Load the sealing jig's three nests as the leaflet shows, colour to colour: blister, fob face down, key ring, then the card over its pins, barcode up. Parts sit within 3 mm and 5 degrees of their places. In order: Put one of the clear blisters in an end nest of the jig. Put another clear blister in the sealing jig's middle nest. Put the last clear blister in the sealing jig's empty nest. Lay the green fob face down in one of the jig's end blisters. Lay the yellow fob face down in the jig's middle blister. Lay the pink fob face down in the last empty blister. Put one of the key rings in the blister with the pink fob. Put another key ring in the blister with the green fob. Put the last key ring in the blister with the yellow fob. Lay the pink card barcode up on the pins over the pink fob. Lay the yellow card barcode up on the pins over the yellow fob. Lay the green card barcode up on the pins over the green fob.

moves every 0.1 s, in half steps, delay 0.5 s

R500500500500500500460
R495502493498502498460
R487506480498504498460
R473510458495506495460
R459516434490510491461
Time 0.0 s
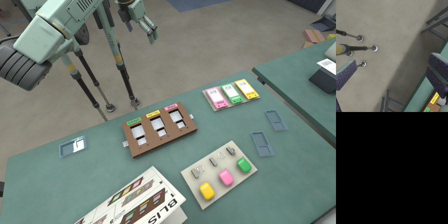C557 R472589404517596523580500440120e409563325

R448522415488514490500
R443524410488514490500
R440524408486514490500
R440524408487514492500e372546521
R440526406485516494500e362524539
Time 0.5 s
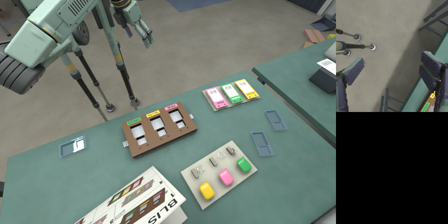C557 R468590397520596519578496438096e403565323

R440528406484516499500e363504553
R440528408482516503500e383502556
R438528407483516505500e391496564
R438528407483516507500e410504559
R441528410483514507500e428512554
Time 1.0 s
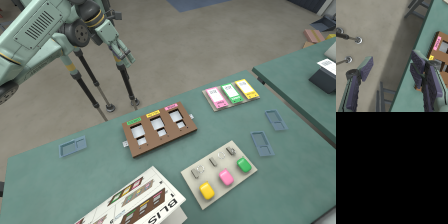C557 R453597373531595506568482429070e372579324

R441530410487514508500e434502557
R440532408491514510500e444498554
R440530408498514511500
R440532408504514512500
R441532412510514515500e485488519
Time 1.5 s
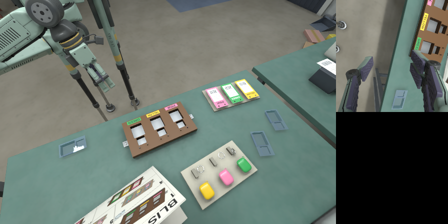C557 R437604349528595487558473424070e340581339

R441534412515514516500e490468514
R443534414517512516500e504472499
R443540412519512517500e512480488
R451544425517510516500e514470488
R462544441512508512500e516472487
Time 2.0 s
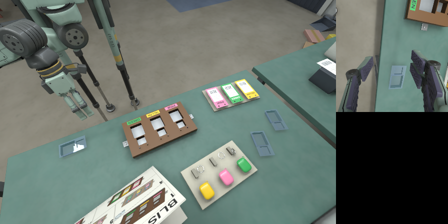C557 R421613325517597483551476417070e327584350

R475538461508506509500
R491530481
R499520494
hold
hold
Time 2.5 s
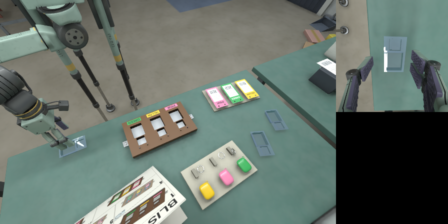C557 R406623304503600498544497410070e328578351

hold
R500506502
R498512502
R496520501
R498524500
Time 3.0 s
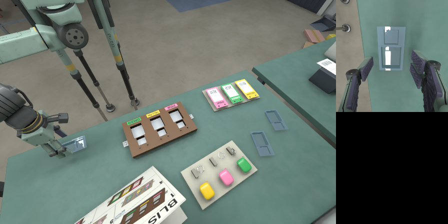C557 R404629300500600500542500409070e329578349

R500524500
R500520500
R500514500
R500510500
hold
hold
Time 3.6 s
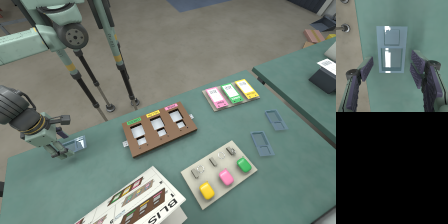C557 R404633301500600500542500409070e328580350

R500500500500502500483
hold
hold
hold
hold
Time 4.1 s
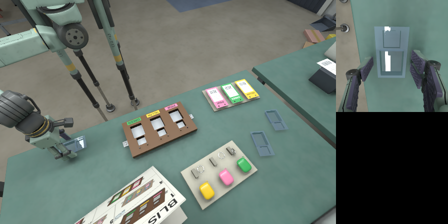C557 R404636301500600500542500409070e328581350

hold
hold
hold
R500484500
R502464502498500498500
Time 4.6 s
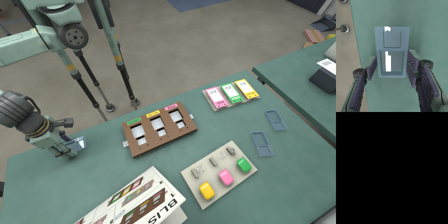C557 R404636301500600500541500409055e328581350

R511436502491508497500
R525418504483516495500
R546428507469530487500
R560450508460540480500
R571468511457548475500e495492507
R575480512461548470500e503502495
R583488515468550463500e517506481
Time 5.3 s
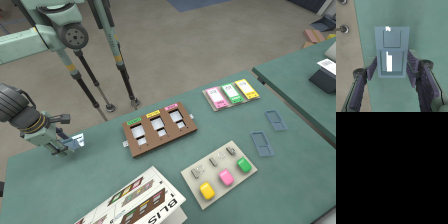C557 R405629301501600498539497408055e328578350

R588490516479552459500e533508464
R592494519495552458500
R595498521511554458500
R592502519525554466500
R588504520535554476500
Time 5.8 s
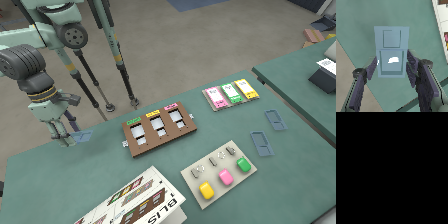C557 R420616303511592463502462407055e328572352

R582506521543550489500
R576508520548550498500
R568510519548546506500
R564514518546544511500
R553528516538536512500
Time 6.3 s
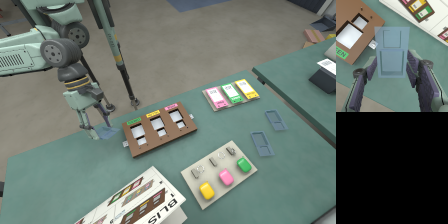C557 R444615308521587454446471421055e342574338

R540538512528528512500
R521538507515516508500
R506526501
R500512500500500500500
R498506500
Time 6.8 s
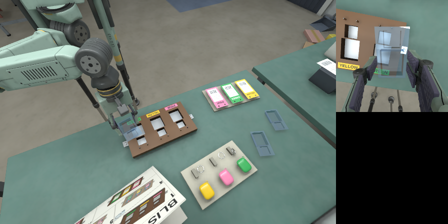C557 R464617313506599487415498447055e371571325

hold
hold
hold
R498502498
R498504498
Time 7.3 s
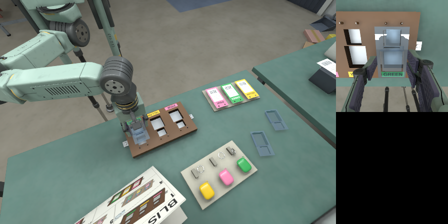C557 R469625315499600500409500459055e380575322

R496508501502500500500
R496510501
R498510500
R500510500
R500512500
R500512500
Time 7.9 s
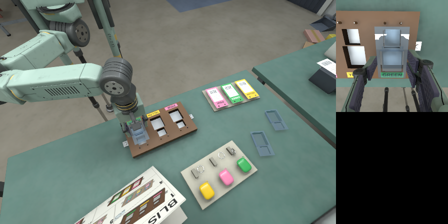C557 R469625315500600500409500458055e380575322

R500510500
R500510500
R500512498e500514498
R500510498
R500508500
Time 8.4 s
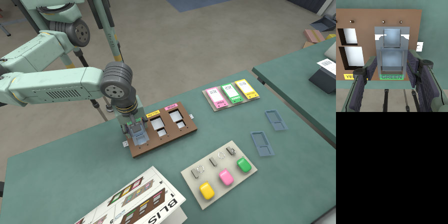C557 R469628315500600501409500458055e379577322

R500504500500500500510
R500502500
hold
hold
hold
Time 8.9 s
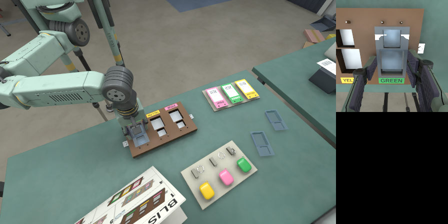C557 R469631315500600501409500458055e379579322

hold
R500488500
R500470500
R505446491495500497500
R509430482489500494500
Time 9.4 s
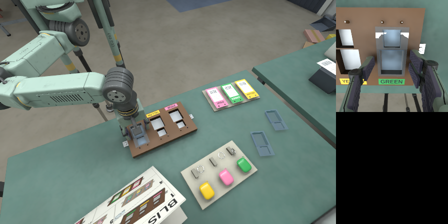C557 R469632315500600501409500458065e379579322

R515440467482500487500
R521458456475500482500
R522476450472500480500
R524482447470500481500
R524486447470500479500
R523488452470500479500
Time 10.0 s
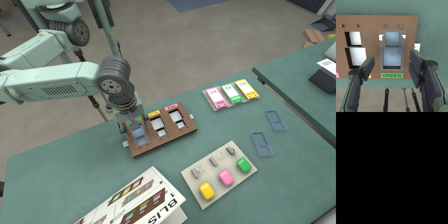C557 R469622313502600497409501458065e379574322

R521488454472500480500
R520490458475500482500
R515492467482500487500
R509494480489500492500
R505496491493500495500
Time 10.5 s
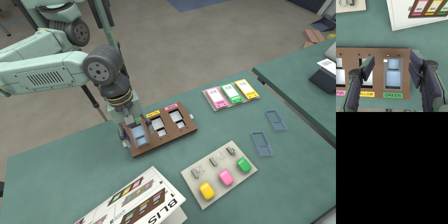C557 R475614300519595473410506457065e375571324

hold
hold
hold
B500502500
B500506500
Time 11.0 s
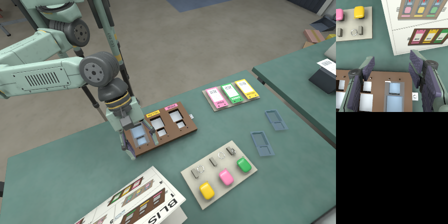C557 R480612291531585456411510456065e372573324

B499510500
B499515500
R500500500 B499519500
B499523500
B498526500
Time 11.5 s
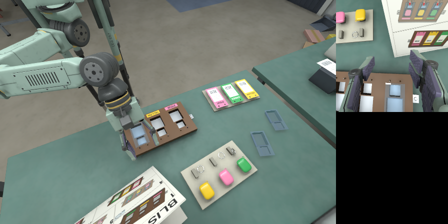C557 R480611291532584455411510456065e371573324

B498529499
B498532499
B498535500
B498538500
B498541499
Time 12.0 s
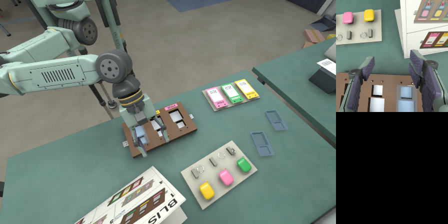C557 R489612294532584455411510456065e379573327

B497542499
B497543500
R500500500 B497545500
B497545499
B497546499
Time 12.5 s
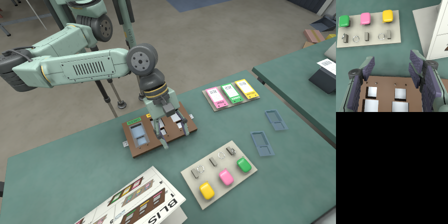C557 R506612300532584455411510456065e395573333

B498545500
B498544500
B497544499
B497543499
B497541500
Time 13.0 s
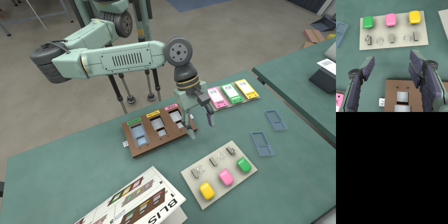C557 R528612307531584455411510456065e417573341

B498540500
B498537500
B498533499
B498530499
B498526500
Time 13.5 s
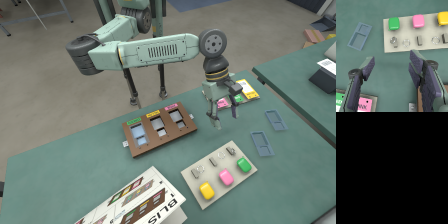C557 R549612315531584455411510456065e439573349

B499523500
B499520500
B499516500
B499512500
B500508500
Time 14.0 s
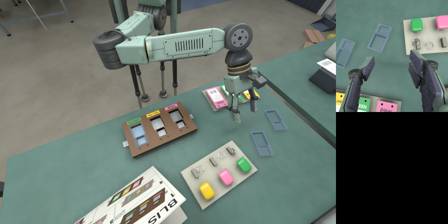C557 R566612321531584455411510457065e456573355

hold
hold
hold
hold
hold
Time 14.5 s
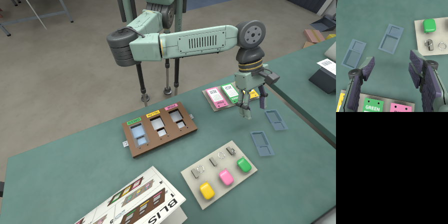C557 R574612324531584455411510457065e466573358

R509492490499506504504
R518486475497516509500
R538486449491530520500
R553498428486544527500
R555528428484544527500
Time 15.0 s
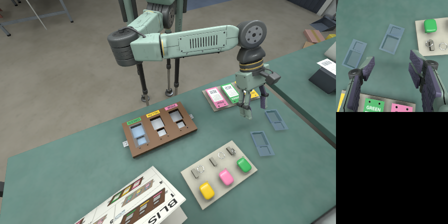C557 R575612324531584455411510456065e466573359

R544562444485536521500
R523580466488520512500
R508580489492508503500
R500558498
R500536500
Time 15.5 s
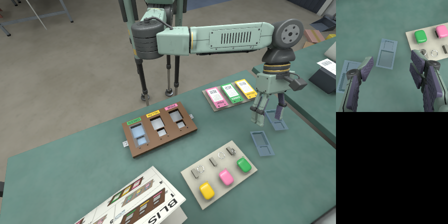C557 R584610312507583445402494479069e486566357

R500518500
hold
hold
hold
R502506502
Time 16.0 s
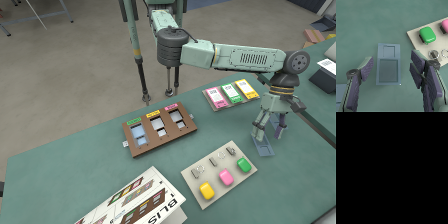C557 R588628306493580440401486493069e503572356

R505514503
R504522501
R502524502
R500518500
R500512500
hold
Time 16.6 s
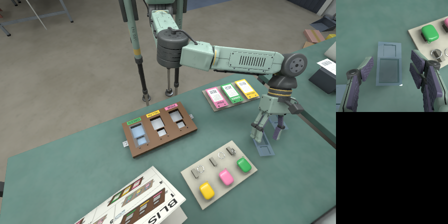C557 R588630306494580440401486493069e503573356

hold
R500500500502500500484
hold
hold
hold
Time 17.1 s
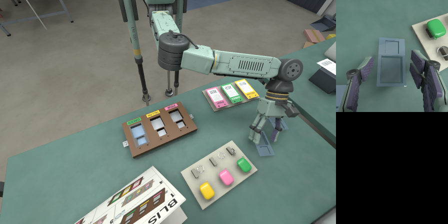C557 R588634307494580440401486493069e503576356

hold
hold
hold
hold
R500486500
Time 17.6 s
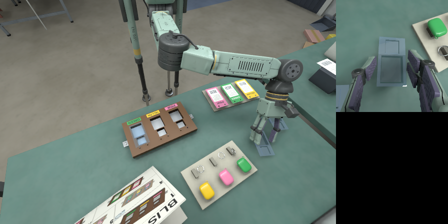C557 R588635307494580440401487493055e503576356

R496468501
R482442503
R464428506500496500500
R435434513502494502500
R411452516504492501500
R397472517504490499500
R394484519504488499500
R392490520504488501500
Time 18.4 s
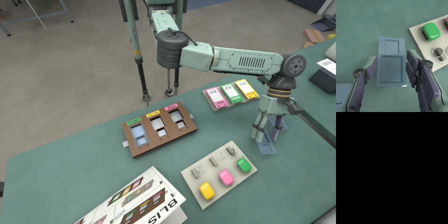C557 R587628307494580440401487493055e501573356

R392494520504490501500
R390498520504490499500
R390498520502488500500
R391500518502488500500
R391502518502488502500
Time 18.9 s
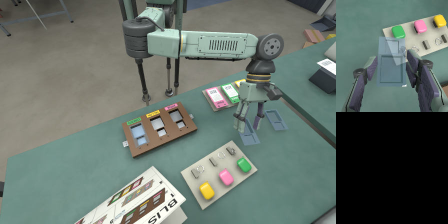C557 R564617311499581442402487484055e475565358

R390502520502490502500
R392504520500490500500
R396504519498488498500
R391508518498488500500
R395510517496490501500
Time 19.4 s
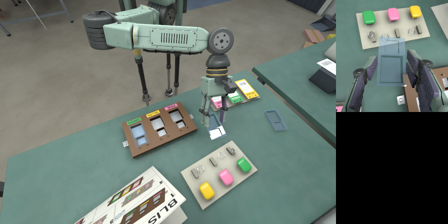C557 R536615316505582443404488473055e444565370

R398516519496490501500
R419528515498492498500
R443538509498494498500
R472536505
R490528502
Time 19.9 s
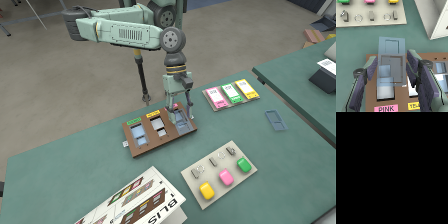C557 R507616321511581443408487463055e418571393

R500514500
hold
hold
hold
R498502500
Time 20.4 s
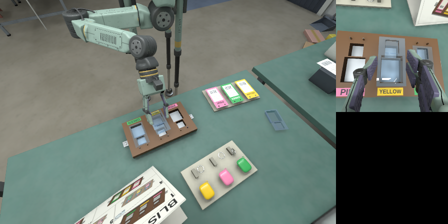C557 R489624325516580442410487458055e406581413

R498504498500500502500
R498508498
R500510498
R500510500
R500510500
R500510500
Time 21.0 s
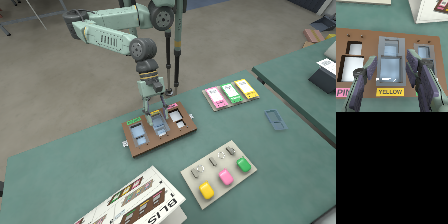C557 R489625325516580442410487458055e406582413

R500510500
R500508500
R500506500
R500506500
R500504500500500500511
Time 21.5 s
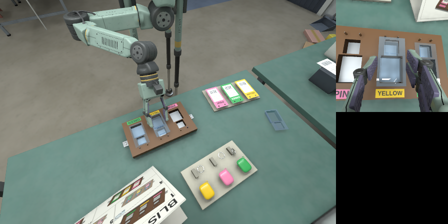C557 R488628324515580442410486458055e406583413

hold
hold
hold
hold
hold
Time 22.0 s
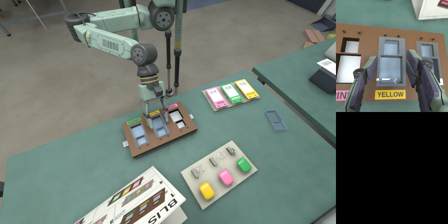C557 R488630324515580442410486458055e406584413

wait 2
R500486502500500500504
R506470501
R535456502502504500500
R569454503504506499500
R596466505504506501500
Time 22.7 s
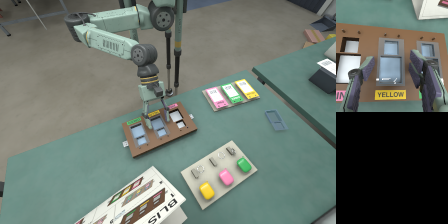C557 R488630324515580442410486458066e406584413

R608480507504508501500
R610492506504508501500
R614496506504508501500
R613498508502508502500
R613500508502510500500
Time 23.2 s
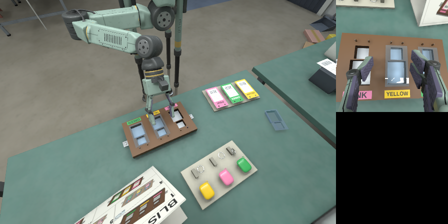C557 R495622325514581442409487460070e409579406

R613500508500510500500
R612500506500508500500
R612500506500508500500
R612502506498508498500
R615504508498508498500
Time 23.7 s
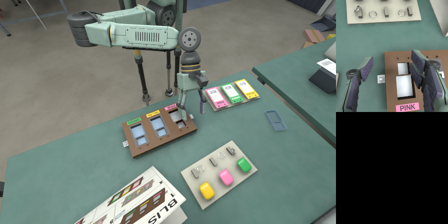C557 R524619326508583445407487466070e431570379

R612504506498508498500
R610504506498508500500
R615504508496508499500
R615506508496508499500
R612506506496508499500
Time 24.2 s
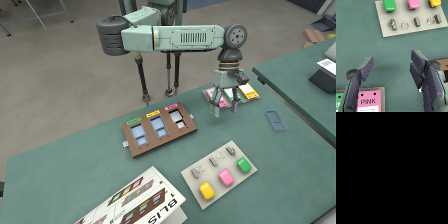C557 R554620328504583444404487474070e462566361

R610510506496506501500
R607514507496506499500
R590522506498506498500
R569530503498504498500
R536530500
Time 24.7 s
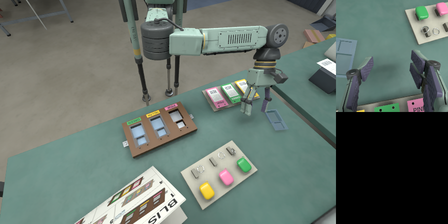C557 R584621330499582442402487482070e495567356

R512526498
R500516498
hold
hold
hold
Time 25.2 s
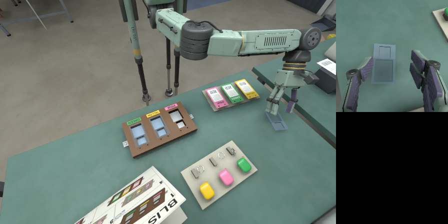C557 R610626332495580441402486489070e523571361

R500506502500502500500
R503514504500504500500
R503522504
R500524500
R500520500
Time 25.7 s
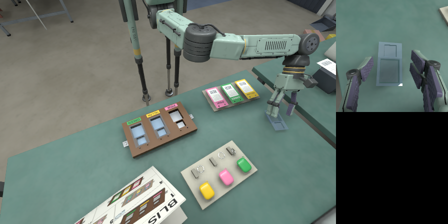C557 R611629332496580440402486489070e524573362

R500512500
hold
hold
R500500500500500500484
hold
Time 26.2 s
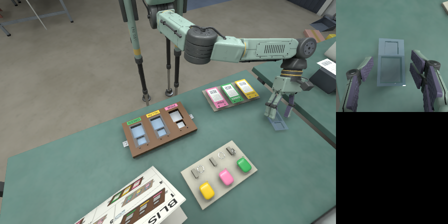C557 R612634332495580440401486490070e525575362

hold
hold
hold
hold
hold
hold
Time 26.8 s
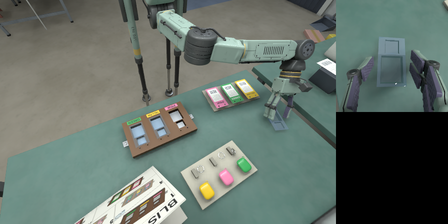C557 R612635332495580440401486490066e525576362

R500486500
R496468499
R480442499500498500500
R460428501502496500500
R431434501502494500500
R407452499504492501500
R392474499504490501500
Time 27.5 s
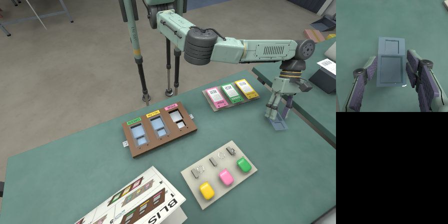C557 R612634332495580440401486490055e525575362

R389486500504490501500
R389492502504490499500
R389494502504492501500e377500502
R387496500504492501500
R389498500504490501500
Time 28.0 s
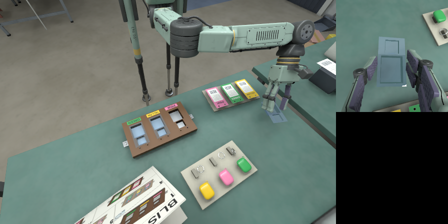C557 R598619332498581441402487486055e510566359

R387500502502490502500
R387502502502490502500
R387504500500490500500
R387504500500490500500
R391504500498490500500
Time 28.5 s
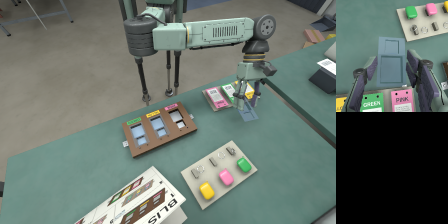C557 R569616333503582443404488477055e477564358

R389506500498490500500
R391510502496492499500
R395516501496492499500
R415528500496492501500
R439538500
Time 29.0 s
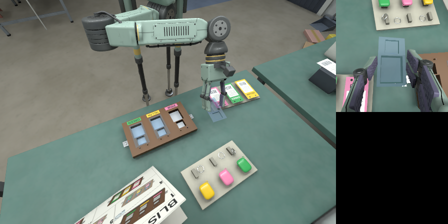C557 R539616333509583444406488467055e443567370

R470536501500498500500
R488528500
R498516500
hold
hold
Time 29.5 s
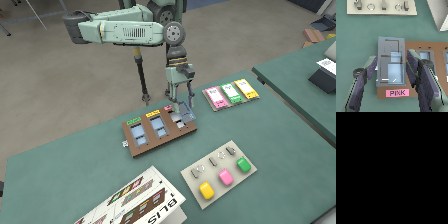C557 R512620333514580442409487460055e417576394

hold
hold
R500502500
R500506500
R502508500
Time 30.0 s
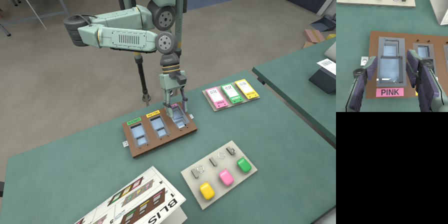C557 R508626333515580442410487459055e413580398

R502510500498500502500
R500510500
R500510500500500500500
R500510500
R498508498
R500508500
R500506500
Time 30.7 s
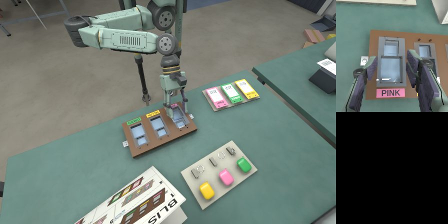C557 R508627333514580442410486459055e414581398

hold
R500502500500500500511
hold
hold
hold
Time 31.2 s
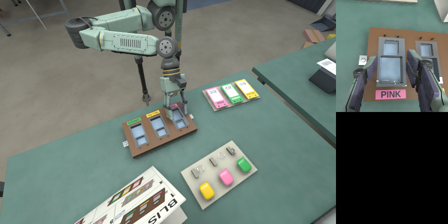C557 R508630333514580442410486459055e414582398

hold
hold
hold
hold
R500486500
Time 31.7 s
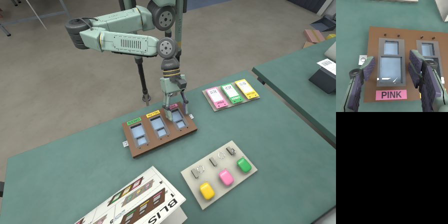C557 R508630333514580442410486459066e414582398

R504468497
R519448481502500500500
R541440463504498499484
R562450445506498499500
R576468433506498497500
R583482428503496495500
R585488425501496496500
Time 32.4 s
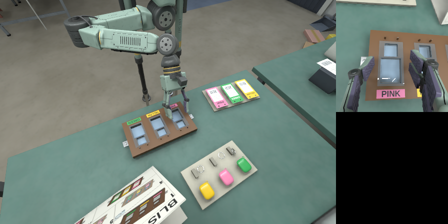C557 R508626333514580442410486459066e414581397

R583494426501498496500
R583498426501498496500
R583504426503496495500
R583506426510496496500
R581510428516498499500
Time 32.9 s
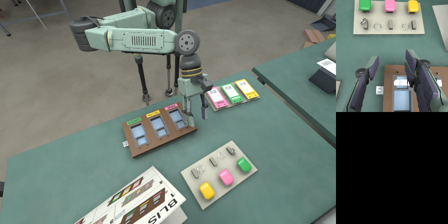C557 R527616317517583446411490456050e429574380

R578514431519498503500
R566526443519498503500
R549536455514498502500
R524536476506498501500
R507526491
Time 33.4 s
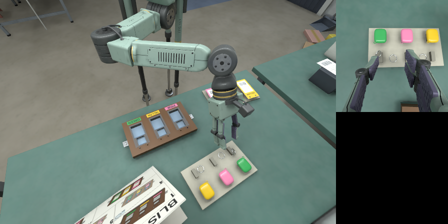C557 R549616297521586453412496454050e451574364

R498516498
hold
hold
hold
R500508500
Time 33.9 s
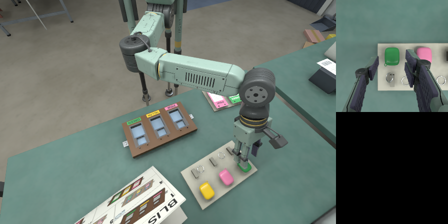C557 R562623286520591465413500452050e474577356

R502516500
R502524500
R500526500
R500526500
R500524500500498500500
R500518502
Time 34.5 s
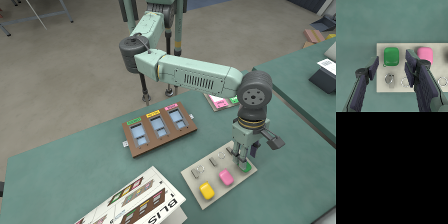C557 R562624286520591464412500452050e474578356

R500510500
R500504500
hold
R500500500500500500483
hold
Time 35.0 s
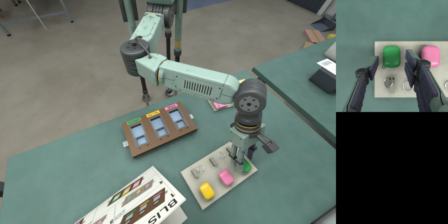C557 R562631286520591464413500451050e474582356

hold
hold
hold
hold
hold
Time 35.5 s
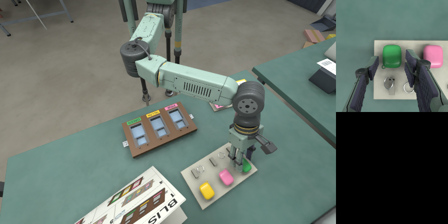C557 R562632286520591464413500451050e473582356

hold
R498484500
R494466501
R475444508496502501500
R452434516492502499500
R423442523487504496500
R402462530483504497500
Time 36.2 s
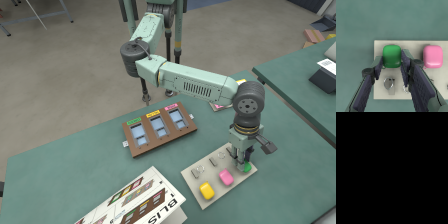C557 R562632286520591464413500451034e473582356

R392478534483504497500
R390486534486504498500e388506559
R388492534488506502500e401508561
R390494534491506506500
R392496536495504507500
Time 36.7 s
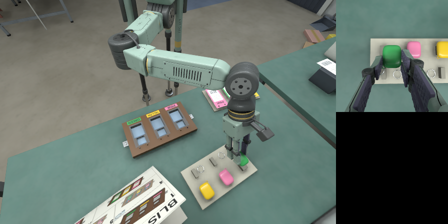C557 R552619289520589458412498452034e462576359

R388500536502506510500
R388502534510506511500
R388504534518506511500
R392506536528504510500
R398506535536502510500
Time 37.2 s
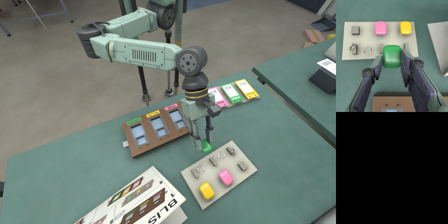C557 R524615298518582446410492457034e434576375

R412506531540502508500
R424506529540502508500
R427510526540502508500
R431516525539502506500
R441528522533502505500
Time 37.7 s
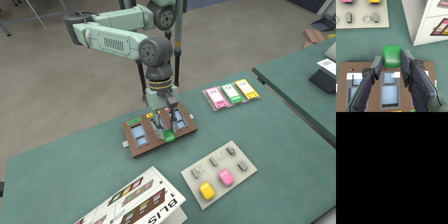C557 R495615307508589454409488460034e419574391

R454536516525502506500
R475534508515502504500
R492526503506500501500
R498516500
R500506500
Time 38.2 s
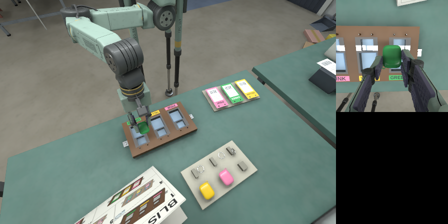C557 R474618315502599487409497459034e418571394

hold
hold
R502504500
R502510500
R500516500
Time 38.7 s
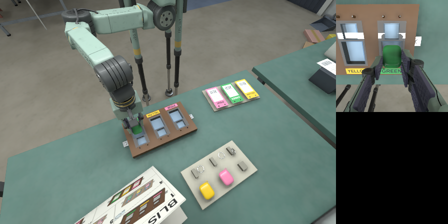C557 R467625317500600500409500459034e418573393

R500518500
R500518500
R500518500
R500514500
R500508500500500500515
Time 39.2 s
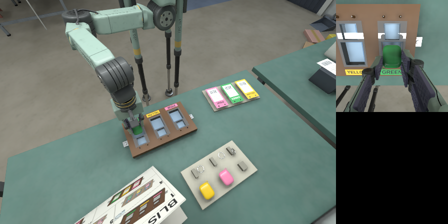C557 R468626317500600500409500459034e418573393

hold
R500502500
hold
R500500500
hold
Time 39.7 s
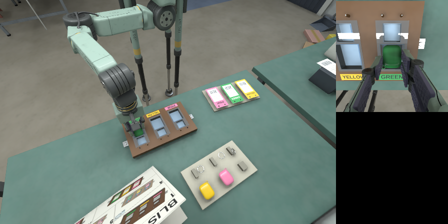C557 R468631317500600500409500459034e418575392

hold
hold
R500500500500500500460
hold
hold
hold
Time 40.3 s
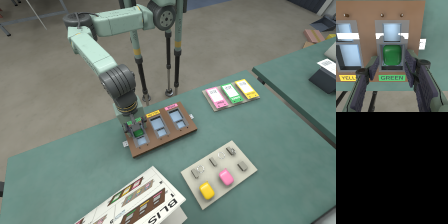C557 R468631317500600500409500459050e418576392

hold
hold
hold
hold
R500500498
R501500496
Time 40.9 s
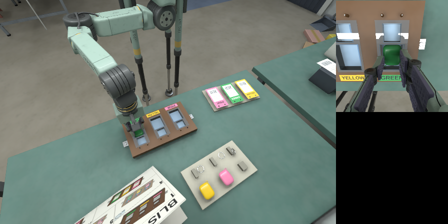C557 R468631317500600500409500459024e418576392

R503502493500498500500
R503502493
R501504496500498500500
R500504498
R500506498
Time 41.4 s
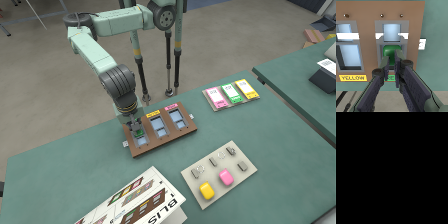C557 R468631317500600500409500459009e418576392

R500504500
R498504502
R498502502500502500497
R496502503
R496502503
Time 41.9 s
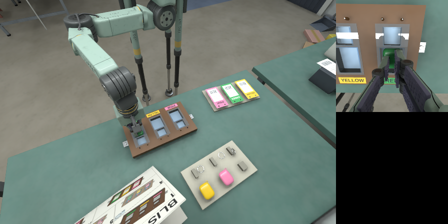C557 R468632316500600500409500458009e418576391

R498502502500502500507
hold
R500500502
R500498500
R500496500500500500540
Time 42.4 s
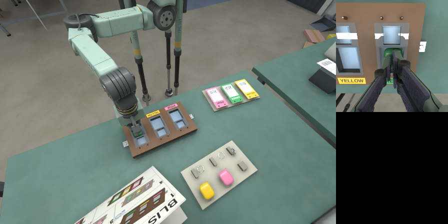C557 R468632316500600500409500459002e418576392

R500494500500500500540
R500494500500500500538
hold
R500498500
hold
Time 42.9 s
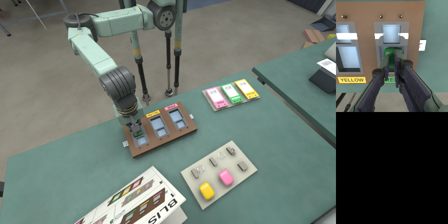C557 R468632317500600500409500459010e418576392

hold
hold
R500500500500500500460
R500500500500500500460
R500500500500500500460
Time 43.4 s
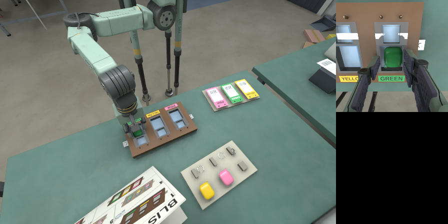C557 R468631317500600500409500459049e418576392

hold
hold
hold
hold
hold
hold
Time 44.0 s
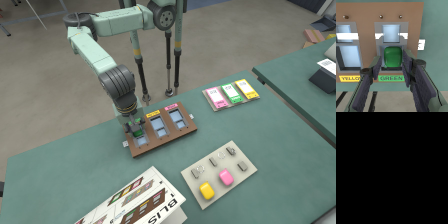C557 R468631317500600500409500459036e418576392

R500500498500498500500
R500502498
R500504498
R500504498
R500504498
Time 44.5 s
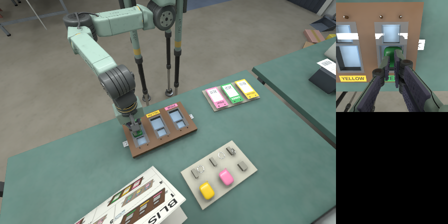C557 R468631317500600500409500459008e418576392

R500506500
R500506500
hold
R502502500
R502502502
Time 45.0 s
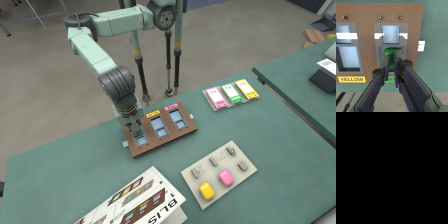C557 R467632316500600500409500459008e418576392

R504502501
R502502502
hold
hold
R500498500
R500496500500500500540
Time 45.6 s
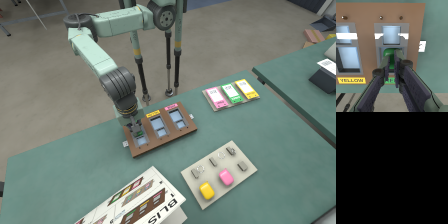C557 R468632316500600500409500459008e418576392

R500494500500500500540
R500494500500500500540
R500496500500500500537
hold
hold
hold
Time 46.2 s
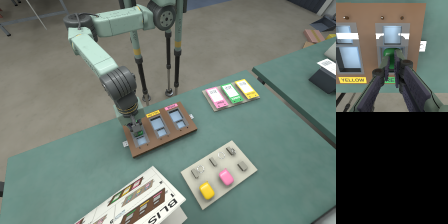C557 R468632316500600500409500459010e418576392

hold
hold
hold
hold
R500486500
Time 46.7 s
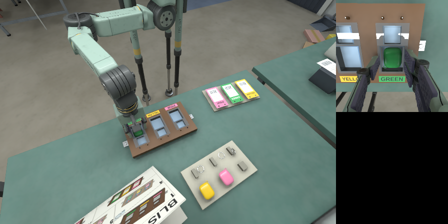C557 R468631316500600500409500459050e418576392

R502468500498500500500
R515446492482498499500e494484513
R527438481463498498500e484486527
R542448471447498497500e479494534
R552466461439496496500e477512532
R571478448440494492500e489526510
R585484436451494488500
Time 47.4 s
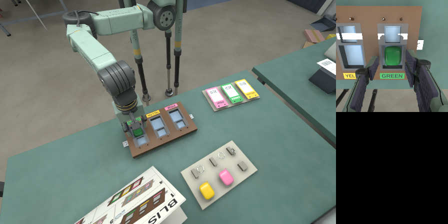C557 R469627316500600498409499459050e418574392

R590494429471492486500
R589500427490492487500
R587504425502492489500
R586504421507494491500
R584506421513494494500
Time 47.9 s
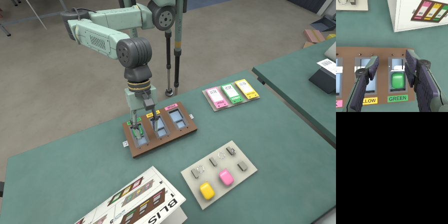C557 R482616306505587452410483460050e414574398

R586508419515494495500
R582510422518494499500
R577514427518496499500
R563524439514496500500
R549532453510496498500
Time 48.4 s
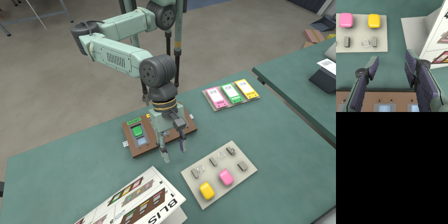C557 R505616286517584449411490455050e427578381

R524532476506498499500
R509526490
hold
R500506500
hold
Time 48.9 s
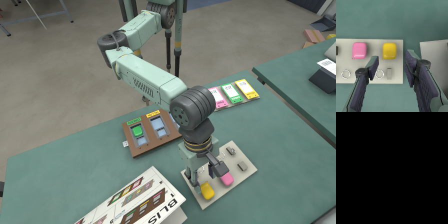C557 R525620268520591464414499450050e456578362

hold
R500508500500502500500
R500516502
R500524502500502500500
R500526500
R500526500
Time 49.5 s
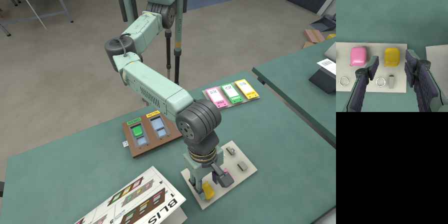C557 R527624266521591465414500449050e461580359

R500522500
R500516500
R498510500
R498506500
R500502500
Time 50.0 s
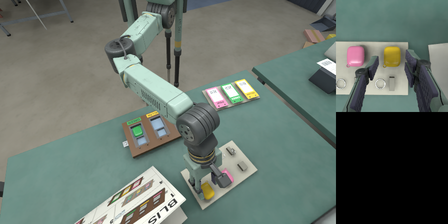C557 R527628266520591465413500451050e461582359

hold
R500500500500500500483
hold
R500500500
hold
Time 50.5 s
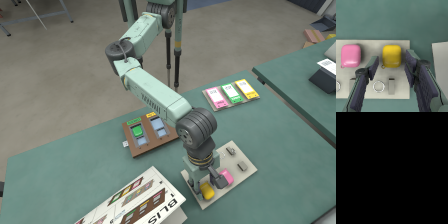C557 R527632266520591465413500451050e460584359

hold
hold
hold
hold
R500484500
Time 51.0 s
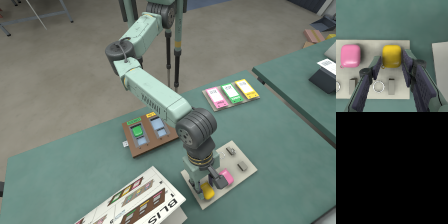C557 R527632266520591465413500451037e460584359

R496466503498500500500
R487440518494502501500
R474428539488504500500
R456436564480506499500
R441460585476506500500e380490570
R433478596478506502500
R435488598484506503500
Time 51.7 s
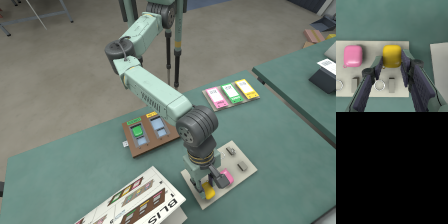C557 R527629266520591464413500451034e460583360

R434494602495508507500
R433500600508508509500
R432506602528506512500
R432510602545506513500
R437512595559504513500
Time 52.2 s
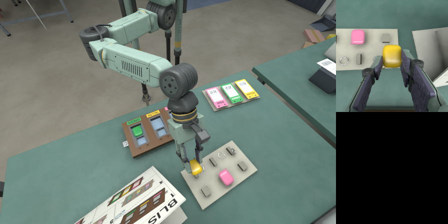C557 R515616283517584448411491456034e436577373

R443518588567504511500
R457528570558502509500
R470540552546502507500
R482540529527502504500
R493530509
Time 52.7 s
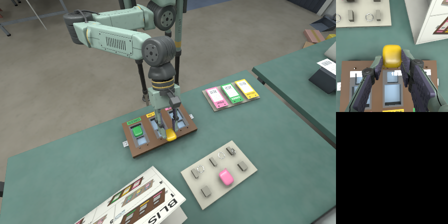C557 R497616310507590458409489460034e421572389

R500514502
hold
R500500500
hold
hold
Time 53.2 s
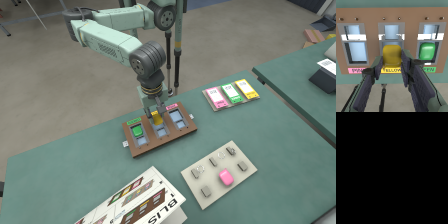C557 R487623326500600499408500460034e422571389

hold
R500506500
R500512500500498500500
R500516500
R500518500
R500520500
R500518498
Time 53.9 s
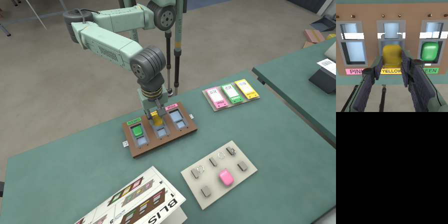C557 R487625326500600500408500460034e422571389

R500512498
R500506500500500500515
R500504500
R500502500
hold
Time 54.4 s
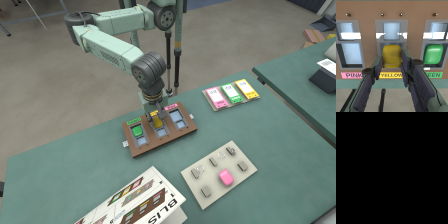C557 R487630326500600500409500459034e421573388

hold
hold
hold
hold
R500500500500500500460
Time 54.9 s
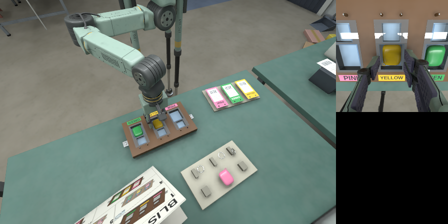C557 R487631326500600500409500459049e421574388

hold
hold
hold
hold
hold
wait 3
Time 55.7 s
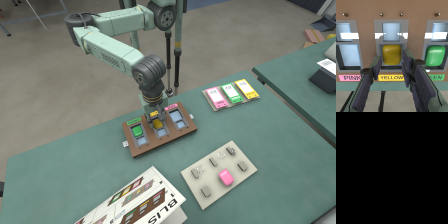C557 R487631326500600500409500459034e421574388

R501500496
R503500493
R505502493
R503504493500498500500
R501504496
R500504498
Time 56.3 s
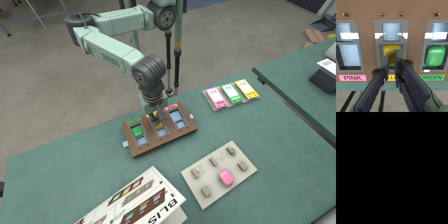C557 R487631326500600500409500459009e421574388

R500504500
R498504502
R498504502500500500497
R497504505
R497504505
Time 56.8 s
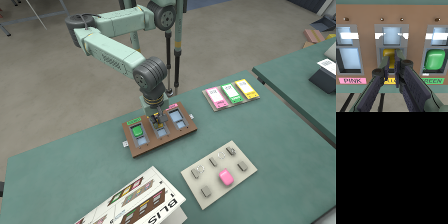C557 R487632325500600500409500458009e422575387

R496502503500500500507
R498502502
R500500502
R502498502
R502496500500500500540
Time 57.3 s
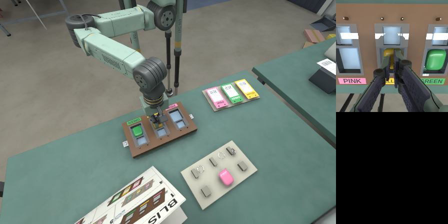C557 R487632325500600500409500458002e422575387

R500494500500500500540
R500494500500500500538
hold
hold
hold
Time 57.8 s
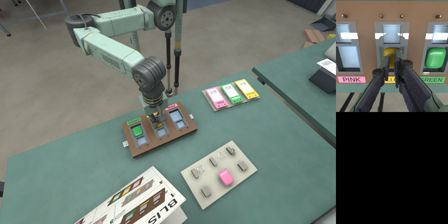C557 R487632326500600500409500458008e421575388

hold
hold
R500484500
R503466495498500500500
R521446480481498497500e500488502
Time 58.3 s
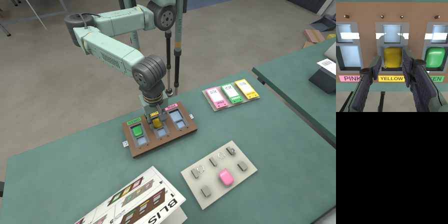C557 R487631325500600500409500458045e422574388

R542438461462498492500e499490504
R562450443447498488500
R576466429439496488500
R583480424443494487500
R588486421453494485500
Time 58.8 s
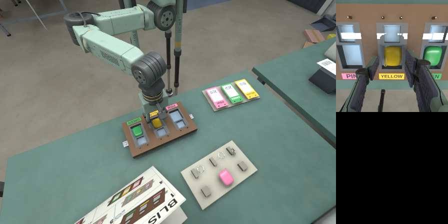C557 R487628325500600499409500458050e422573388

R591494422473494486500
R591498422488494488500
R592502420501494492500
R591506422509494494500
R589510425518492499500
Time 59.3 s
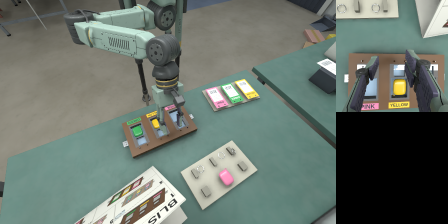C557 R504616310509590456410489458050e423572386

R584516430523494502500
R572526442521494503500
R550534459514496502500
R526534475508498501500
R509528490
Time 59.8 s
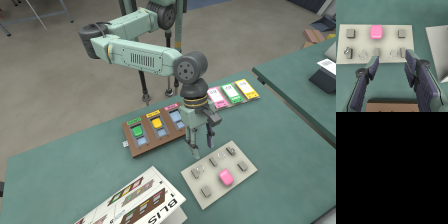C557 R528616289520584450411494454050e441576370

hold
R500506500
hold
hold
R502506502500502500500
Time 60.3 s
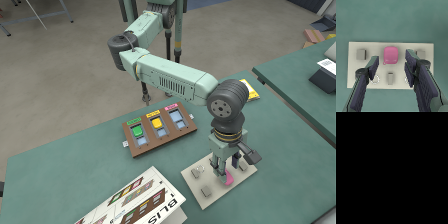C557 R544622276520591465414500449050e465578358

R504514501
R504524501
R502528500
R500528500
R500524500
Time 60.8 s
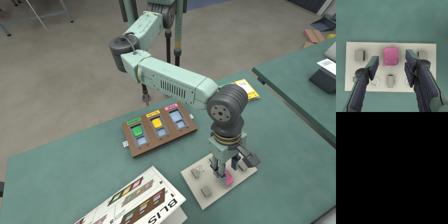C557 R544624276520591465414500449050e465579358

R500516500
R500510500
hold
hold
R500500500500500500483
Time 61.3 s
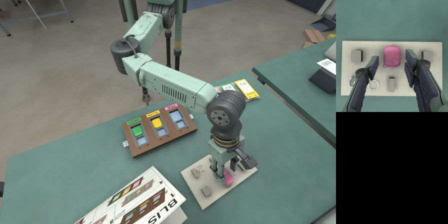C557 R545630276520591465413500450050e466581358

hold
hold
hold
hold
hold
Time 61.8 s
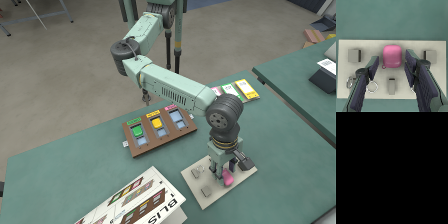C557 R545632276520591465413500450050e465583358

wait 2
R500486500
R496466503498500500500
R489440518494502499500
R476426536489504498500
R457438562481504497500
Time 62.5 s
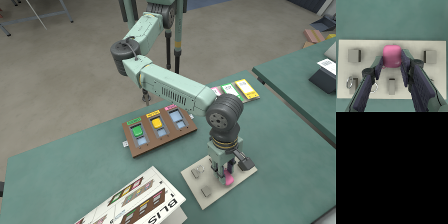C557 R545632276520591465413500450034e465583358

R443460584477504496500e387486555
R435478598479504495500e389494563
R435486598488504498500e403496564
R433494600496504503500
R434500602509506507500
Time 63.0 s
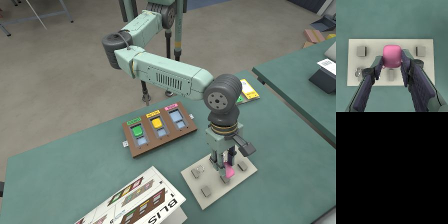C557 R541620281520589459412498452034e460577360

R434506602528506512500
R435510600543504517500
R439514595558502519500
R447518586564502518500
R459528570557502515500
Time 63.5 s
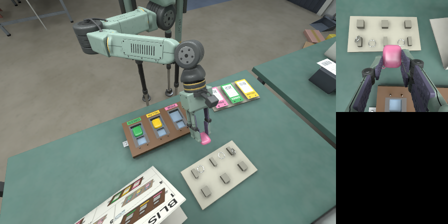C557 R524615306519583447411492456034e433574376

R470540550542502511500
R484538527523500506500
R495530509511500502500
R500516502
hold
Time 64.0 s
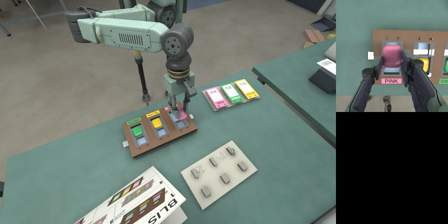C557 R509618331505599486410498457034e427568383

hold
R500504500
R500510498
R500516498
R500518498
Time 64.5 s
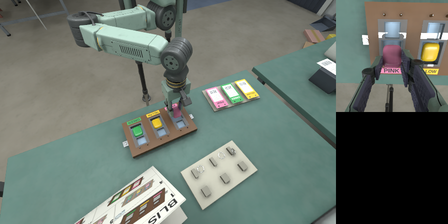C557 R506626335501600501410501457034e428571382

R500518500
R500518500
R500512500
R500508500500500500516
hold
hold
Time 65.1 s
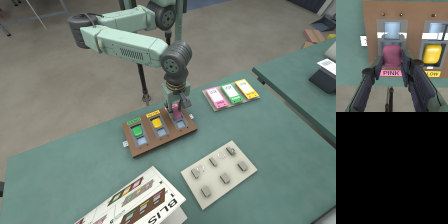C557 R506628335501600501410501457034e428572381

hold
hold
hold
hold
hold
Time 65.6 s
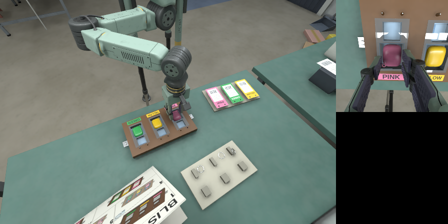C557 R506631335501600501410501457041e428574381

R500500500500500500460
R500500500500500500460
R500500500500500500460
hold
hold
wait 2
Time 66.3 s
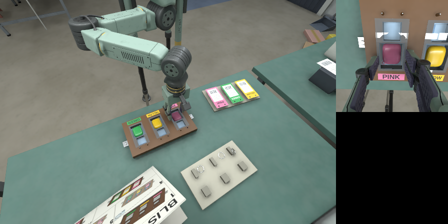C557 R506631335501600501410501457047e428573381

hold
R502500498
R503500495498502502500
R505502493
R505504491
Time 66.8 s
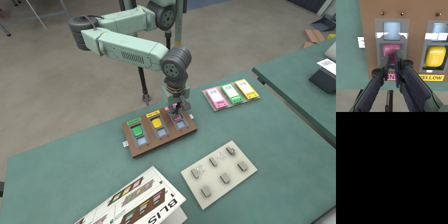C557 R506631335501600501410501457009e428573381

R503504493500502500500
R502504498
R500504500
R500504500
R500504500
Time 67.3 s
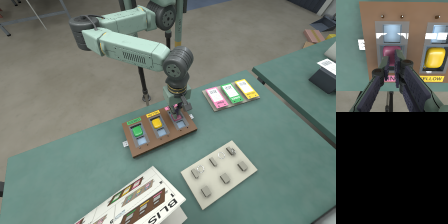C557 R507631334500600500409500458009e429573380

R498504502500498500497
hold
R497504505
R496502503500500500506
R498502502
hold
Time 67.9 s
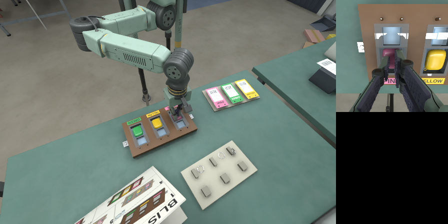C557 R507632334500600500409500459009e429573380

R500500500
R500496500500500500540
R500494500500500500540
R500494500500500500538
hold
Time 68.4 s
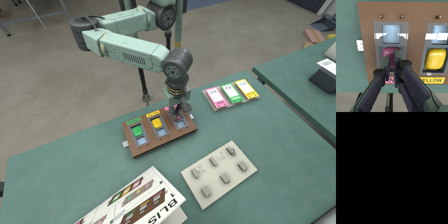C557 R506632334500600500409500458009e428574380

hold
hold
hold
hold
R500484500
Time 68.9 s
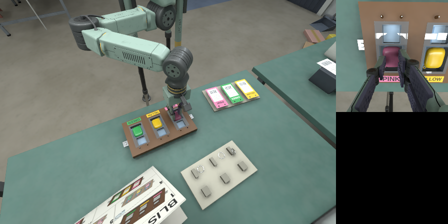C557 R506631334500600500409500458028e429573380

R504468497496498501500
R518454485483488497500
R536450472466474493486
R550462461454466493500e502496500
R560478456449462496500e501506496
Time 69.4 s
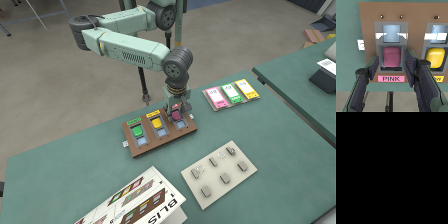C557 R506631334500600500409500458050e429573380

R567490449447458499500
R572492446450454504500
R581494440459450511500
R589498437470446517500
R593502434490444524500
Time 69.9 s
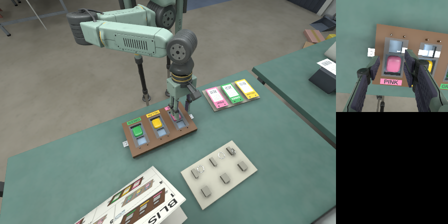C557 R513621329505598479417492445043e429569381

R587506437507446529500
R582508442524448533500
R569510452536454533500
R560508460541460530500
R553512465543464525500
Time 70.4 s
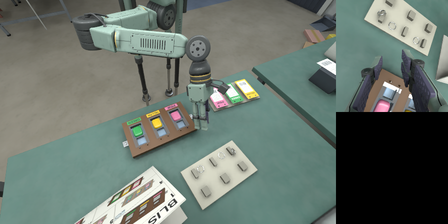C557 R533619314516584448448463423036e437570374

R546522472538468520500
R535530478531474515500
R520530487518486509500
R507526495
R500516498500500500500
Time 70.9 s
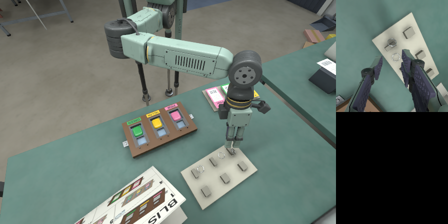C557 R553621300509597476496476403036e468568359

hold
hold
hold
R498504500
R500512502
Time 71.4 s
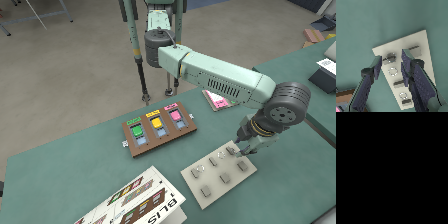C557 R561627295500600500516500401036e493573355

R500520502500502500500
R500524500
R498524498
R500520500
R500514500
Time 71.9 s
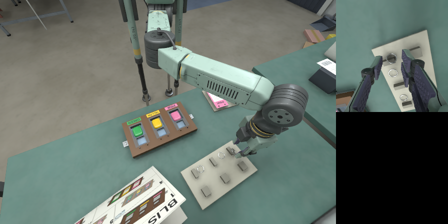C557 R560628295500600500516500401036e493573355

R500508500
R500504500
hold
R500500500500500500485
R500500500
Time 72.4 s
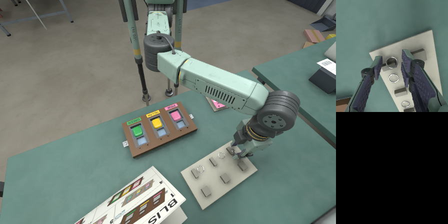C557 R560634295500600500515500401036e492576355

hold
hold
hold
hold
hold
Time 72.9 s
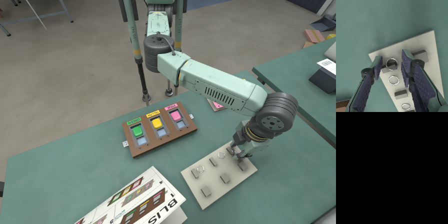C557 R560635295500600500515500401035e492577355

hold
R500486500
R498468502498498500500
R487442508489484498500
R470428515481470495500
R455438522471456497500
R450460528465446498500
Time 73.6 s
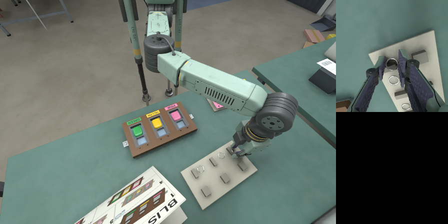C557 R560635295500600500515500401024e492577355

R448478531464442500500e378488532
R445484533462442504500
R445490533467442509500
R441494536472442515500
R437496537481440521500
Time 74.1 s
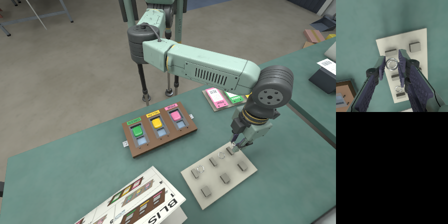C557 R555622298504599487534487407024e478568357

R435496539490438526500
R438500541503438530500
R439504538513440530500
R439504538523440531500
R443506536529444530500
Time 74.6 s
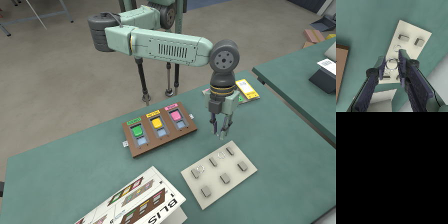C557 R540618307513591460576465446024e449565367

R445510535532446525500
R447518533534448521500
R454528530531454515500
R467534522524464512500
R482534511513480508500
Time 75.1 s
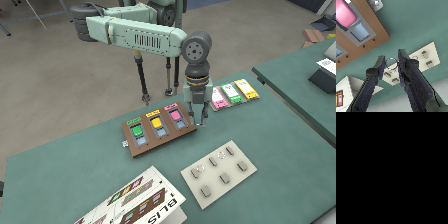C557 R524617317510595470599488497024e436563376

R495528505507492503500
R500514502
hold
R500500500
hold
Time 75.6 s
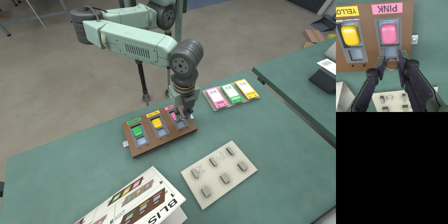C557 R511623325501600497592500538024e435566376

hold
R500504500
R500508498
R500512498
R502516500
R500516500
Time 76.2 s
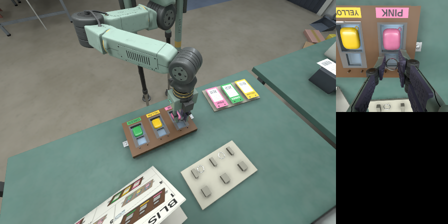C557 R510627326500600500591500542024e435568376

R500514500
R500508500
R500506500498500500509
hold
hold
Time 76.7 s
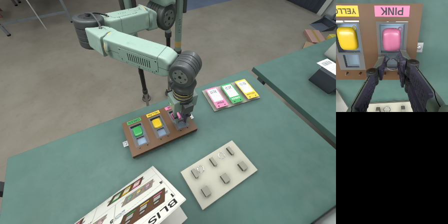C557 R511630326500600500591500541024e435569375

hold
hold
hold
R500486500500500500503
R501470496498504498500
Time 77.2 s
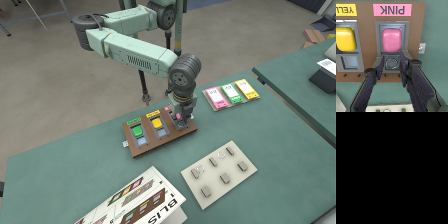C557 R510631326499600499591501541033e435570375

R509456478485516494500
R514452459472530492500
R520464446464540488500
R524482437459544482500
R525494431460548478500e496510501
R526498425468552475500
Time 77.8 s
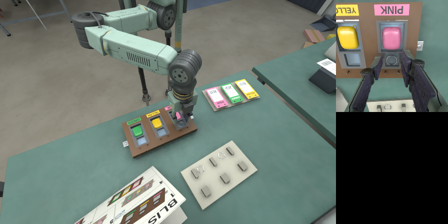C557 R511627325500600498592501539036e435568376

R530502422484554474500
R531504418502556475500
R528508422521556480500
R523510431535552488500
R523514440542548495500
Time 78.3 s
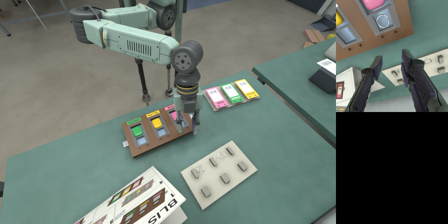C557 R516621309507593464600493501036e434565377

R522516448542542499500
R519524456537538502500
R515532465529530503500
R509530480517518503500
R503526493
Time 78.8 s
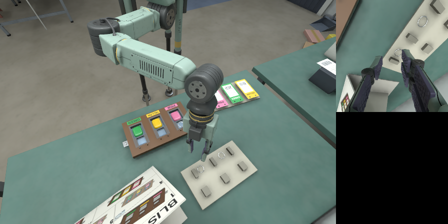C557 R523622289505597474586483452036e450569366

R500516500
hold
R500500500
hold
hold
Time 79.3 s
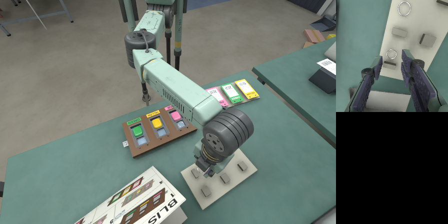C557 R527629280500600501570501428036e478574356

hold
R498506500500498500500
R498512500
R498520500
R498524500
R498524500
R500520500
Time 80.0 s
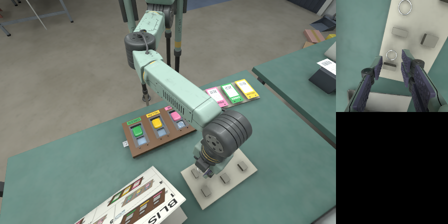C557 R527630280500600500570500428036e478575356

R500514500
R500508500
hold
hold
R502502500500498500486
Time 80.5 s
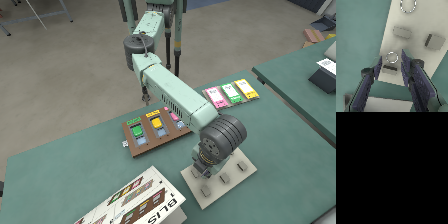C557 R527635281500600500570500429036e477577356

hold
R500502500500500500500
hold
hold
R500502500500500500497
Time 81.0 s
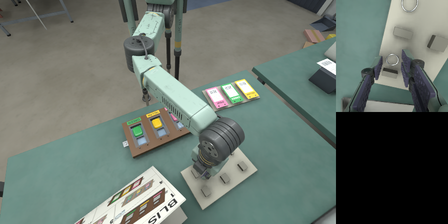C557 R527637280500600500570500429036e477578356

hold
hold
R500486500
R498466500498502500500
R485440507489516498500
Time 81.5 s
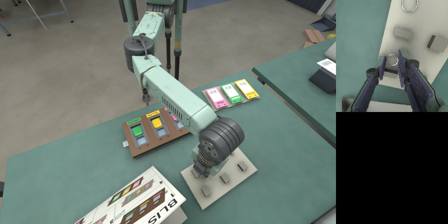C557 R527637280500600500571500429023e476578356

R468426513479532497500
R450436518470548493500
R445458523466556489500
R439478526465560483500e381484556
R441486526466558479500
R438492528472562476500
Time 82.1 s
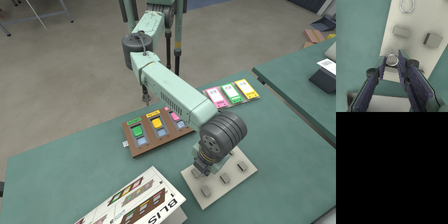C557 R526631281500600497568498426023e474575357

R438494528479562473500
R432494531489564471500
R431496534499564470500
R432500531512564472500
R434504531522564474500
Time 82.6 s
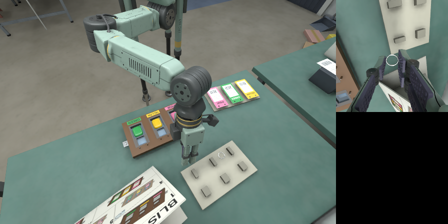C557 R511620287502594466523466409023e444567370

R438504532531560479500
R438506532538560484500
R440510530540560487500
R444516529539556492500
R454526526532548497500
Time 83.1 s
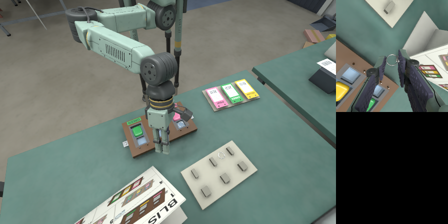C557 R494618295502591458461462416023e427568383

R463534520526538500500
R480534511514522502500
R492528503
R500514500
hold
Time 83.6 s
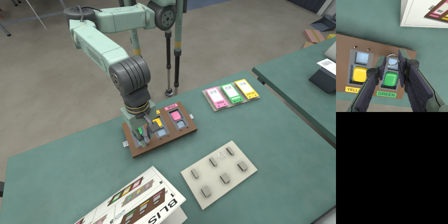C557 R478621303501599488418494443023e426568385

R500500500
hold
R500502500
R500504500
R500510500
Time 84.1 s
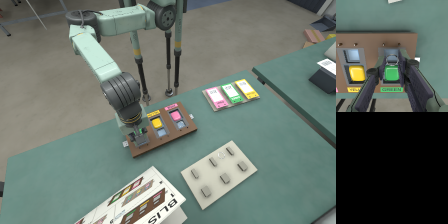C557 R473628306500600500409500459023e426570383

R500512500
R500514500
R500510500
R500506500500500500510
R500502498
R500502498
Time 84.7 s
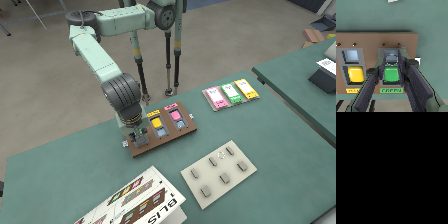C557 R473629306499600500409499459023e426571383

hold
hold
hold
R500484502
R504468499498502498500
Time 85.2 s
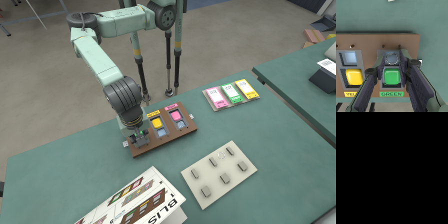C557 R473631306499600500409499459031e426572383

R527452494481512497503
R553450487463524496500e487480520
R570464482450532494500
R580482479447536488500
R592492479448540480500
R604494479453542473500
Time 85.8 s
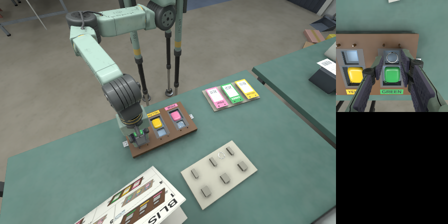C557 R473628306500600499409500459033e426570384

R612498478468542465500
R616502477484542462500
R614506479504544463500
R614506479521544466500
R606508481537544476500
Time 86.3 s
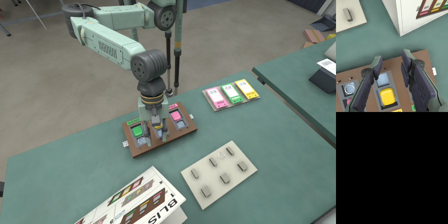C557 R491620301502591459401497488036e424567388

R601510484548542486500
R591512487554540495500
R580516491553534501500
R566522493545530505500
R550530494535524504500
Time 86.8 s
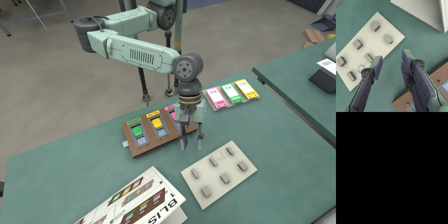C557 R521621296509586450408526528036e438572373

R528532495521514503500
R508526497
R498514498
hold
hold
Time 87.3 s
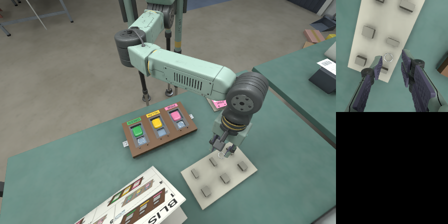C557 R544625293502600491425507566036e475573357

hold
hold
hold
hold
hold
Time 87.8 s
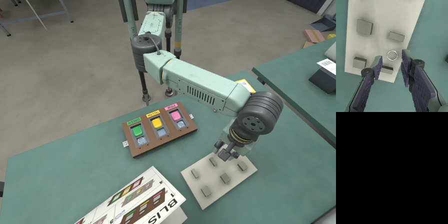C557 R548630292500600500429500570036e483577355

R500504502
R500512502
R500520502
R500522500
R500522500
R500520500
R500514500
R500510500
hold
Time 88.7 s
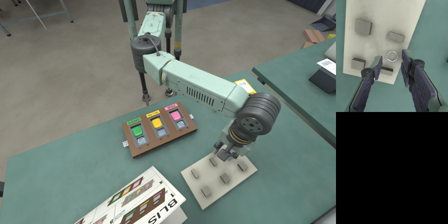C557 R548632292500600500429500570036e482578355

hold
R500500500500500500485
hold
hold
hold
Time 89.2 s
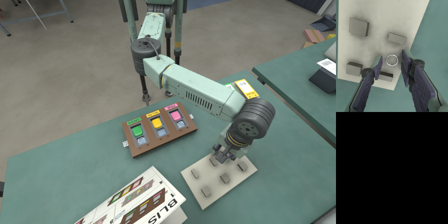C557 R547637292500600500429500570036e482580355

hold
hold
hold
hold
R500502500
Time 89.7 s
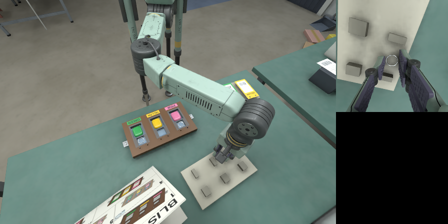C557 R547637292500600500429500570024e482580355

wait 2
R500488500
R498468502498498500500
R483440507490490500500
R463424512477478498500e422466517
R440434518465466498500
R427456524457456499500
R420476529456450503500
R412484535459446509500
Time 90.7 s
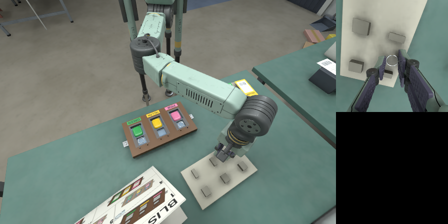C557 R547633293500600499428501570023e482578355

R407490539474442516500
R402494542491440522500
R403500540512442524500
R407506539530446525500
R415512536543450525500
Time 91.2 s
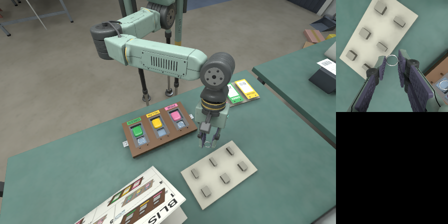C557 R529620299507593465408519535023e452571364

R423516535546452521500
R438528528541460516500
R455538522532472509500
R476536512519484505500
R493526505
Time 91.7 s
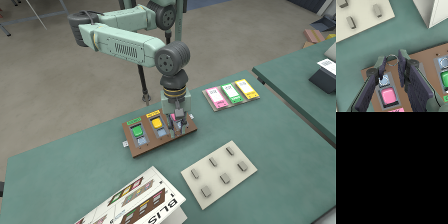C557 R504619309506596473401502484023e430570380

R500516502
hold
hold
hold
R500504498
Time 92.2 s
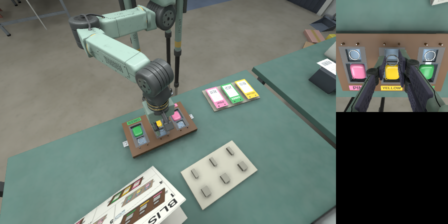C557 R492627315500600500409500458023e429572380

R500508498
R500512500
R500512500
R500510500
R500508500500500500509
hold
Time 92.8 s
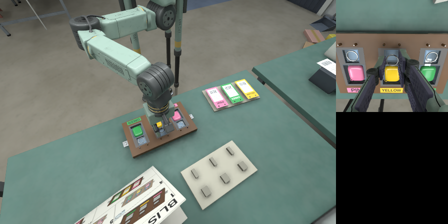C557 R492629315500600500409500458023e429573380

hold
hold
hold
hold
R502484500500500500533
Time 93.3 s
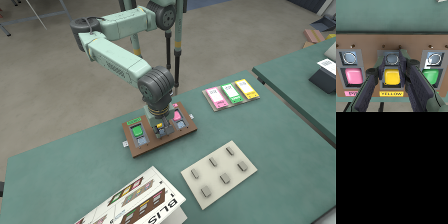C557 R492631315500600500409500458028e429574379

R507468503496500499500
R527452518479500497500
R552448534459502495500e468480538
R573462549444504491500
R586480557441504487500
R593490564449502488500
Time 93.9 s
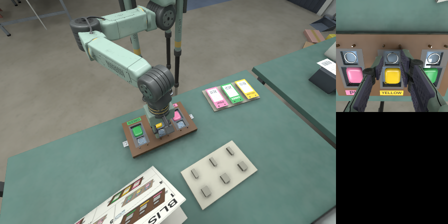C557 R492629315500600500409500458035e429574379

R596494569462500490500
R599498571480500491500
R596502567495502493500
R598504569499504496500
R597506571
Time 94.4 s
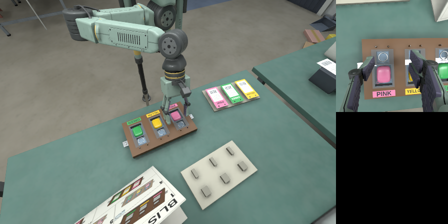C557 R509620326506591459408490463065e423569387

R594508570500504502500
R590514568
R576524556500504502500
R553532540
R530532521
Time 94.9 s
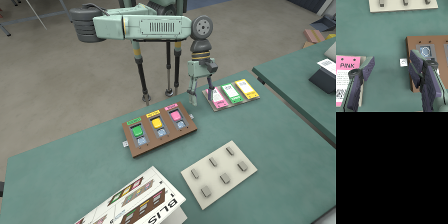C557 R535620344510584447406490466065e436564377

R511526508
R500516502
hold
hold
hold
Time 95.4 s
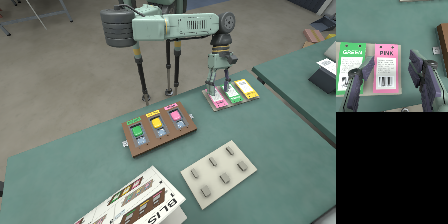C557 R554625359507584446406488469065e464560362

R502506500
R504516499
R504522499
R500522500
R500518500
R500512500
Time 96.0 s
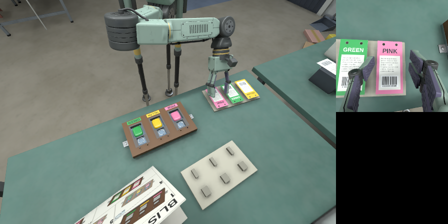C557 R554628359507584446406488469065e466562361

hold
hold
R498500500500500502490
hold
hold
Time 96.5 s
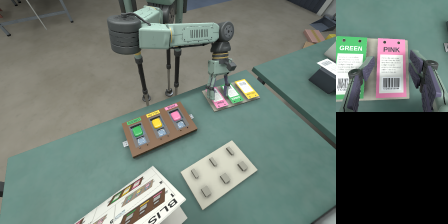C557 R555633359507584446406488469065e468564360

hold
hold
hold
R500486500
R498470498
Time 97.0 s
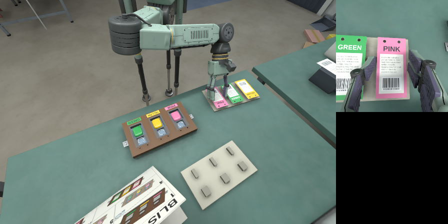C557 R555634359507584447406488469058e468564360

R484448488
R466436475500498500500
R441444459500496500500
R423462448500494500500
R413480441500494500500
R411488438500494500500
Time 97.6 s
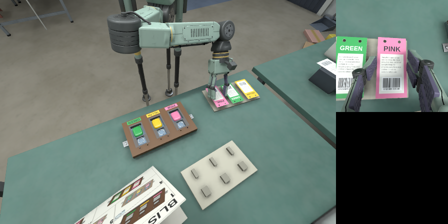C557 R555631359507584447406488469057e467563361

R409494440500494500500
R411500442500494500500
R413508441500494500500
R418516443498494500500
R434530456498496500500
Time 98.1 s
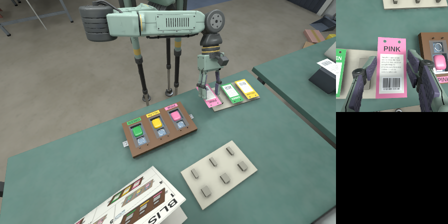C557 R539619348509584447407488465057e444561372

R459538472
R479536485500498500500
R493526495
R498514500
hold
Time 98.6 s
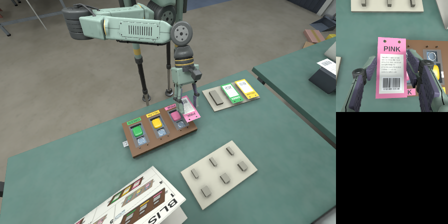C557 R516620332512584448409488460057e421569390

hold
hold
R500504500
R500508500500500502500
R500512502
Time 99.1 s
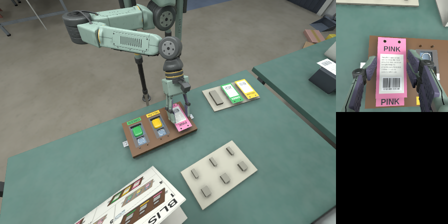C557 R510627328513584448410488458057e417575393

R500512500
R500510500
R500506500500500500509
hold
R500502500
hold
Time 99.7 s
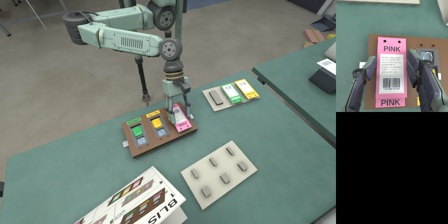C557 R510629329512584448410487458057e418575393

hold
hold
R502486500
R507470503
R527456514500502500500
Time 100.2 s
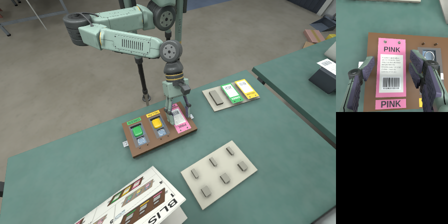C557 R510630329512584448410487458066e418576393

R551450526
R577460538500504500500
R589480546
R597492549500504500500
R595496547
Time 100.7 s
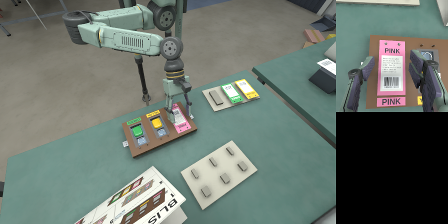C557 R511626329512584448410487459066e418574392

R597498549500504498500
R599498551
R597500549500504500500
R595502547
R597502549500502500500
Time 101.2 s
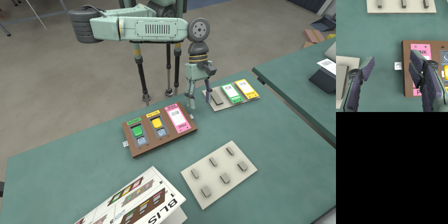C557 R532619340511584447409487461066e433566378

R597504549498504498500
R595506549
R595506549500502498500
R595508549500502498500
R591514546498504498500
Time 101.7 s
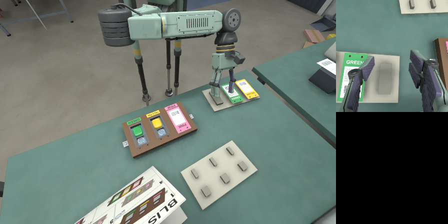C557 R558619353509584447407487464066e462560363

R573524539
R553532528
R529530516500500500500
R511524506
R500512500
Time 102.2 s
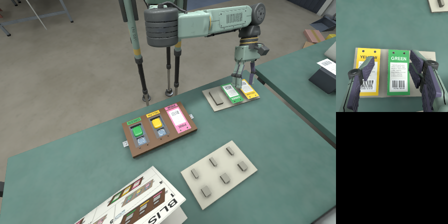C557 R583621366508583445406488468066e495558359

hold
hold
R500500500
R500502500
R500508502
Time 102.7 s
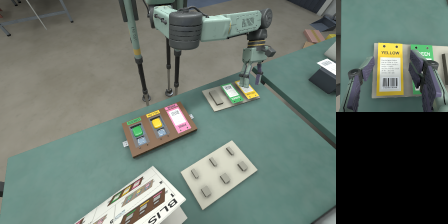C557 R593628371507583445406487469066e512561360

R501514504
R500520502
R500524500
R500520500
R500510500
R500504500
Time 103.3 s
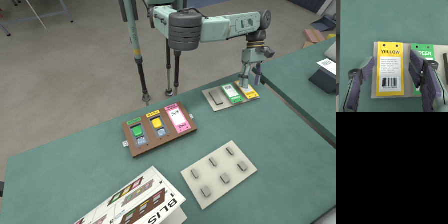C557 R593629372507583445406487469066e512562360

hold
R500500500500500500490
hold
R500500500
hold
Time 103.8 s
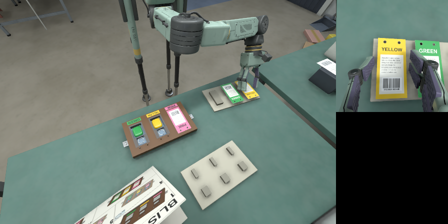C557 R593633372507583445406487469066e513564360

hold
hold
hold
hold
hold
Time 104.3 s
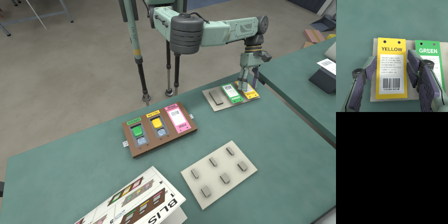C557 R593634372507583445406487469057e513564360

hold
R500502500
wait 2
R500488500
R498472498
R478450489
R454438479502498500500
R429448465e403478491
R416466455502498500500e390490494
R405480451e376496498
R401486449500498502500
R403492451500496502500
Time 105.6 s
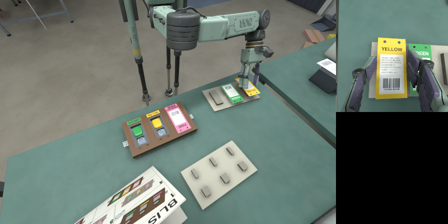C557 R590626370507583445406488469057e510562360

R403494451
R401494451502498500500
R401496451502498500500
R403498451500498500500
R405500451500498502500
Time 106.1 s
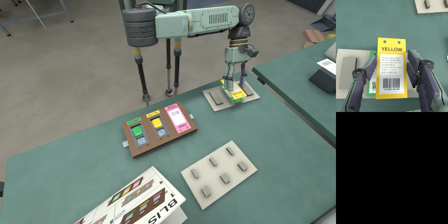C557 R567619359509584446407488466057e480558359

R405500451498496502500
R405502451
R403502451498498500500
R403504451500498500500
R403504451498498500500
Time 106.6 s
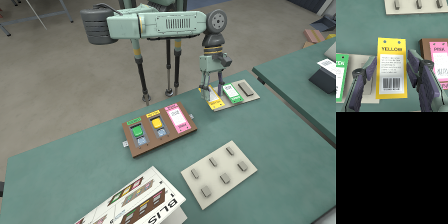C557 R541617346511584447408489464057e447562369

R403506451498498500500
R405510453498498500500
R411518454498498500500
R427528461498498500500
R447536472
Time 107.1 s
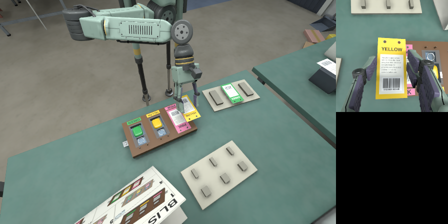C557 R515618332512584447409488461057e423569388

R474534488
R491526497
R500514500500500500500
hold
hold
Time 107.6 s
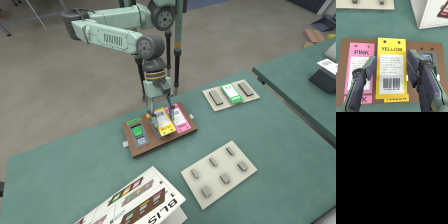C557 R493623321513583446410487459057e411577404

hold
R500504502
R500508502
R500512500
R500512500
R500510500
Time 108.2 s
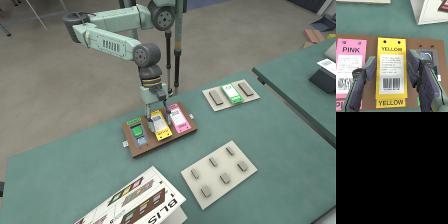C557 R491627320513583446410487459057e409581406

R500506500500500500509
hold
hold
hold
hold
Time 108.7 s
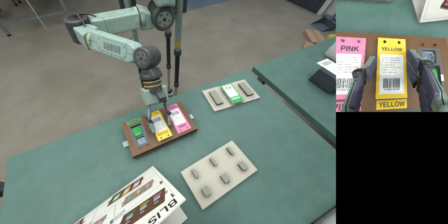C557 R491630320513583446410487459057e409582406

hold
R500486500
R505470503
R527456514
R553450528500502500500
R575462540
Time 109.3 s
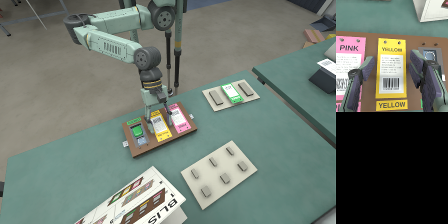C557 R491630320513583446410487459066e409582406

R589480548502502502500
R596492551502504502500
R596496551502504500500
R596498553502504500500
R596500553
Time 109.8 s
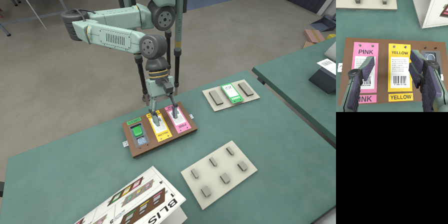C557 R498621324513583445409487460066e411577403

R596500551502502500500
R595502549502504500500
R596502551
R596504553500502500500
R594504552500504498500
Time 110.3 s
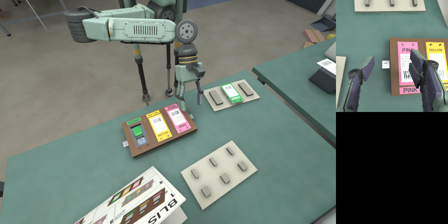C557 R523619338510584446408487463066e425569385

R598506553500504498500
R593510550
R593514550500502500500
R573524539
R553530530498502498500
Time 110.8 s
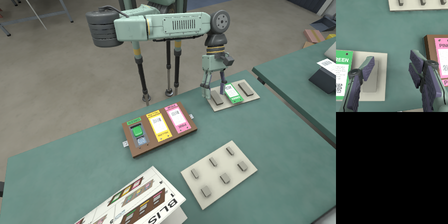C557 R549620352509584446407488465066e452562367

R529530516
R511524506
R502514500
hold
hold
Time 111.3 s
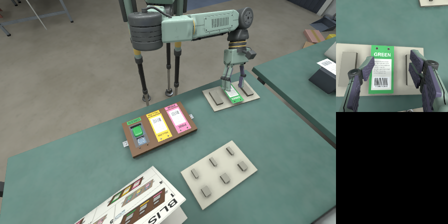C557 R571624364507584446406488468066e484560358

hold
R500508502
R501516504
R500522502
R500522500502500500500
R500518502
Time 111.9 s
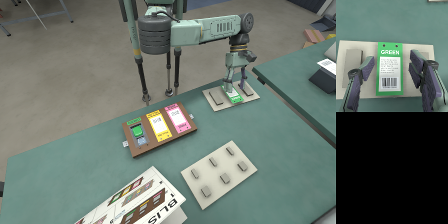C557 R574628365508583445406488469066e490563357

R500512500
hold
hold
R500500500500500500490
hold
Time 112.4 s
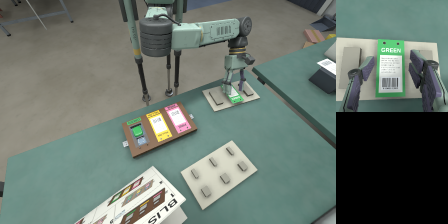C557 R574632366508584446406488468066e491565357

hold
hold
R500500500500500500497
hold
hold
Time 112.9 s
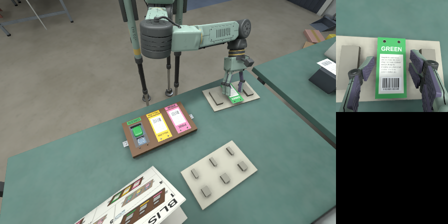C557 R574634366508584446406488468064e491565357

R500486500500500500496
R498468498500500500509
R478448487
R453440475
R429450463500498502500
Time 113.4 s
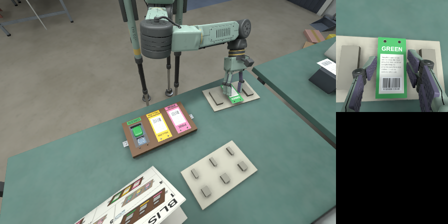C557 R574634366508584446406488468057e491565357

R413464453500496502500
R404478449
R403486449502498500500
R403492449500498500500
R403494449500498500500
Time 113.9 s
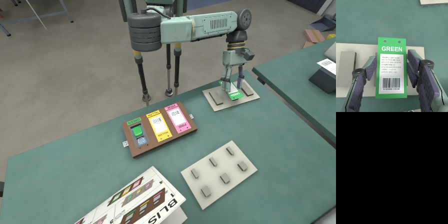C557 R567623362508584446406489468057e483561358

R404494449500496500500
R403496449
R403498449498498500500
R403500449498498500500
R403500449
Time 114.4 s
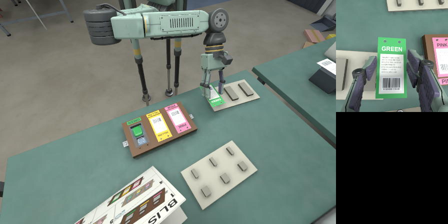C557 R542618349510584447407489465057e450561368

R402502447500498502500
R404502449500496502500
R403504449
R401504449498498500500
R404506449498498500500
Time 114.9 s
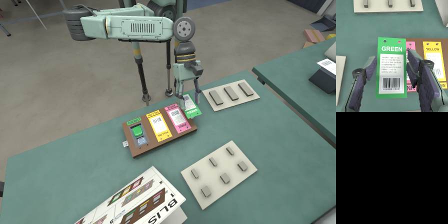C557 R516617335511584447408489463057e424569387

R404510449498498500500
R409516452500498500500
R425528462500498500500
R447536472
R473534484
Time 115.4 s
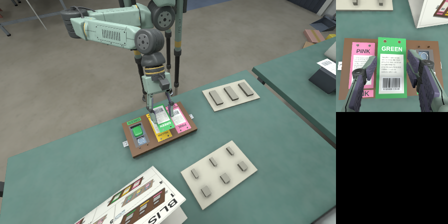C557 R491618322512584447409488460057e410576404

R491526495
R500512500
hold
R500500500500498500500
hold
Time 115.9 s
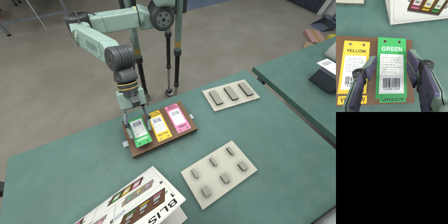C557 R472625311514584447410488458057e406583413

hold
R500504500
R500510500
R498514500
R498514500
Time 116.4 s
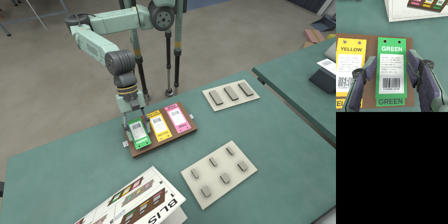C557 R471627311514584447410488458057e406585413

R500510500
R500506500500500500510
R500504500500500500509
R500502500
hold
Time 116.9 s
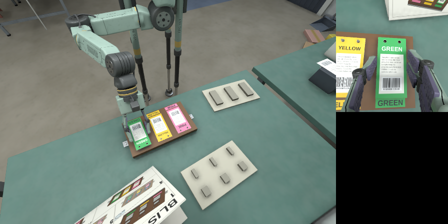C557 R471629311514584447410488458057e406586413

hold
hold
R500490500
R500476500500500500540
R501454504500500500540
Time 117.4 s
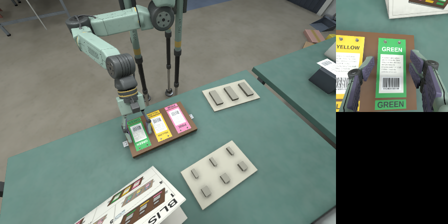C557 R471630311514584447410488458066e406587414

R503436508502500498540
R507426517501498496538
R513422528501498494500
R516426538503498493500
R517434542505498493500
R517446540503496493500
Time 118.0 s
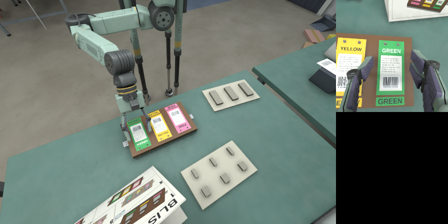C557 R471625311514584447410488458072e406584414

R513460532503498493500
R509474521501498496500
R506482511501498496500
R503492506
hold
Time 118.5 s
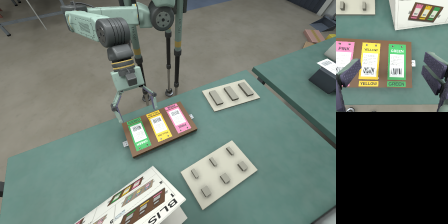C557 R474606319519584449410494457110e405576417

hold
hold
hold
hold
hold
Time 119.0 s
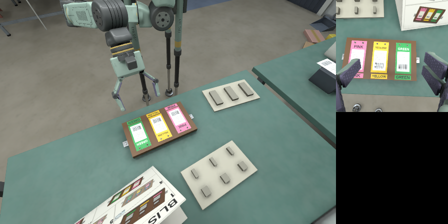C557 R476599324523584450411498455110e405574420

hold
hold
hold
hold
hold
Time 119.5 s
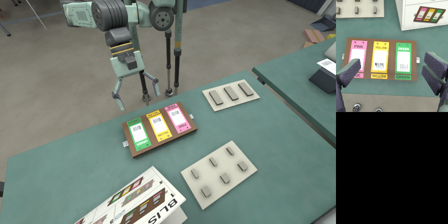C557 R476599325523584450411498455110e405574420

hold
hold
hold
hold
hold
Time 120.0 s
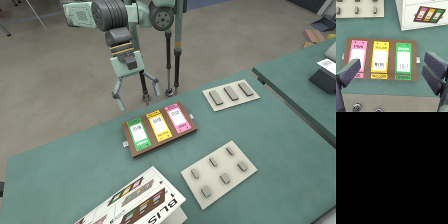C557 R476599324523584450411498455110e405574420

done
